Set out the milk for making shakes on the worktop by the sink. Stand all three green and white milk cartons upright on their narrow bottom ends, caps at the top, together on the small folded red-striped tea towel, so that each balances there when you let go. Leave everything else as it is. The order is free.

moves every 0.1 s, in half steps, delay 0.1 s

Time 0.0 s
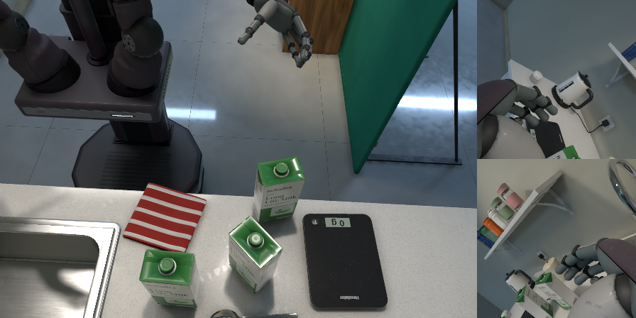C558 R374636363598513516516498401114t515476637i521609641m504609641r487610636l472611618e311596461 L524633409479517404403483518114t515524637i521391641m504391641r487390636l472389618e431595502

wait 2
L505498490501500497500
L510498472501498494500
L518498447502496492500
L522498424503496491500
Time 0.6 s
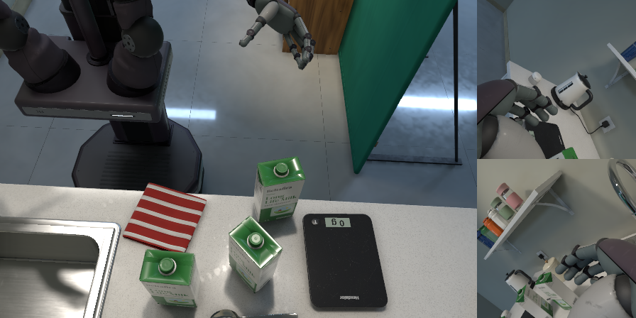C558 R374636363598513516516498401114t515476637i521609641m504609641r487610636l472611618e311596461 L525633407480518404403484517114t515524637i521391641m504391641r487390636l472389618e432594501

R499498503 L522498402504494488500e560494485
L515500380507494486500e571494480
L506502362509492485500
L490504346512492485500
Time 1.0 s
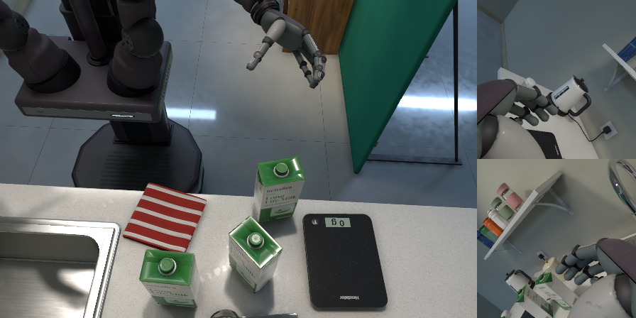C558 R374636363598513515516498401114t515476637i521609641m504609641r487610636l472611618e311596461 L529633390484522404401491514114t515524637i521391641m504391640r487390636l472389618e442593499

L472508337512490485500
L448514333516492487500
L423520338518492491500e577502435
L401524348522494493500e565504424
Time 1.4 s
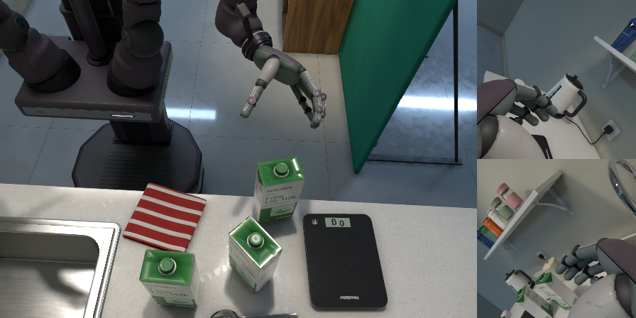C558 R374636363598513515516498401114t515476637i521609641m504609641r487610636l472611618e311596461 L524636362491531405400499509114t515524637i521391641m504391640r487390636l472389618e455592490

L381528361526496495500e557506422
L365532380528500496500e545506418
L357534402529502498500
L358534425529502498500
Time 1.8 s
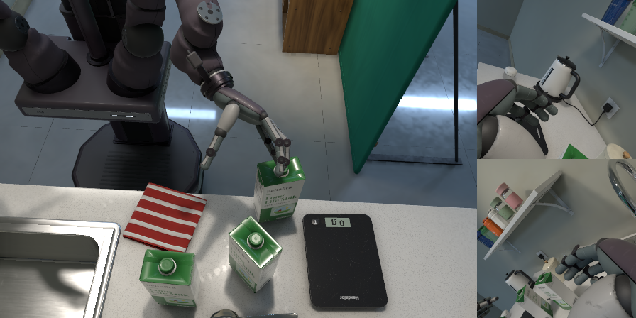C558 R374636362598513515516498401114t515476637i521609641m504609641r487610636l472611618e311596461 L504642339494545411400500507114t515524637i521391641m504391640r487390636l472389618e465593477

L367532446528504499500
L382530465526504500500
L403522480521506499500
L429516489516504499500
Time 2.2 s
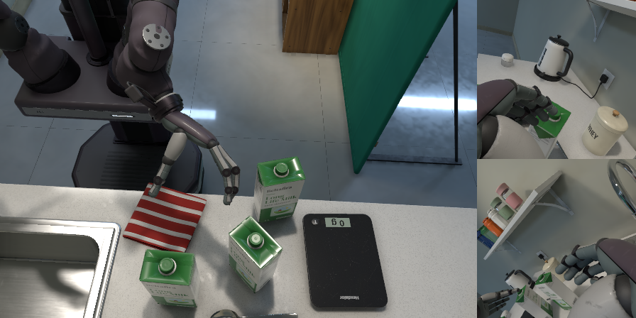C558 R374636363598513515516498401114t515476637i521609641m504609641r487610636l472611618e311596462 L481648330493559420400500509114t515524637i521391641m504391640r487390636l472389618e468594465

L456508495
L480504499504502499500
hold
hold
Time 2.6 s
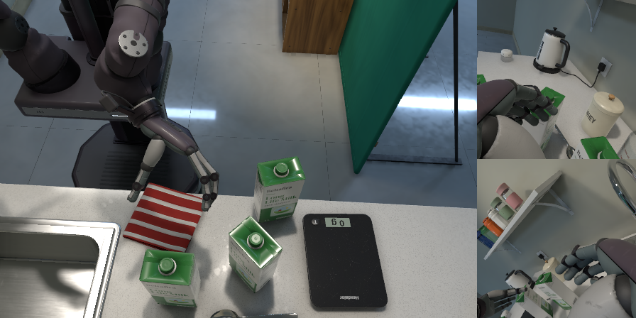C558 R374636363598513515516498401114t515476637i521609641m504609641r487610636l472611618e311596462 L474650329492564423401500511114t515524637i521391641m504391640r487390636l472389618e468595461

hold
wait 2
L501496504
hold
hold
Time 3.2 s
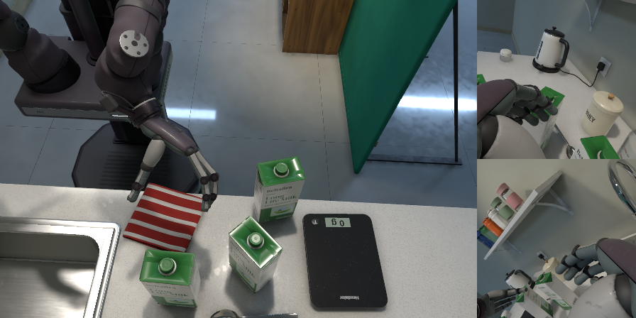C558 R374636363598513515516498401114t515476637i521609641m504609641r487610636l472611618e311596462 L474650329492564424401500511114t515524637i521391641m504391640r487390636l472389618e468595461

hold
L498512487
L498528468
L496550443
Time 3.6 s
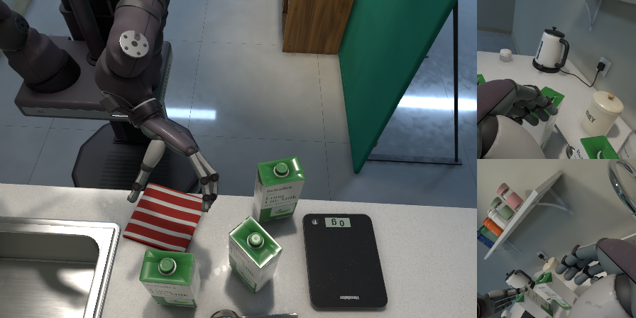C558 R374636363598513516516498401114t515476637i521609641m504609641r487610636l472611618e311596462 L474651328492564424401500511114t515524637i521391641m504391640r487390636l472389618e469595461

L495562427
L495566422500498500500
L495562427t500496502i500505500m500505500r500505500l500504502
R499498503 L497552440
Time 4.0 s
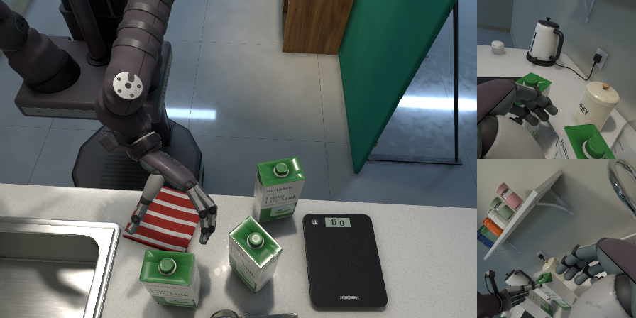C558 R374636362598513515516498401114t515476637i521609641m504609641r487610636l472611618e311596462 L473662315492564424401500511114t515524637i521391641m504391640r487390636l472389618e470598447

L497544452i500504500m500505500r500505500
L497534462t500498501i500502500m500502500r500502500
L498526468
L499516479
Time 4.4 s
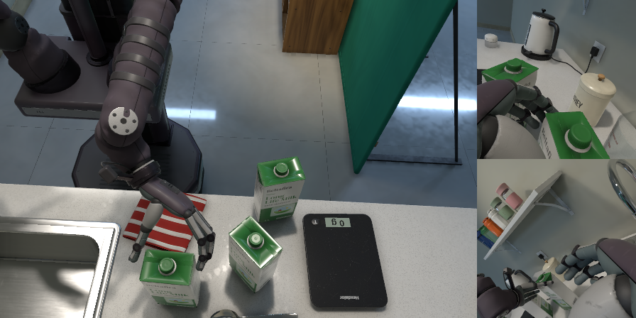C558 R374636362598513515516498401114t515476637i521609641m504609641r487610636l472611618e311596462 L472670307492564424401500510109t515520639i521396641m504396640r488396636l472393620e471603435

hold
hold
Lt500495500i500505500m500505500r500505500l501505501
Ll500506501
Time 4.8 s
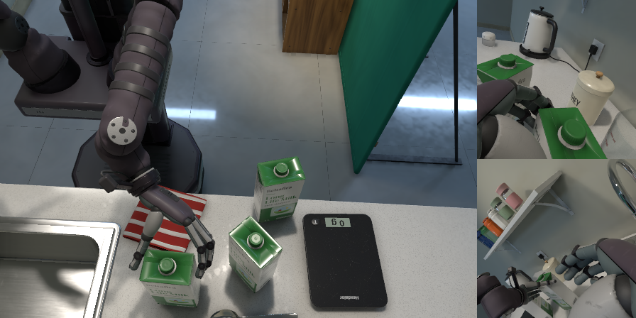C558 R374636362598513515516498401114t515476637i521609641m504609641r487610636l472611618e311596462 L472671305492564424401500510107t515519639i521397641m504397640r488396636l472393620e471605432

Li500505500m500505500r500505500l500505500
Lt500502501i500505500m500505500r500505500l500504499
L501498502t500496503i500503500m500501500r500505500l500504499
Lt500486505i500507501m500503500r500502500l500503500
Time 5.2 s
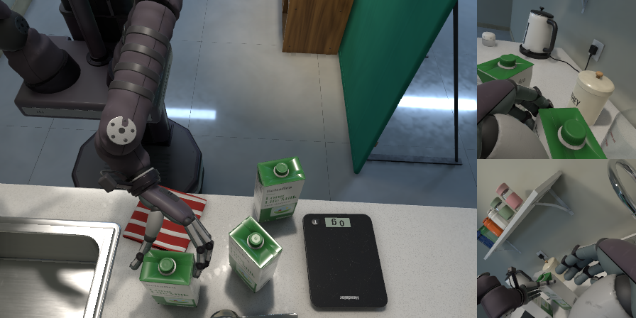C558 R374636362598513515516498401114t515476637i521609641m504609641r487610636l472611618e311596462 L472671305492564424401500510100t515518639i521403640m504403640r488403636l472401621e471605432

Lt500476505i500512501m500505500r500504500
Lt500476504i500514501m500507500r500505500
Li499516500m500508500r500506500l500501500
Lm500509499r500507500
Lt501485501i499516499l500501500
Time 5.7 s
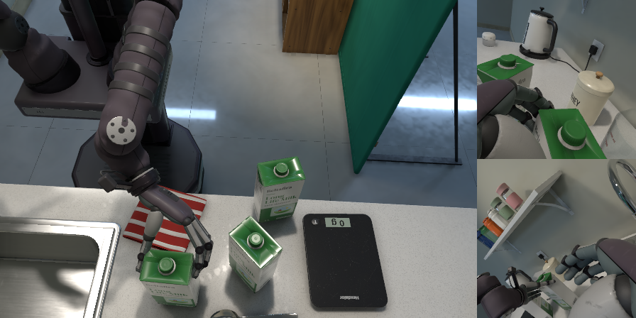C558 R374636362598513516516498401114t515476637i521609641m504609641r487610636l472611618e311596462 L472671305492564424401500510085t515505643i521405641m504404641r487404636l472404621e471605432

Lr501507500
Lt501484501i500516499m500508499l500502500
Lt501481500i500517499m500509499r500506500l500504500
hold
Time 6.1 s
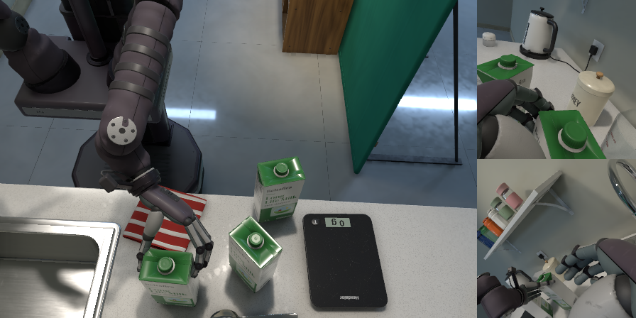C558 R374636362598513516516498401114t515476637i521609641m504609641r487610636l472611618e311596461 L473671305492564424401500510082t515505642i521408641m504407640r488407636l473406621e471605432

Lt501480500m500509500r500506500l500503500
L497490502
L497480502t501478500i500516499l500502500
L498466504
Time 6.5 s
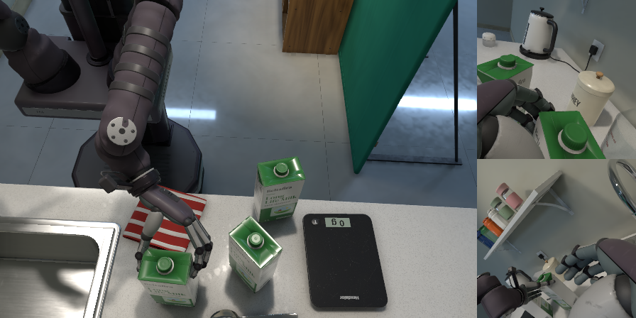C558 R374636362598513516516498401114t515476637i521609641m504609641r487610636l472611618e311596462 L472671304492564424401500510081t514506641i521410641m504409641r487409636l473410621e471605432

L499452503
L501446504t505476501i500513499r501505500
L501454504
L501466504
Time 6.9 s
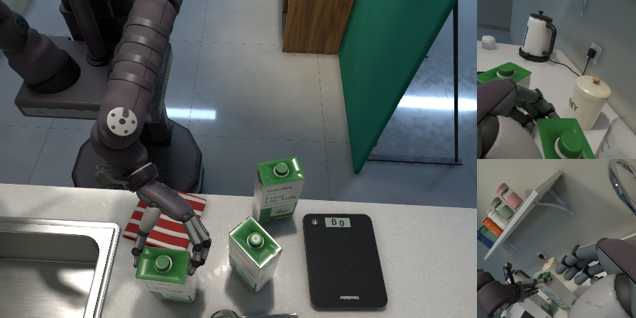C558 R374636362598513515516498401114t515476637i521609641m504609641r487610636l472611618e311596462 L472665304492564424401500510081t512507641i521411641m503410641r487410636l473411621e470604434

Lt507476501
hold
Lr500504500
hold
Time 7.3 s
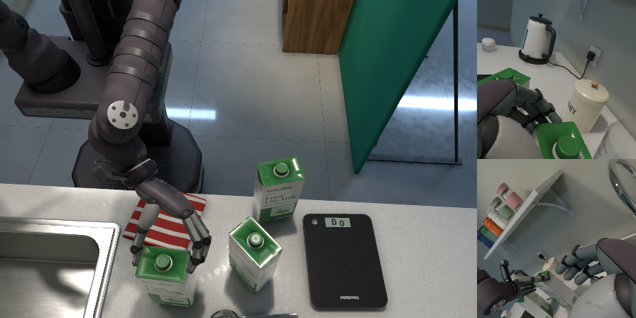C558 R374636362598513516516498401114t515476637i521609641m504609641r487610636l472611618e311596462 L472663304492564424401500510081t513506641i521411641m503410641r487411636l473411621e470603435

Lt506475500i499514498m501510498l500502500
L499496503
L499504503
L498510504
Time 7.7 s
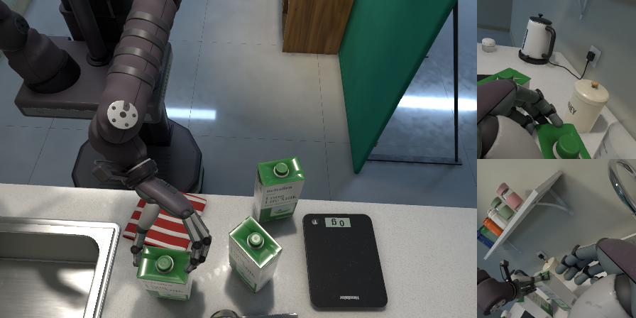C558 R374636362598513516516498401114t515476637i521609641m504609641r487610636l472611618e311596462 L472663304492564424401500510078t515505641i521414640m503409641r486410637l473412621e470603435

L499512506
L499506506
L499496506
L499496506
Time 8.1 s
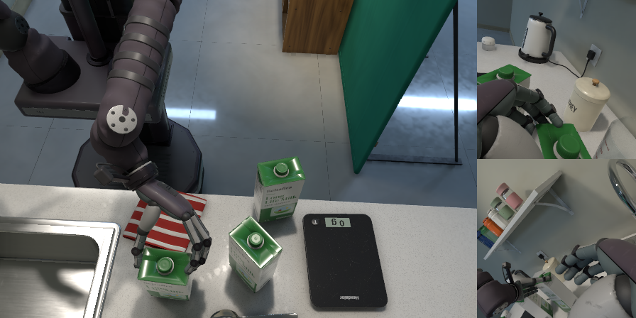C558 R374636362598513516516498401114t515476637i521609641m504609641r487610636l472611618e311596462 L472665304492564423401501510078t515505641i522414640m503409641r486411636l473412621e470603434

L499496503501500502500
hold
Lt503476500i498511499m501511498r502505499l500501500
hold
L499500503t501488501i499506500m501506500r501503500
Lt500499500i501500500m500499500r499500500l500499500
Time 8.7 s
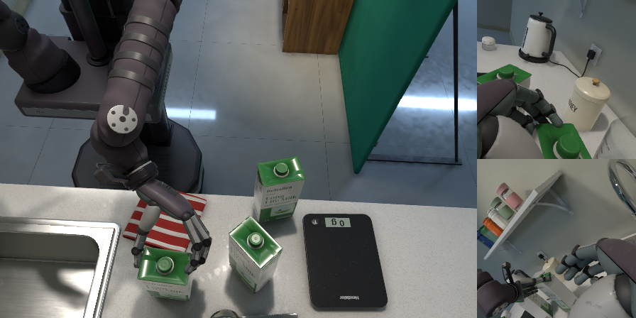C558 R374636362598513516516498401114t515476637i521609641m504609641r487610636l472611618e311596462 L472665304492564424401500510078t515505641i521415640m503409641r487411636l473413621e470603434

L499500503t500502500i500498500m500498500r500498500l500497500
Lt500503501i500495500m500496500r500495500l500495500
Lt501510500i500483500m500490500r501488500l500486500
Lt501516496i499474499m500483499r501481500l500482499
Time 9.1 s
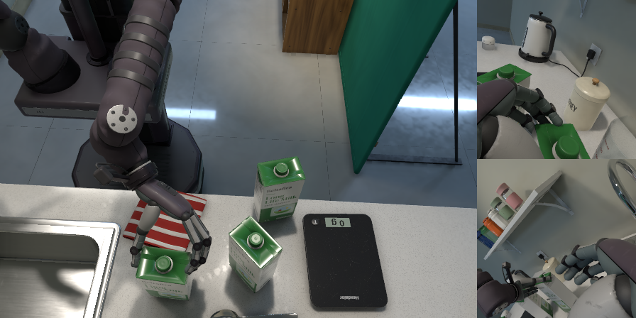C558 R374636363598513515516498401114t515476637i521609641m504609641r487610636l472611618e311596462 L472665304492564424401500510087t515511641i522411640m503405641r487407636l473408621e470603434

Lt501515495i499482500m500487500
Lt500510496i499494500m501494500r500493499
Lt500503499m501499500l500496498
Lt500498501
Lt500496502l500498499
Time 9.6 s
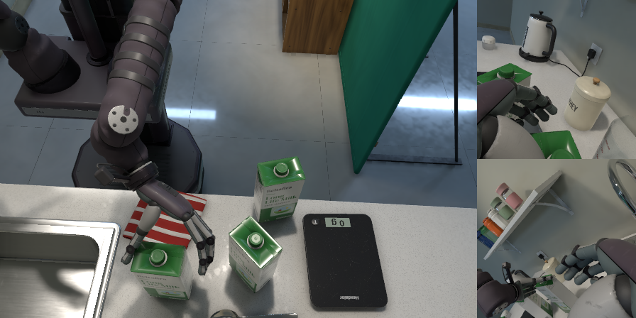C558 R374636362598513516516498401114t515476637i521609641m504609641r487610636l472611618e311596462 L472666304492564424401500510114t515529636i521390641m504390641r487390636l472391619e471604434

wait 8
L498498504
hold
hold
hold
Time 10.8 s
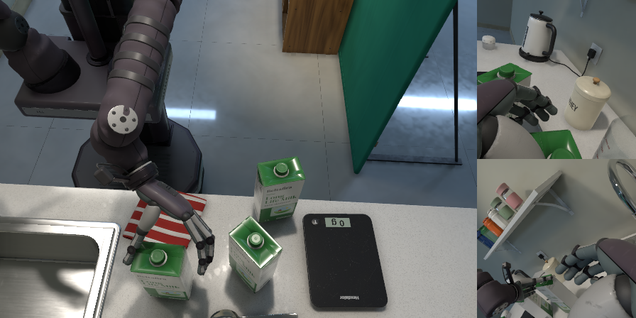C558 R374636362598513516516498401114t515476637i521609641m504609641r487610636l472611618e311596462 L472666305492564424401500510114t515525637i521390641m504390641r487390636l472389618e470604434

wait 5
L492510510500502500500t500495502i500505500m500505500r500506500l500504502
L483522518500504500500
L478530524500506500500i500505500m500504500
L478528524500506500500t499495502i500498501m500497500
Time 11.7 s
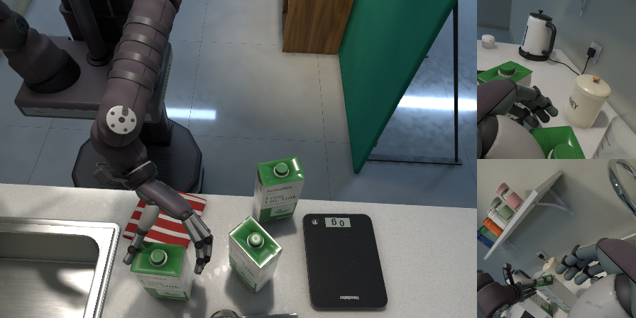C558 R374636362598513516516498401114t515476637i521609641m504609641r487610636l472611618e311596462 L471667306491564424401500511112t516522639i521394641m504394641r487395636l472392620e470603434

L485520517t499490503i500501501m500499500r500502500l500502501
Li500503501m500501500r501500500l500501500
Lt500493502i500505500
Lt500503498i500501499m500504500r500505500l500503500
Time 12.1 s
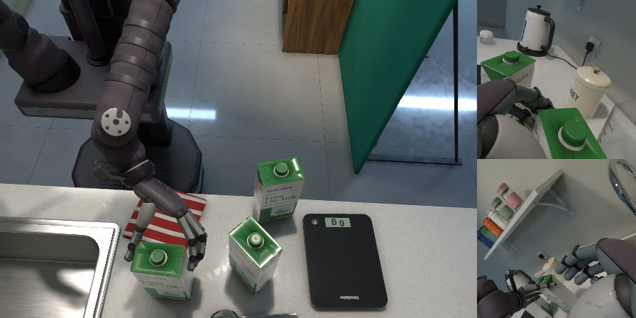C558 R374636362598513516516498401114t515476637i521609641m504609641r487610636l472611618e311596462 L468671309489564424401500514102t515512641i521396642m504394641r487397636l472394621e470603435

Lt500507498i500501499m500504500l500506500
Lt500508498i500503500m500504500r500505500
Li500504500m500505500r500506500l500505500
Li500504500m500505500l500505500
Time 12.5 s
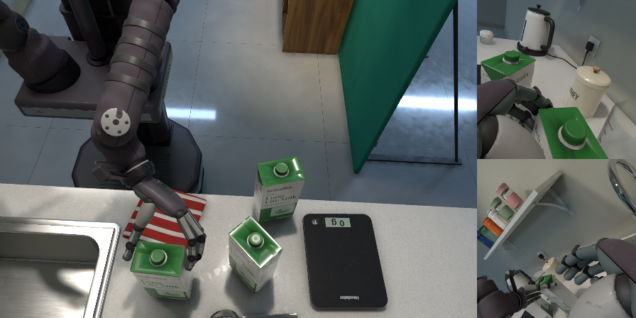C558 R374636362598513516516498401114t515476637i521609641m504609641r487610636l472611618e311596462 L468671309489564424401500514103t515518640i521399641m504399641r488401636l472400621e470603435

Li500503500m500505500r500501500l500505500
Li500504500m500505500r500499500l500505500
Lt500499501i500499500m499500500r500501500l500501500
Lt500490503i500503500m500502500l500498500
Lt500480504i500509500m500505499r500503500
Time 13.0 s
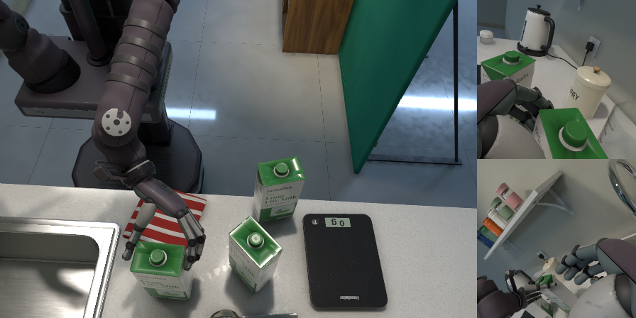C558 R374636362598513516516498401114t515476637i521609641m504609641r487610636l472611618e311596462 L468671309489564424401500514100t515519639i521403641m504403641r488403636l472407621e470603435

Lt500472504i500515500m500508499r500504500
Lm500507499r500505500
Lt500482501i500516500m500510500r500506500l500502500
Li500517499m500511499r500506500l500503500
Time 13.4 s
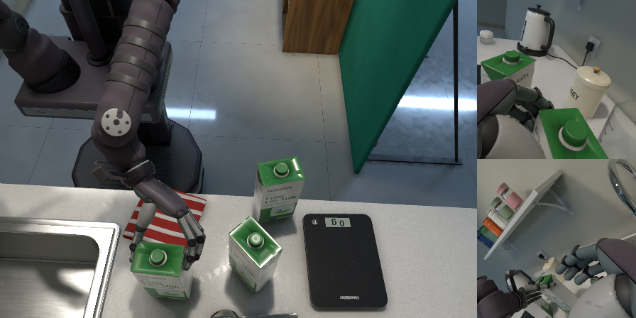C558 R374636362598513516516498401114t515476637i521609641m504609641r487610636l472611618e311596462 L468671309489564424401500514083t515503643i521405641m504405640r487405636l472405621e470603435

Lt500483500i500517499m500511499r500506500l500503500
Lt500481500l500502500
Lt501479500i499516499m500510499r500505500l500503500
hold
L498496504
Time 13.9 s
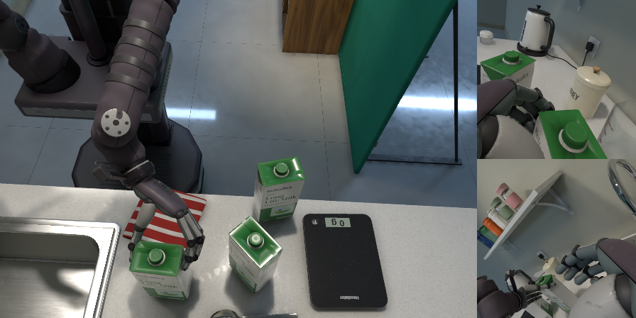C558 R374636362598513516516498401114t515476637i521609641m504609641r487610636l472611618e311596462 L468671308489564424401500514081t515505642i521408641m504408640r487408636l472409621e470603435

L498484504
L498472504
L497458502
L499446503t504477500r501504500
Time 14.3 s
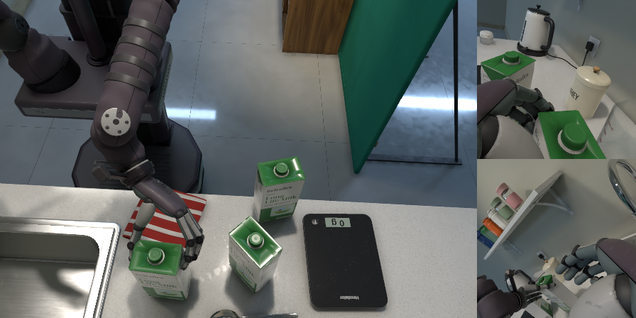C558 R374636362598513516516498401114t515476637i521609641m504609641r487610636l472611618e311596462 L468671309489565425401500514081t513506641i520409641m504409640r487408636l472411621e470603436

L501448504
L501454504t507476501i500513499
hold
L501480504
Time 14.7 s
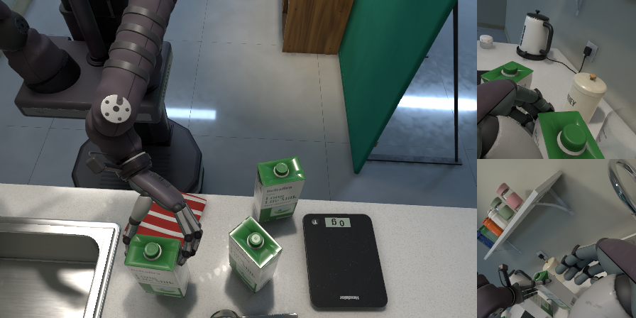C558 R374636362598513516516498401114t515476637i521609641m504609641r487610636l472611618e311596462 L468664309489565425401500514081t513506641i520410641m504409640r487409636l472411621e470601438

hold
hold
hold
hold
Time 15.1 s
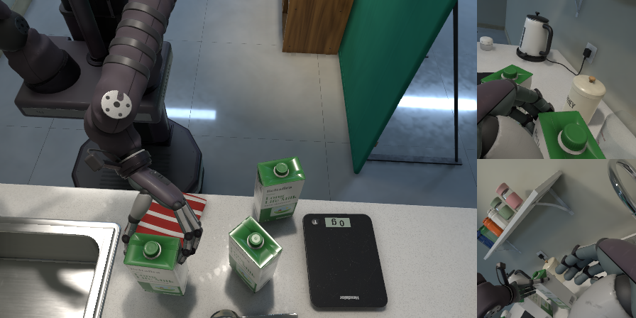C558 R374636362598513516516498401114t515476637i521609641m504609641r487610636l472611618e311596462 L468662309489565424401500514081t514506641i520410641m504409640r487409636l472411621e470601439

hold
hold
L498492504
hold
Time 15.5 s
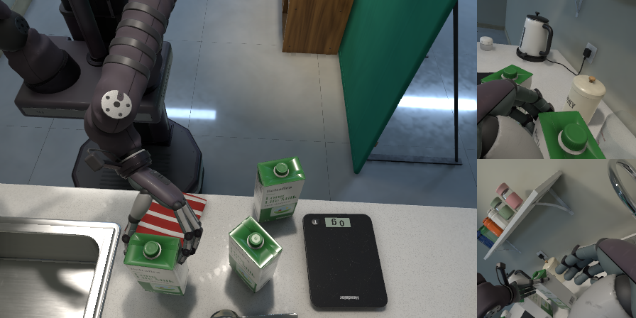C558 R374636362598513516516498401114t515476637i521609641m504609641r487610636l472611618e311596462 L468662309489565424401500514081t514506641i520410641m504409640r487409636l472411621e470601439

hold
L493492522497504499500
L487492542497508499500
L479492571498514501500
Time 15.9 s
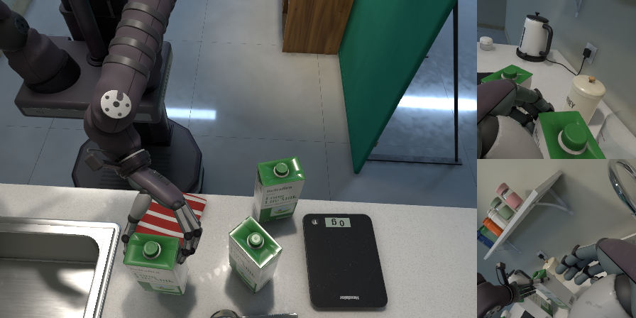C558 R374636362598513516516498401114t515476637i521609641m504609641r487610636l472611618e311596462 L468662309489564424401500514081t514506641i520410641m504409640r487409636l472411621e470601439

L474492591500518500500t506476501r500504500
L470492603500520500500
L467492603502520499500
L473496587500518500500
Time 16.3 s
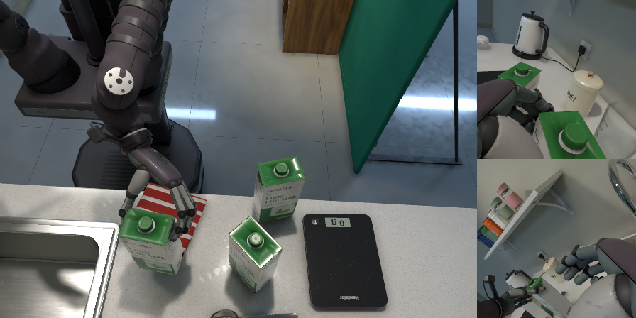C558 R374636362598513516516498401114t515476637i521609641m504609641r487610636l472611618e311596462 L463662322482564425403500524081t515506641i520410641m503410640r487409636l472411621e469596453

L479500566501516502500
L488508544
L492514529500506500500
L495520518
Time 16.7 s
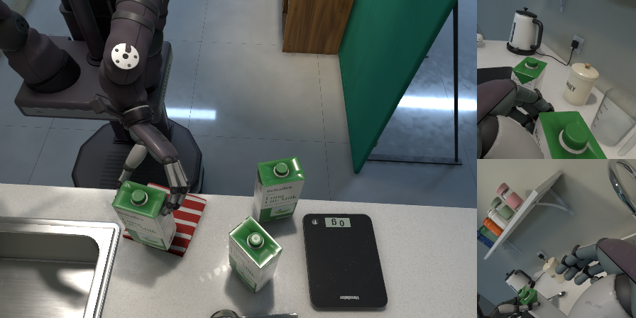C558 R374636362598513516516498401114t515476637i521609641m504609641r487610636l472611618e311596461 L459663335475564427405500533081t515506641i520410641m503410640r487410636l472411621e468594465

L498520511
L497512507500500500500
L501504504t503475501
hold
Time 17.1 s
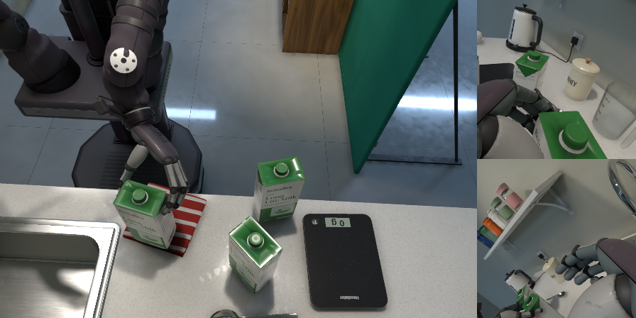C558 R374636362598513516516498401114t515476637i521609641m504609641r487610636l472611618e311596461 L458667336474564428406500534081t515506641i520410641m503410640r487410636l472411621e468594465

hold
L499500503t502481501i501510499m501505499r500503500
Lt501494501i500503500m500502500r500501500
Lt500501500i500499500m500499500r500499500l500499500
Lt500503500i500497500m500497500r500497500l500496500
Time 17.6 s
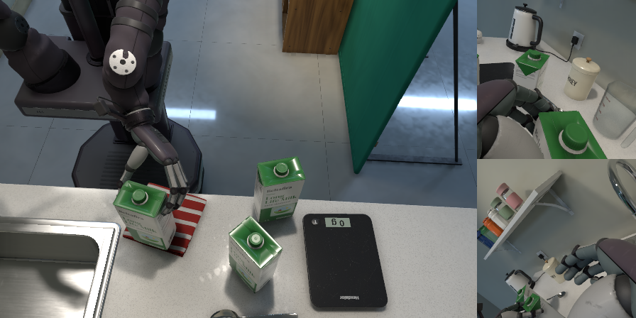C558 R374636362598513515516498401114t515476637i521609641m504609641r487610636l472611618e311596462 L458667336474564428406500533083t515508641i520409641m503409640r487410636l472411621e468594465

Lt500504501i500495500m500495500r500495500l500494500
Lt501514497i500483500m500483500r500484500l500484500
Lt501515496i501485500
Lt501513495r500489500
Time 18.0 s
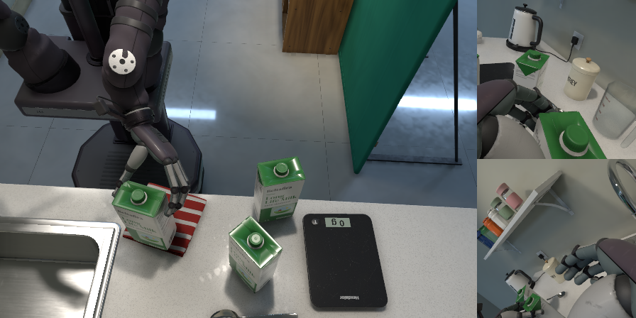C558 R374636363598513515516498401114t515476637i521609641m504609641r487610636l472611618e311596461 L458667337474564428406500533107t515519639i520396641m503397641r487397636l472395621e468594465

Lt500503499l500496498
Lt500498501
hold
hold
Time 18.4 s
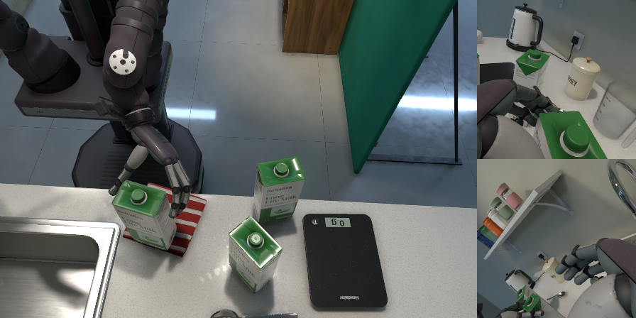C558 R374636362598513516516498401114t515476637i521609641m504609641r487610636l472611618e311596461 L458667336474564428406500533114t515525637i521392641m503391640r487391636l472390619e468594465

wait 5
L499498503
hold
hold
L502480513
L507460526
L518436538
L526426543500498500500t500495502i500506500m501506500r501505500l500504502
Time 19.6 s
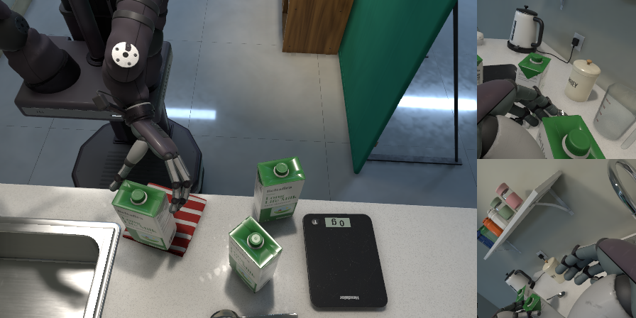C558 R374636362598513516516498401114t515476637i521609641m504609641r487610636l472611618e311596461 L459664339474564428406500533114t515524637i521392641m503391640r487391636l472390618e467594468

L529434534500492500500t500489502i500512500m501512500r501511500l500511502
L532450520501484502500t500489502i500512500m500512500r500511500
L534466504503474501500t500493501i501500500m499500500
L539474494503464501500t500491501i500503500m500502500r500506500l500504500
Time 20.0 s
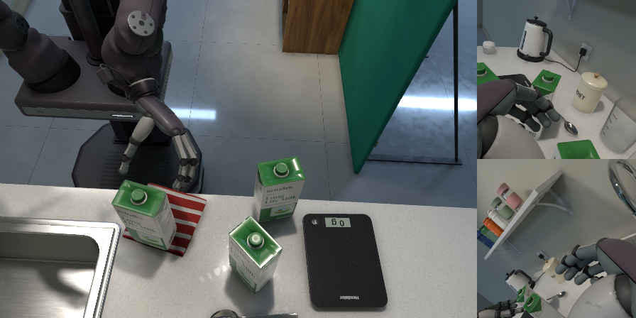C558 R374636363598513516516498401114t515476637i521609641m504609641r487610636l472611618e311596461 L464653344478564426404499528094t515513640i521404641m504403640r488402636l472401621e465593478

L545480488503456501500t500496500i500505500m500505500
L548484483503454501500i500505500m500505500
L552488481503452501500t500502500i500501500m500501500
L552494478502454499500t500489501i500506500m500503500
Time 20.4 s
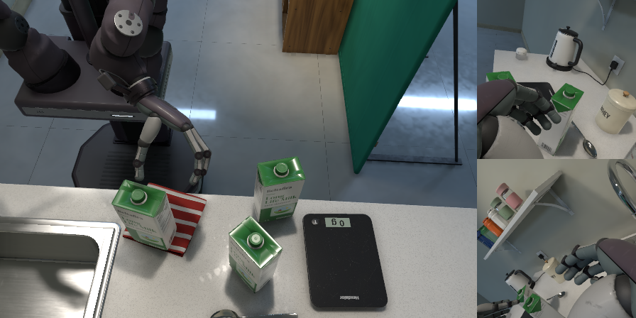C558 R374636362598513515516498401114t515476637i521609641m504609641r487610636l472611618e311596461 L473650341497566425400499503086t515508640i521407641m504406641r488407636l472404621e466593472

L554500477502454499500t500500499i500501500m500502500
L554504477502454499500t500494500i500505500m500503500
L554506477503452501500t500506499i500497500m500499500
L553510475503452501500i500498500m500499500
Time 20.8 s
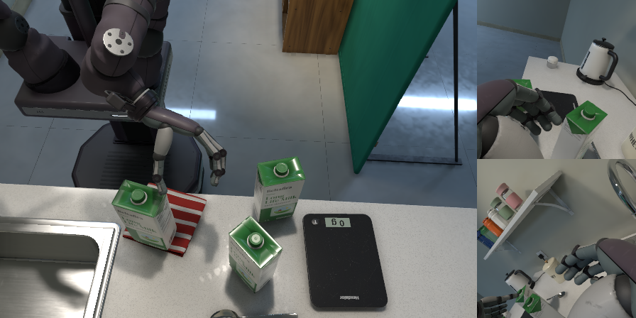C558 R374636362598513515516498401114t515476637i521609641m504609641r487610636l472611618e311596461 L483650337517567428403499476079t515503640i521411641m504408641r488407636l472404621e468595459

L555514474503454501500m500499500
L555516474502454499500
L551518476502456499500
L546518479502460499500
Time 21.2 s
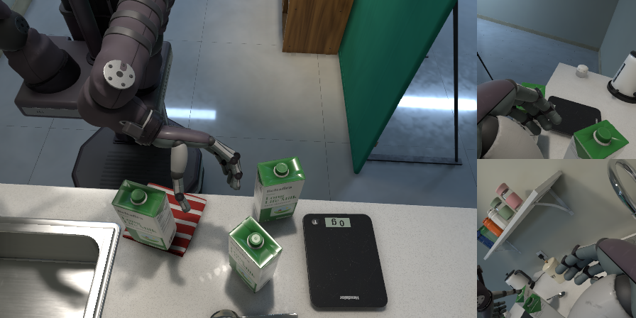C558 R374636362598513515516498401114t515476637i521609641m504609641r487610636l472611618e311596462 L494653332536568436413499450085t515508640i521408641m504407640r488407636l472404621e470599443

L537516483502468499500
L527510490502476499500
L516504495
L506500498500494500500
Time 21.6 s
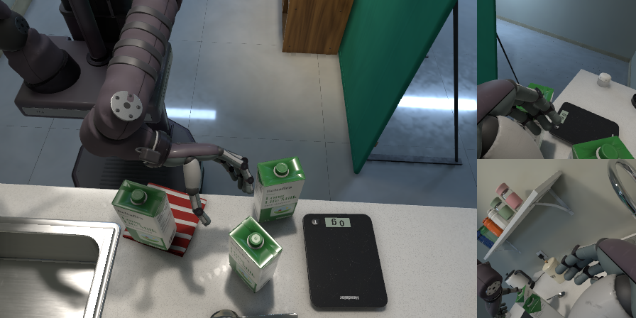C558 R374636362598513515516498401114t515476637i521609641m504609641r487610636l472611618e311596462 L500656330547569445424500435085t515508640i521408641m504407640r488407636l472404621e470605431

hold
hold
hold
L507510493
L518524484
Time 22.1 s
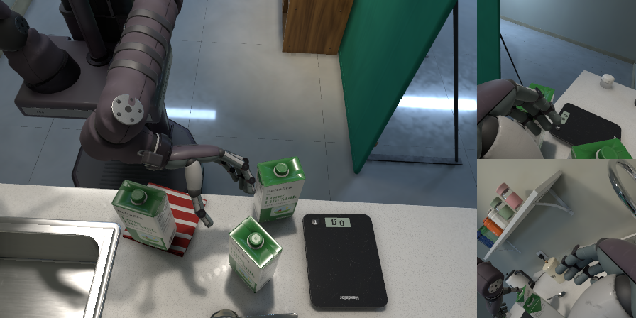C558 R374636362598513515516498401114t515476637i521609641m504609641r487610636l472611618e311596462 L501656329548569446425500434085t515508640i521408641m504407640r488407636l472404621e470605430

L531544468
L540554459
L539558458
L536550464t500495500i500505500m500506500r500506500l500505500
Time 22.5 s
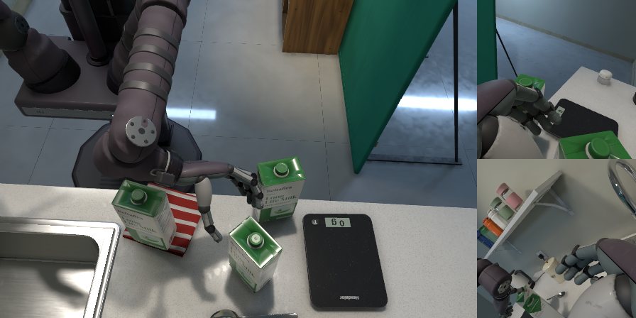C558 R374636362598513515516498401114t515476637i521609641m504609641r487610636l472611618e311596462 L506663324548569446425500434085t515508640i521408641m504407640r488407636l472404621e471609425

L530540469t500491500m500510500r500510500l500510500
L526534474t500496500i500505500m500505500r500505500l500504500
L522530479t500496500i500505500m500504500r500504500l500504500
L518526484t500501500i500501500m500501500
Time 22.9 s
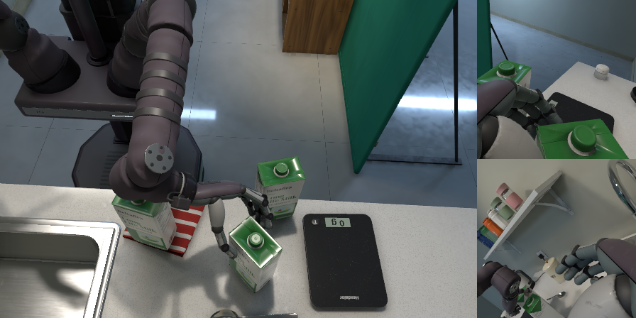C558 R374636362598513515516498401114t515476637i521609641m504609641r487610636l472611618e311596462 L511671318548569446425500434072t515502640i521413641m504415641r488414636l472411621e472614419

L511514491t500493501i500503500m500503500l500503500
L504506495t500498500m500501500
Lt500492500i500506499m500503499
Lt499499499i500504500m500505500r500505500l500504500
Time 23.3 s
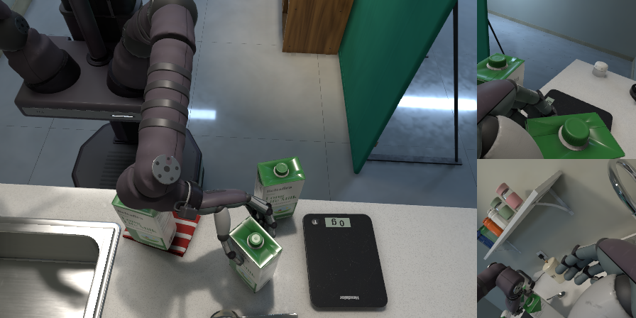C558 R374636362598513515516498401114t515476637i521609641m504609641r487610636l472611618e311596462 L513674316548569446425500434065t516497640i521417641m504417641r488416636l472414621e473617416

Lt499500499i500505500
Lt500504499i500505500m500504500r500505500l500504500
Lt500503500i500505500m500505500r500505500l500504500
Li500500501m500505500r500505500l500504500
Li500501500m501500500r500506500l500506500
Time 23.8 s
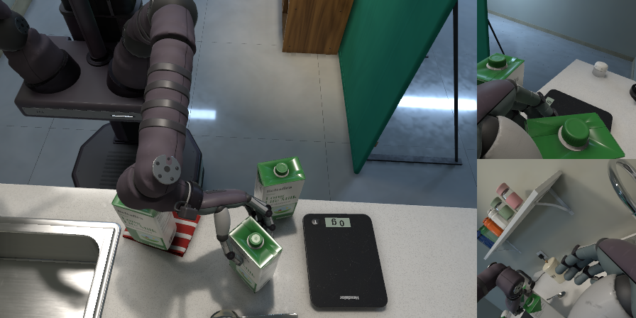C558 R374636362598513516516498401114t515476637i521609641m504609641r487610636l472611618e311596462 L513674316548569446425500434060t515499639i521424641m504424641r488424636l472420621e473617416

Lt500490500i500505499m500501499l500505500
Lt501479499i499511497m500504498r500503499
Lt501473498i499514497m500508498r500505498l500502500
Li499514497
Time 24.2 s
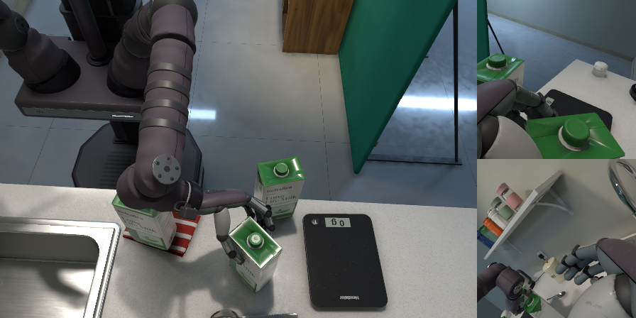C558 R374636362598513516516498401114t515476637i521609641m504609641r487610636l472611618e311596462 L513674316548569446425500434054t515495640i521425640m504425640r488426636l472426621e473617416

Lt501474496i500518496m500511498l500505500
hold
Ll500502499
Lt500474496l500502499
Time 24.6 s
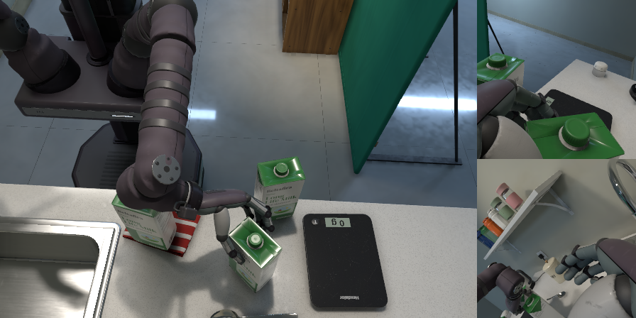C558 R374636362598513515516498401114t515476637i521609641m504609641r487610636l472611618e311596462 L513674316548569446425500434052t516494640i521427640m504427640r487427636l472429621e473617416

L499496503
L499486503
L501472502
L501458502
L499446503
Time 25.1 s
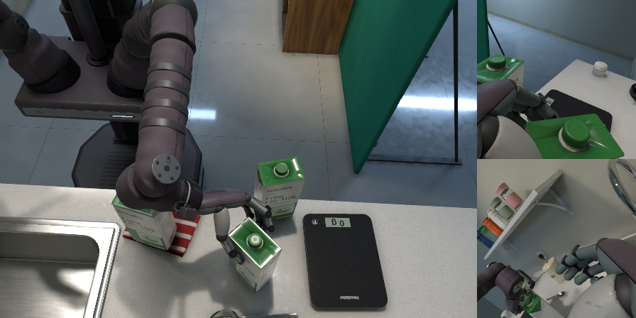C558 R374636362598513515516498401114t515476637i521609641m504609641r487610636l472611618e311596462 L513673315548569446425501434052t514494640i521427640m504427640r487427636l472429620e472617416

L496450505
L496456505
L496470505
hold
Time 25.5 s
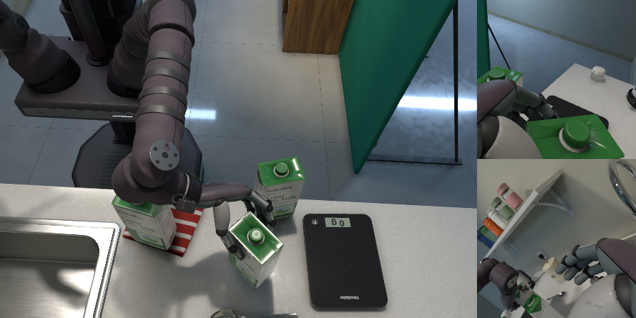C558 R374636362598513515516498401114t515476637i521609641m504609641r487610636l472611618e311596462 L513666316548569446425500434052t514494640i521427641m504427640r487427636l472428620e472615417

L498488504
hold
hold
L489492517498506501500
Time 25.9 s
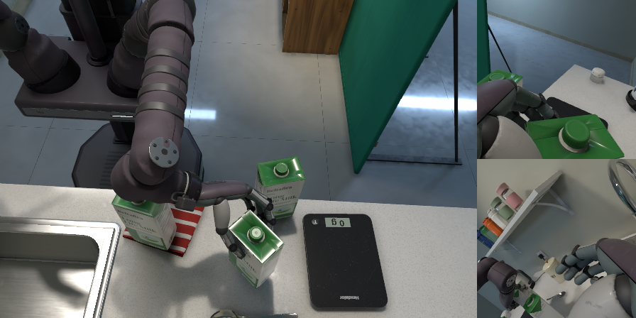C558 R374636362598513516516498401114t515476637i521609641m504609641r487610636l472611618e311596462 L513665316548569446425500434052t514494640i521427640m504427640r487427636l472428620e472615418

L479492530498512501500
L466490551500522500500
L456490564500528500500
L447490575500534500500
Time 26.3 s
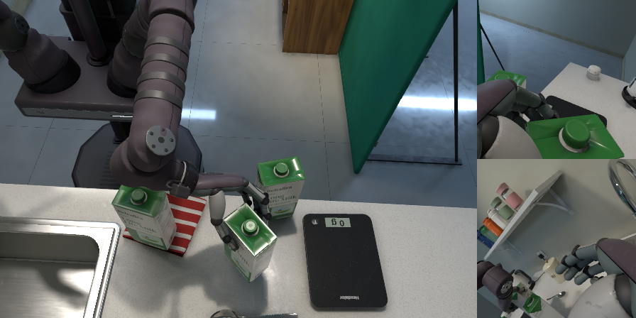C558 R374636362598513516516498401114t515476637i521609641m504609641r487610636l472611618e311596462 L510665320543569442420500440052t514494640i521427640m504427640r487427636l472428620e473611423

L441492581500538500500
L438494584500540500500
L439494585500540500500
L440492584500540500500
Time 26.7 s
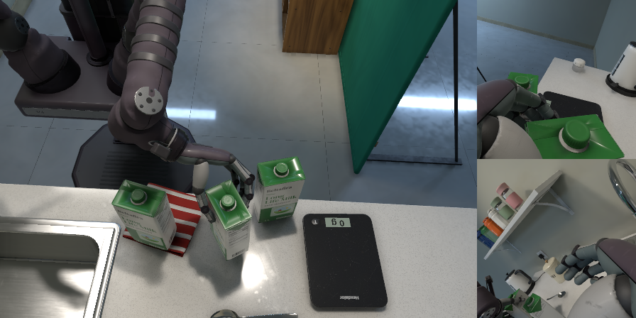C558 R374636362598513516516498401114t515476637i521609641m504609641r487610636l472611618e311596462 L500665333529569433408500460052t514494640i521427640m504427640r487427636l472428620e472601442

L441492581501540502500
L444492575501540502500
L444492568501540502500r501503500l500501500
L447492561500540500500
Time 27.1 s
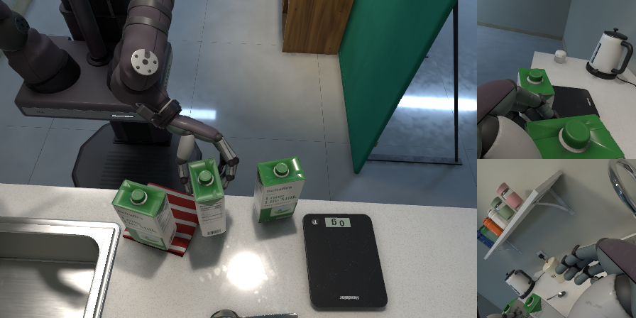C558 R374636362598513516516498401114t515476637i521609641m504609641r487610636l472611618e311596462 L489665346512569429402500483052t514494640i521427641m504427640r487427636l472428620e469595462

L445492555500538500500
L434492553500536500500
L421490551500534500500
L409490543500536500500e475504569
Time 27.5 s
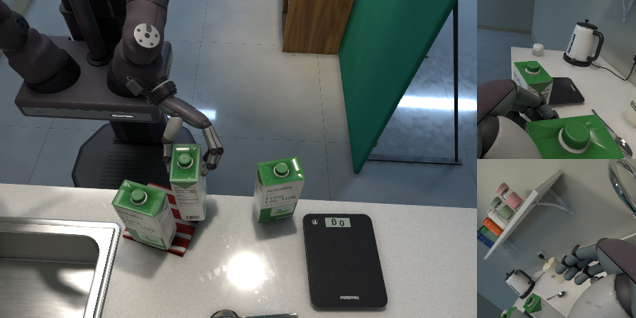C558 R374636362598513516516498401114t515476637i521609641m504609641r487610636l472611618e311596461 L478664355496569428400500505052t514494640i521427641m504427640r488426636l472428621e464593478

L405492533500536500500
L413494521500534500500t503473495i499516496r500504499l500501500
L428494514500528500500
L449498509499522503500
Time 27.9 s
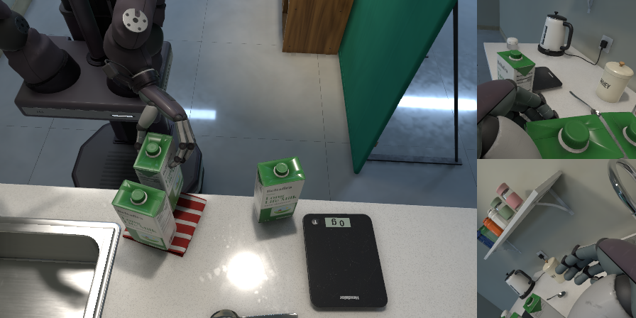C558 R374636362598513516516498401114t515476637i521609641m504609641r487610636l472611618e311596461 L462664360482569430403500525052t514494640i521427641m504427641r488426636l472428621e461593488

L466502506499514503500
L478508500
L484514494500504500500
L487518492
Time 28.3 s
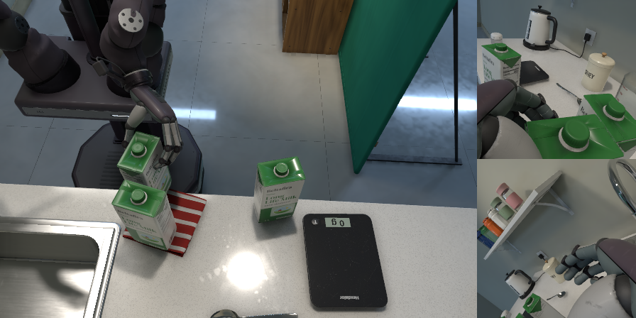C558 R374636362598513516516498401114t515476637i521609641m504609641r487610636l472611618e311596461 L456666360476569432406499533052t514494640i520427641m504427641r487427636l472428621e462594490

L493518493
L496510498
hold
L499496503
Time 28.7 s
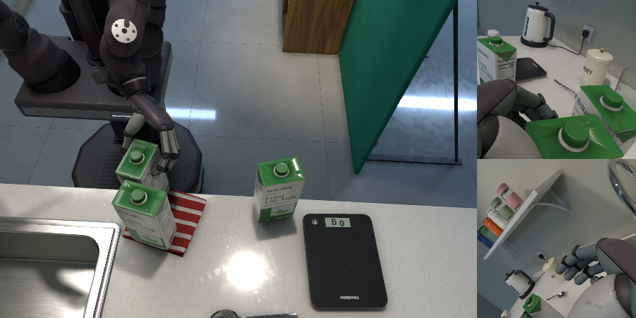C558 R374636362598513515516498401114t515476637i521609641m504609641r487610636l472611618e311596461 L454669358475569432406500534052t514494640i520427641m504427641r487427636l472428621e463593485

hold
hold
hold
L499496503
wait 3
L501502502t501487499i500508499m501505499r500502500
Lt499500500i500500501m500501500r500500501l500500501
Lt500502500i500498500m500498500r500498500l500498500
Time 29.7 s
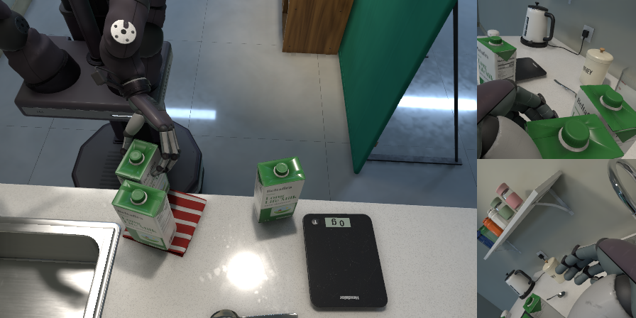C558 R374636362598513516516498401114t515476637i521609641m504609641r487610636l472611618e311596461 L454669358476569432406500534052t515494640i520427641m504426641r487426636l472428621e463593485

Lt500503500i500496500m500496500r500496500l500495500
Lt500507499i500490499m500490500r500489499l500486499
Lr500491499
Lt500502499i500495499m500495499
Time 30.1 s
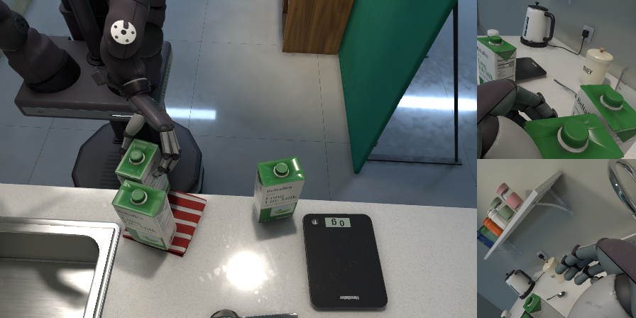C558 R374636362598513515516498401114t515476637i521609641m504609641r487610636l472611618e311596461 L454670358475569432406500534063t515499640i520421641m504421641r487421636l472421621e463593484

L499498503t500498500m500499500r500499500l501498500
Li501501500
Lt501498500
hold
Lt500499500
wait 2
L505484516t500509500i500491500m500492500r500491500l500494500
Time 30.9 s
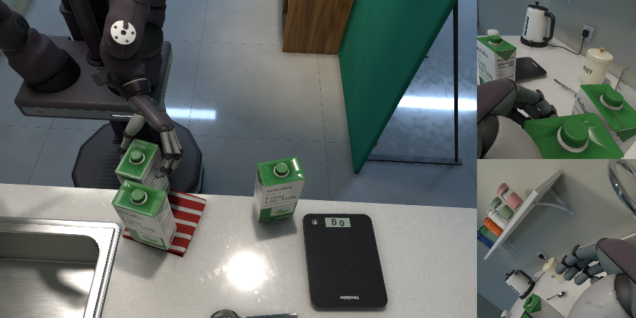C558 R374636362598513516516498401114t515476637i521609641m504609641r487610636l472611618e311596461 L454670358475569432406500534068t515499640i521417640m504416641r487415636l473413620e463593484

L511468531
L518448553r500494500l500494500
L524436566l500496500
L538434566498500501500
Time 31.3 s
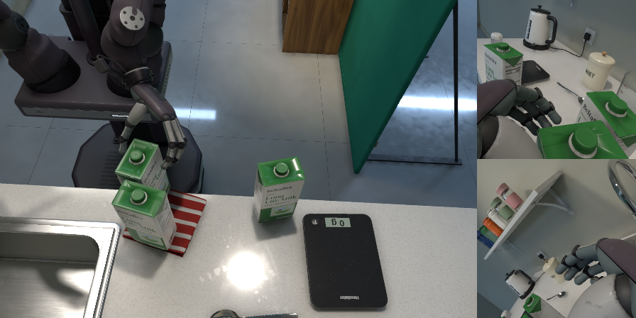C558 R374636362598513516516498401114t515476637i521609641m504609641r487610636l472611618e311596461 L456664364476569432406500533085t515508640i521408640m504408641r487407636l473406621e461594492

L553442559494500502500
L575458542484500505500
L593472530477500508500
L612480518469498511500
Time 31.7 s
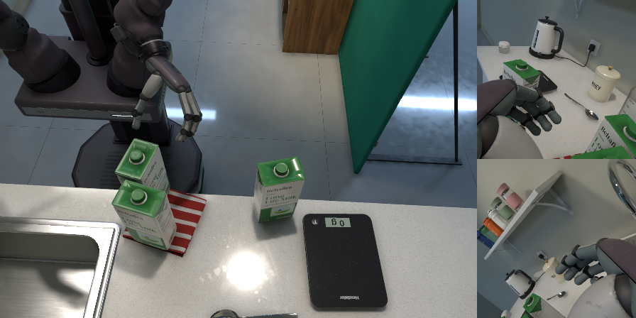C558 R374636363598513516516498401114t515476637i521609641m504609641r487610636l472611618e311596461 L466655373475565428406500533085t515508640i521408640m504408641r487407636l473404621e461600509

L624484515464498511500
L631488510464496511500
L633492506464496511500
L633496499464498511500e522492471
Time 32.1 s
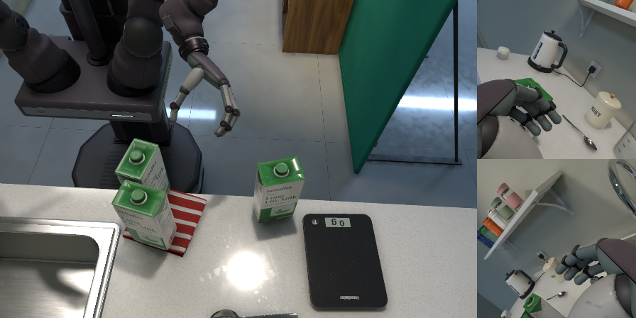C558 R374636363598513516516498401114t515476637i521609641m504609641r487610636l472611618e311596461 L487651374471548417405500533085t515508640i521408640m504408641r487407636l473404621e464605515

L627502496466500510500e532488458
L597504494478506507500e544500469
L569500496488510500500e542506480
L544494495498512497500e517496475
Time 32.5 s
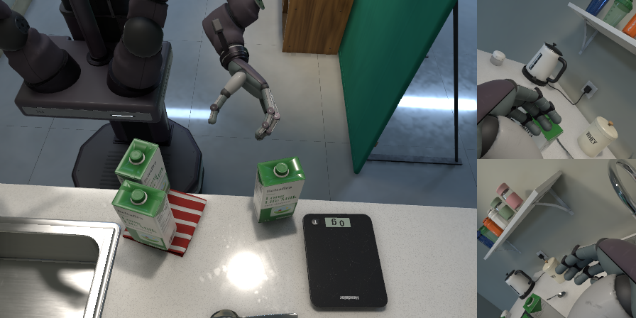C558 R374636363598513515516498401114t515476637i521609641m504609641r487610636l472611618e311596461 L506651372467531411406500535085t515508640i521408640m504408641r487407636l473404621e470604510

L537494495501512494500e497480462
L532496494504514495500e487472451
L538498492506520494500e492470436
L549498487508528490500
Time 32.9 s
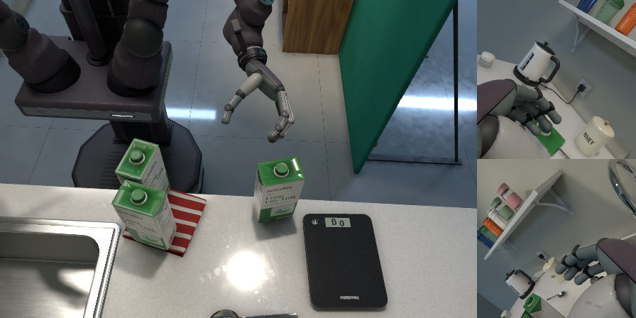C558 R374636363598513515516498401114t515476637i521609641m504609641r487610636l472611618e311596461 L512651371460532414410502542085t515508640i521408640m504408641r487407636l473404621e472602504

L558502483511536488500
L563504480513540487500
L563504480515540486500
L562504478513540484500
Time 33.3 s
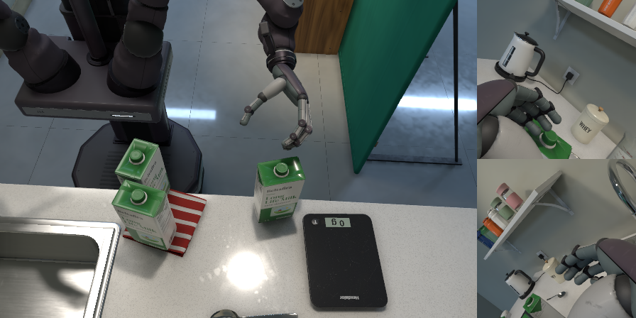C558 R374636363598513515516498401114t515476637i521609641m504609641r487610636l472611618e311596461 L521652368446540426421505561085t515508640i521408640m504408641r487407636l473404621e474598488

L558502476512540485500
L557502475512542485500
L555502474512542485500
L555504474512542485500
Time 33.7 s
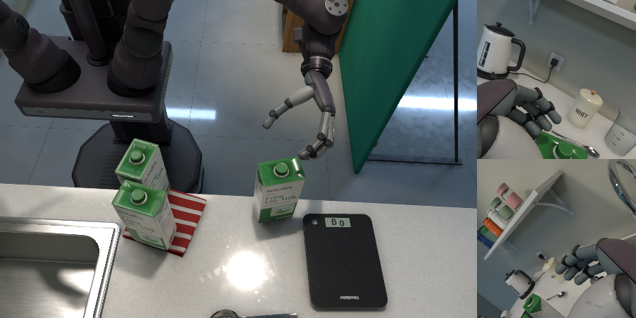C558 R374636362598513515516498401114t515476637i521609641m504609641r487610636l472611618e311596461 L531653365435551444438505578085t515508640i521408640m504408641r487407636l473404621e477598460

L554506472511542488500
L555506471511542488500
L552508473511540488500
L550508474511538488500
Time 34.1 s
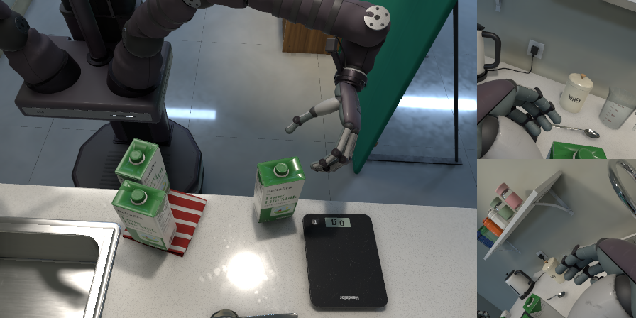C558 R374636362598513515516498401114t515476637i521609641m504609641r487610636l472611618e311596462 L541655361428561466460503592085t515508640i521408640m504408641r487407636l473404621e486612435

L539504479508532490500
L529502486506524494500
L516500495502514496500
hold
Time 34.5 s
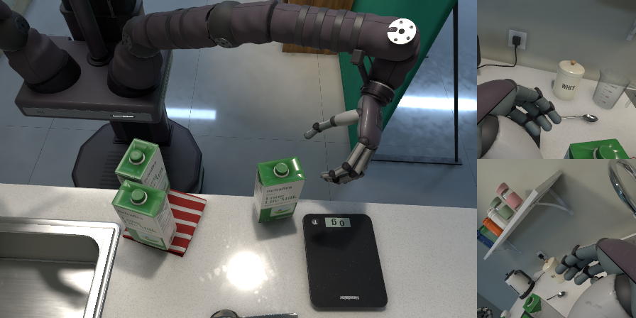C558 R374636362598513515516498401114t515476637i521609641m504609641r487610636l472611618e311596462 L547657358427566483478500597085t515508640i521408640m504408641r487407636l473404621e501632428

L500496500
L498496501
hold
hold
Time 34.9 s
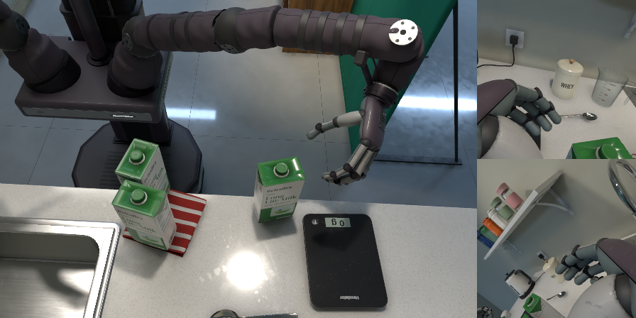C558 R374636362598513515516498401114t515476637i521609641m504609641r487610636l472611618e311596462 L548657358427567485479500598085t515508640i521408640m504408641r487407636l473404621e504636428

L490504499
L477514498
L458532491
L443548489
L435554488
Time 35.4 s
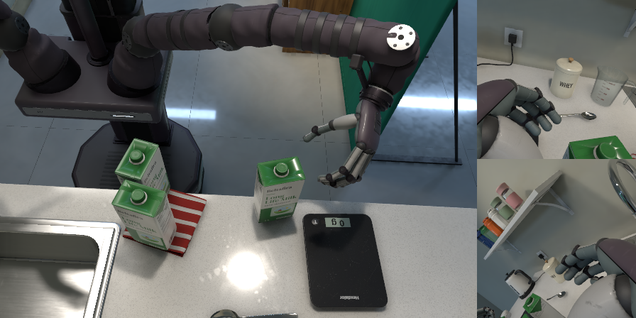C558 R374636362598513515516498401114t515476637i521609641m504609641r487610636l472611618e311596462 L545659357427566484479500598085t515508640i521408640m504408641r487407636l473404621e500632426

L439552490t500499500i500502500m500501500r500501500l500501500
L447544492t500495500i500505500m500505500r500505500l500505500
L455538493i500505500l500505500
L462530496t500495500i500505500m500505500r500505500l500505500e473484489
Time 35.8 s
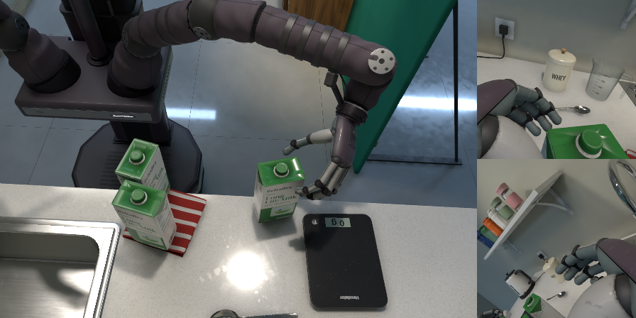C558 R374636362598513516516498401114t515476637i521609641m504609641r487610636l472611618e311596461 L535669355427566484479500598081t515507640i521410640m504410641r487409636l473406621e491623424

L466526496500502500500t500495500i500505500m500505500r500505500l500505500
L475518498t500498500i500501500m500501499r500505500l500505500
Lt500491500i499504500m500502499r500503500
Lt500499500i500501500
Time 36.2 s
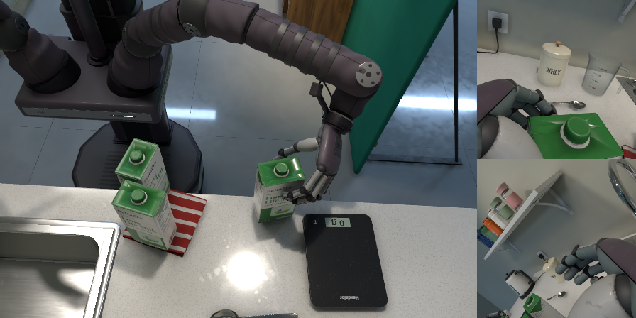C558 R374636362598513516516498401114t515476637i521609641m504609641r487610636l472611618e311596462 L529674354427566485480500598069t515501640i521416640m504416641r487416636l473413621e487621423

Lt500491500i500506500m500504500r500505500l500505500
Lt500498500i500505500m500505501l500505500
Li500505500r500505500l500505500
Lt500504500i500499500m500505500r501500500l500505500
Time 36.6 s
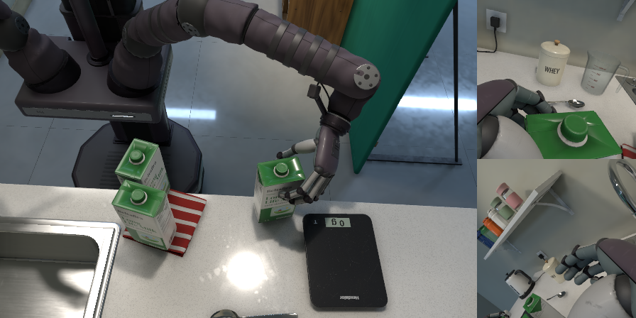C558 R374636362598513515516498401114t515476637i521609641m504609641r487610636l472611618e311596462 L529674353427566485480500598059t515494640i521420641m504419640r487420636l473418621e486620423

Lm500505500r500499500l500505500
Lt500499500i500502500m500501500r500501500
Lt500487500i500508499m500503499
Lt501477498i499513498m500505498r500503499
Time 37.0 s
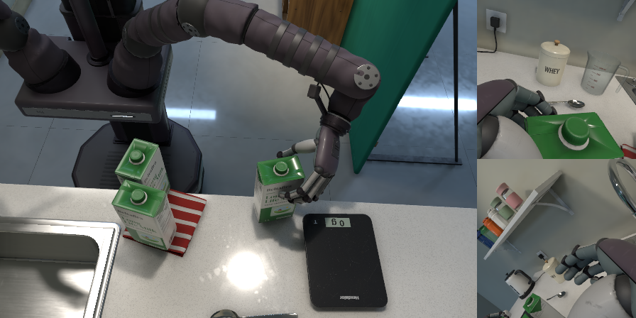C558 R374636362598513515516498401114t515476637i521609641m504609641r487610636l472611618e311596462 L529674353427566485480500598060t515496640i521420641m504422641r488421636l473424621e486621423

Lt501475497i499514497m500508498r500504499
Lt501475496i499516497m500510498l500501500
Li500517497m501511498l500502500
Lr500504499
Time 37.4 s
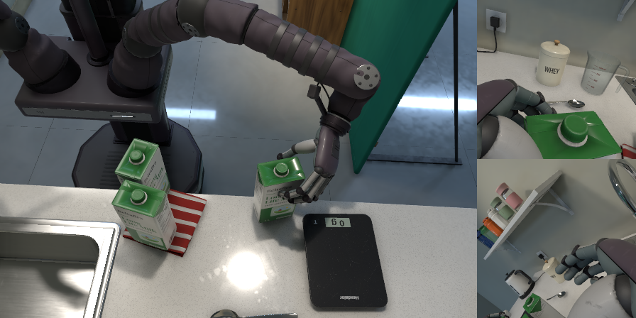C558 R374636362598513515516498401114t515476637i521609641m504609641r487610636l472611618e311596462 L529674353427566485480500598053t516491640i521423640m504422640r487422636l473424621e486621423

hold
hold
hold
hold
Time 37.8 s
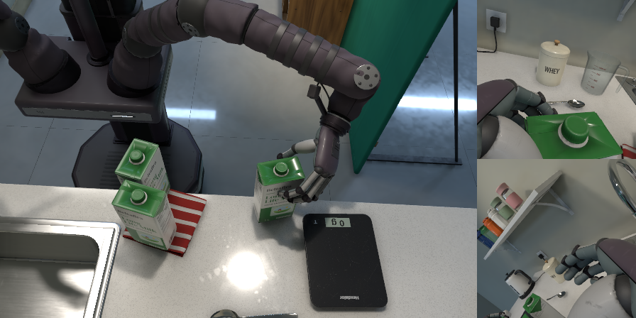C558 R374636362598513515516498401114t515476637i521609641m504609641r487610636l472611618e311596462 L529674353427566485480500598052t516491640i521424640m504423641r487423635l473426621e486621423

L499496503
L499494503
hold
hold
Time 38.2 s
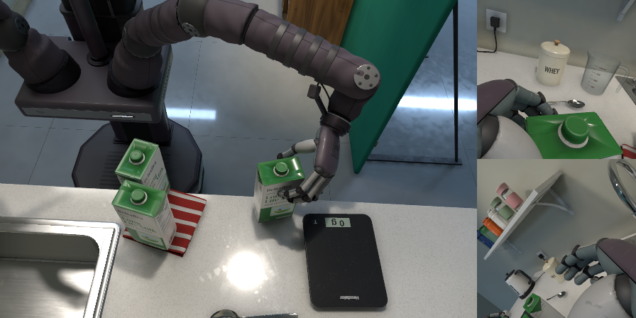C558 R374636362598513515516498401114t515476637i521609641m504609641r487610636l472611618e311596462 L529674353427566485480500598052t515492640i521424640m504424641r487423635l473426621e486621423

L498482504
L498470504
L497456502
L498448501
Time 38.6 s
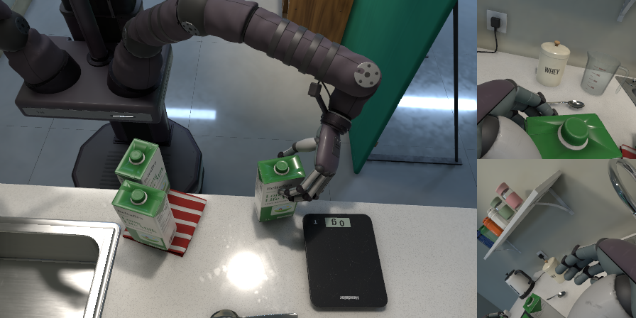C558 R374636362598513516516498401114t515476637i521609641m504609641r487610636l472611618e311596462 L529672354427566485480500598052t514492640i521425641m504424641r487423635l473426621e486620423

L499450503
L499460503
L499474503t504475496i499514497m500508498r501503500
hold
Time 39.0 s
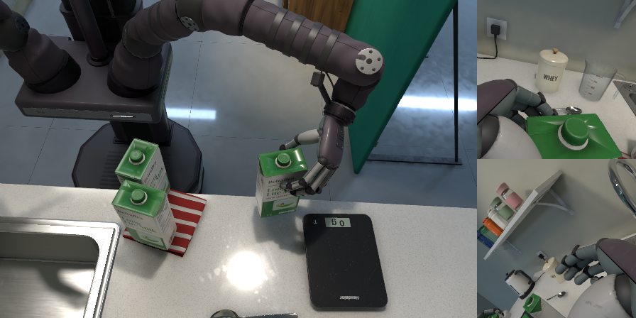C558 R374636362598513515516498401114t515476637i521609641m504609641r487610636l472611618e311596462 L529666354427566485480500598052t514492640i521425641m504424641r487423635l473426621e486619425

hold
hold
hold
hold
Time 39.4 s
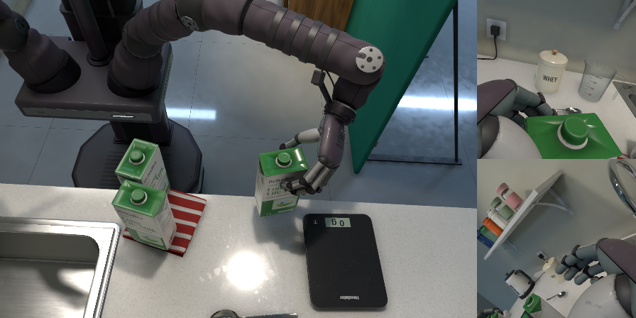C558 R374636362598513515516498401114t515476637i521609641m504609641r487610636l472611618e311596462 L529665353427566485480500598052t514492640i521424641m504423641r488423636l473426621e486618425

L498494504
L497494502
hold
hold
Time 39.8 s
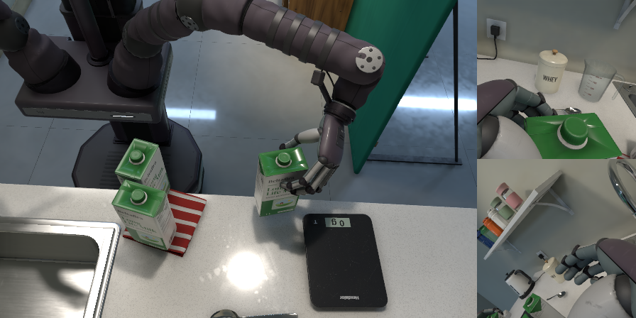C558 R374636362598513516516498401114t515476637i521609641m504609641r487610636l472611618e311596462 L529665353427566485480500598052t514492640i521424641m504423641r488423636l473426621e486618425

L494492502500494500500
L487492499500486500500
L479492497500474500500t505475496m500509497
L472492494499466498500
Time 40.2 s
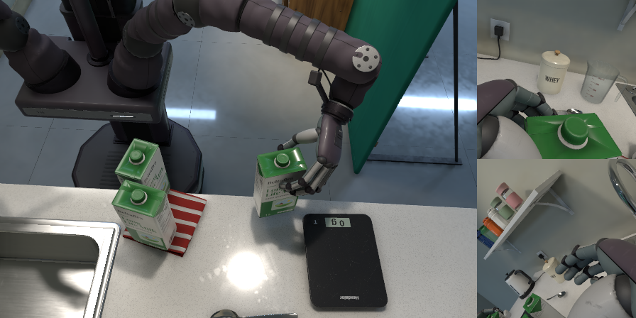C558 R374636362598513516516498401114t515476637i521609641m504609641r487610636l472611618e311596462 L528665353427566482475500597052t514492640i521424641m504423641r488423636l473426621e484617426

L468494492499462498500
L466492491499460498500e442436554
L464494492502458499500e446440567
L461494495502456499500
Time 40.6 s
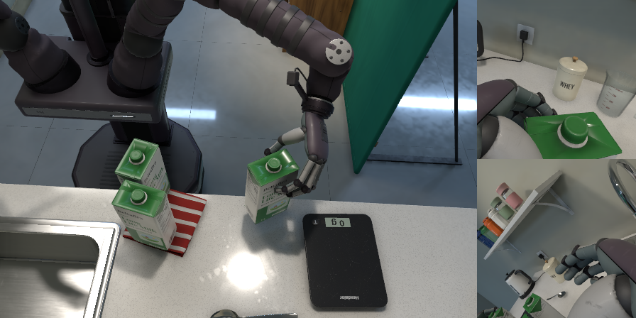C558 R374636362598513516516498401114t515476637i521609641m504609641r487610636l472611618e311596462 L523665350434566466454500589052t516492640i521424641m503424641r488424636l473426621e475606434

L460494497500458500500
L461494499500460500500e500464621
L464506500504464502500e533484631
L466502499503470501500e553500633
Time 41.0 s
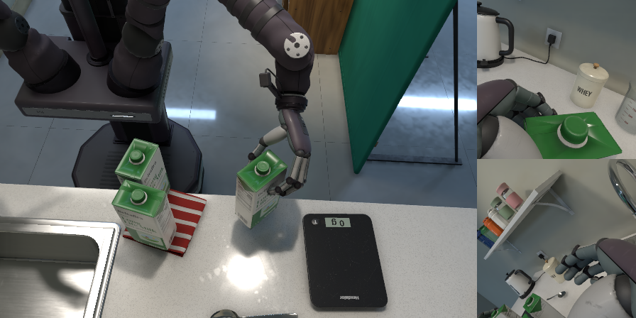C558 R374636362598513516516498401114t515476637i521609641m504609641r487610636l472611618e311596462 L517665349444567451433499574052t516492640i521424641m503424641r488424636l473426621e470597450

L469498496499472498500
L471482495497476495500t502475496m501508498r500503500
L473476496495478496500
L475480498496484498500
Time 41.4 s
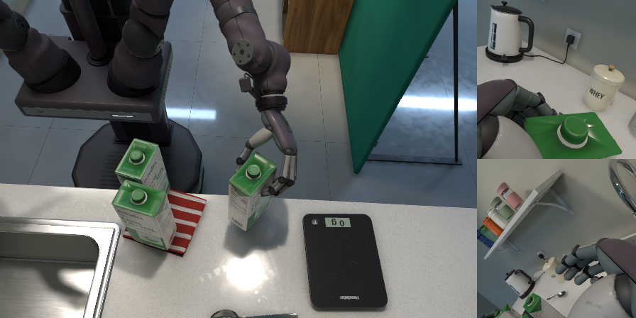C558 R374636362598513516516498401114t515476637i521609641m504609641r487610636l472611618e311596461 L513666348453567443422499563052t515492640i521424641m504424641r488423636l473426621e477597469

L480488499497486499500
L481490500499486498500
L479490501500488500500
L475490502498490501500
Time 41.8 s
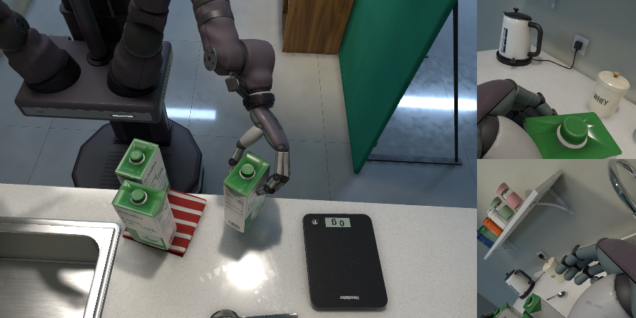C558 R374636362598513516516498401114t515476637i521609641m504609641r487610636l472611618e311596461 L510665347459567438417500556052t515492640i521424641m504424641r488423636l473426621e473596473

L471490502498492501500
L469492504498492501500
L469492504500492500500
L469494504500494500500
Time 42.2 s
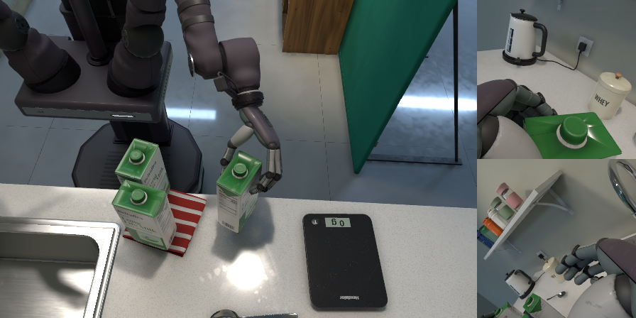C558 R374636362598513516516498401114t515476637i521609641m504609641r487610636l472611618e311596461 L506665347462567436414500551052t515492640i521424641m504424641r488423636l473426621e467593473

L469492504500494500500
L469494504498494501500
L469494504500494500500
L452494510500490500500
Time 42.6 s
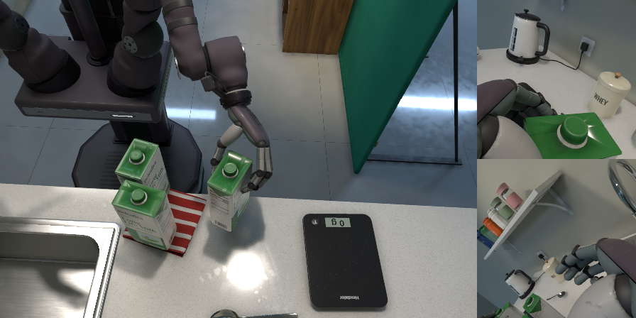C558 R374636362598513515516498401114t515476637i521609641m504609641r487610636l472611618e311596461 L501664347464566434412500548052t515492640i521424641m504424641r488423636l473426621e459591471

L425494518500486500500
L403496523500480500500
L395496526500480500500
L404498525500482500500
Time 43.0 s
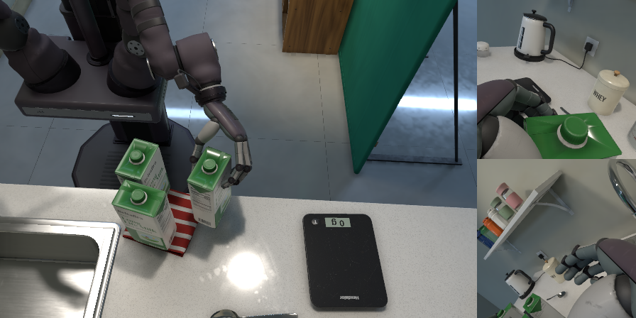C558 R374636362598513515516498401114t515476637i521609641m504609641r487610636l472611618e311596461 L489664350470566431408500539052t515492640i521424641m504424641r488423636l473426621e441589469

L425502520500484500500
L449506514502488499500
L468512506
L479516501
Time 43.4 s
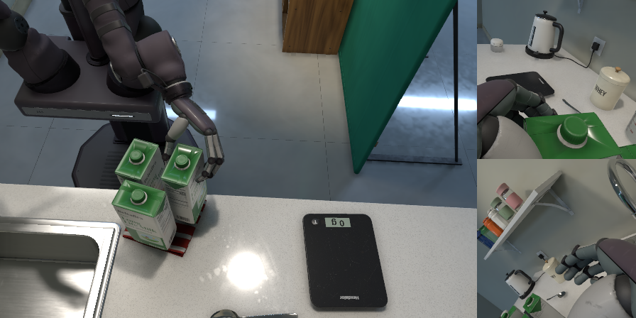C558 R374636362598513516516498401114t515476637i521609641m504609641r487610636l472611618e311596461 L477665353477567429405500531052t515492640i521424641m504424641r488423636l473426621e417592468

L489520498
L493518497
hold
L501502502
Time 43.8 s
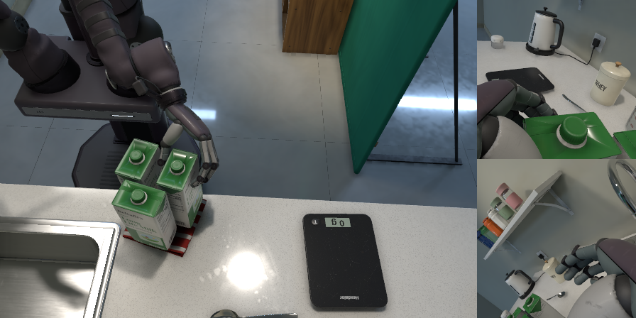C558 R374636362598513515516498401114t515476637i521609641m504609641r487610636l472611618e311596461 L475669352477567429405500530052t515492640i521424641m504424641r488423636l473426621e413593465

hold
hold
hold
hold
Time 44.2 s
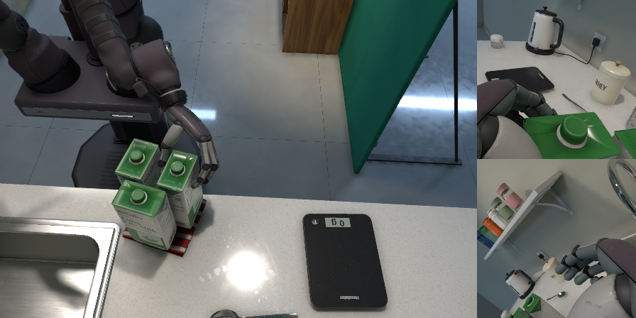C558 R374636362598513515516498401114t515476637i521609641m504609641r487610636l472611618e311596461 L475670352477567429405500530052t515492640i521424641m504424641r488423636l473426621e413593465

hold
hold
L502496503
hold
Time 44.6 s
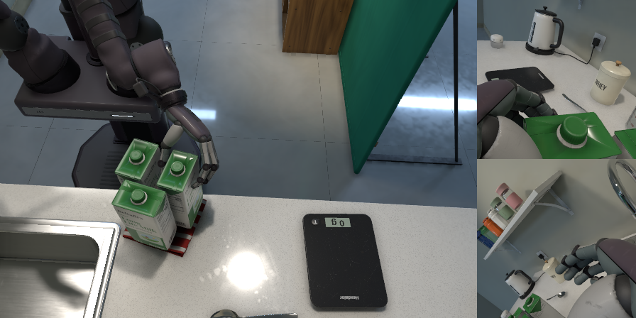C558 R374636362598513515516498401114t515476637i521609641m504609641r487610636l472611618e311596461 L475670352477567429405500530052t515492640i521424641m504424641r488423636l473426621e413593465

hold
hold
L501498502t502485498i500509498m500505498r500502500
Lt500497500i500502500m500501500r500501500
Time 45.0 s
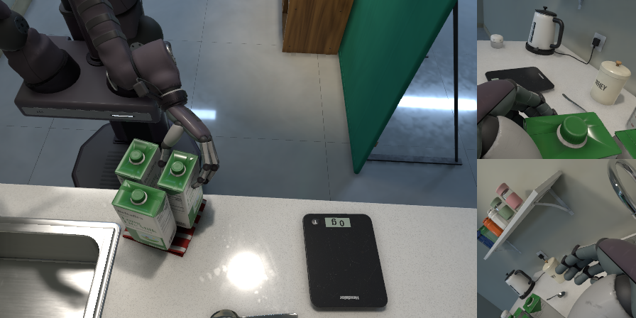C558 R374636362598513516516498401114t515476637i521609641m504609641r487610636l472611618e311596461 L475670352477567429405500531053t515492640i521424641m504424641r488423636l473426621e414593464

Lt500502500i500498500m500498500r500498500l500498500
Lt500504500i500496500m500496500r500496500l500496500
Lt500507500i500493500m500493500r500492500l500488500
Li500494500
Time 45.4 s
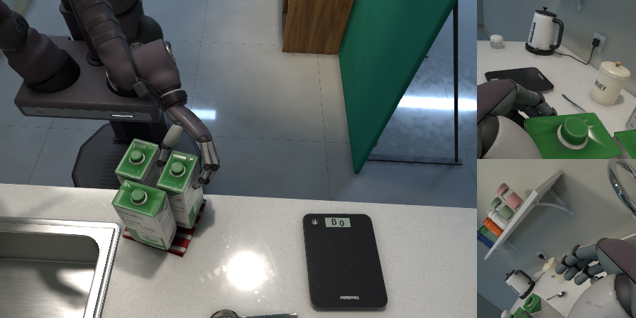C558 R374636363598513516516498401114t515476637i521609641m504609641r487610636l472611618e311596461 L475670351477567429405500531060t515496640i521420641m504420641r487420636l473423621e414593464

Li500497500m500497500r500497500l500493500
Lt500500499
Lt500499500
Lt500499500m501501500
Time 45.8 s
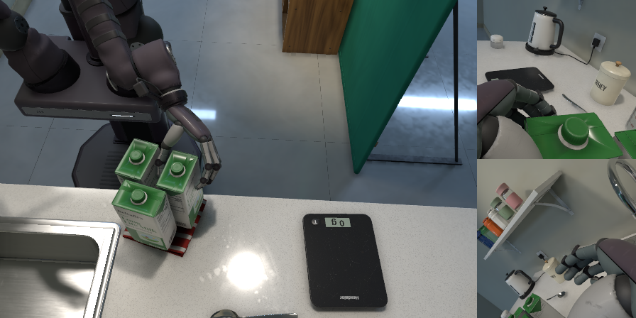C558 R374636362598513516516498401114t515476637i521609641m504609641r487610636l472611618e311596461 L475670351477567429405500530069t515500639i521416641m503416641r487416636l473413621e414593464

hold
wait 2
L504488514
L510474530
L514456548
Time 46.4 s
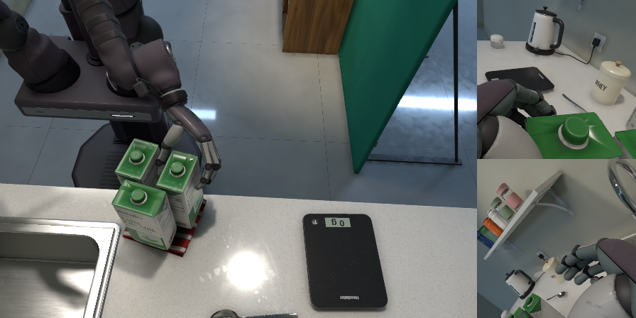C558 R374636362598513516516498401114t515476637i521609641m504609641r487610636l472611618e311596461 L475670352477567429405500530068t515499640i521416641m504417641r487416636l473413621e414593465

L519442562
L520432568
L521428570t500506500i500494500m500494500r500494499l500494500
L520420568t500518500i500483500m500482500r500482499l500482500
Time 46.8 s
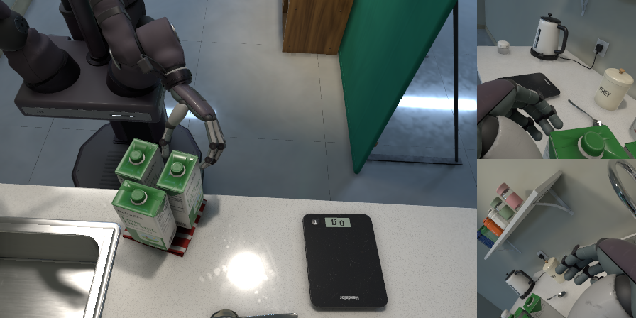C558 R374636363598513516516498401114t515476637i521609641m504609641r487610636l472611618e311596461 L478661361477567429405500530068t515499640i521416641m504417641r487416636l473413621e416592478

L520414568t500523498i500476500m500475500r500479499l499477497
L520412563m500482499r500484500
L518418557t500508498r500491500
L514434543
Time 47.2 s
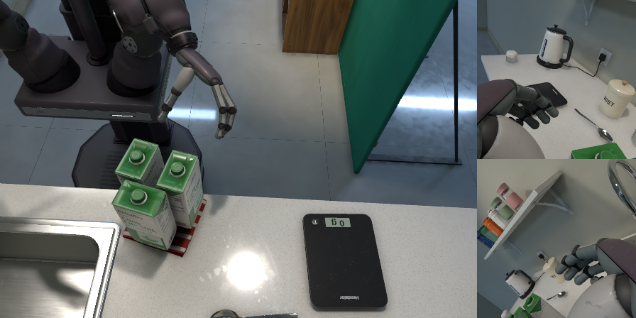C558 R374636362598513516516498401114t515476637i521609641m504609641r487610636l472611618e311596461 L482647372477567429405500530114t515522638i521392641m504393641r487394636l472390618e418594495

L510450530
L506472517
hold
hold
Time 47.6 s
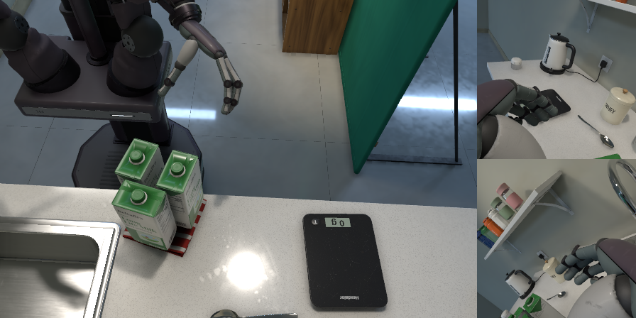C558 R374636363598513516516498401114t515476637i521609641m504609641r487610636l472611618e311596461 L484638378477567429405500530114t515525637i521391641m504391640r487390636l472389618e420597502

hold
hold
hold
hold
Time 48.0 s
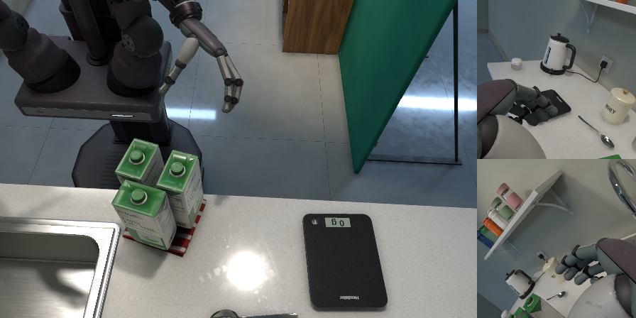C558 R374636363598513516516498401114t515476637i521609641m504609641r487610636l472611618e311596461 L484637378477567429405500530114t515525637i521391641m504391640r487390636l472389618e420597502

hold
hold
hold
hold
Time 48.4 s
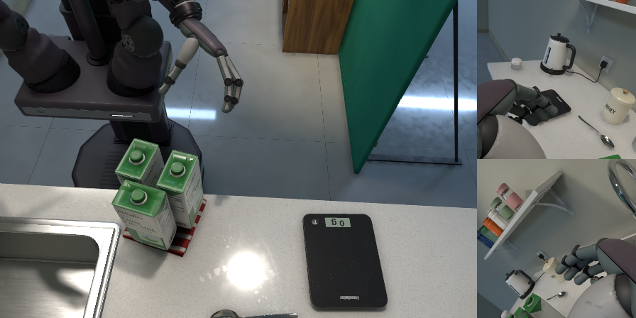C558 R374636363598513515516498401114t515476637i521609641m504609641r487610636l472611618e311596461 L484637378477567429405500530114t515525637i521391641m504391640r487390636l472389618e420597502

done
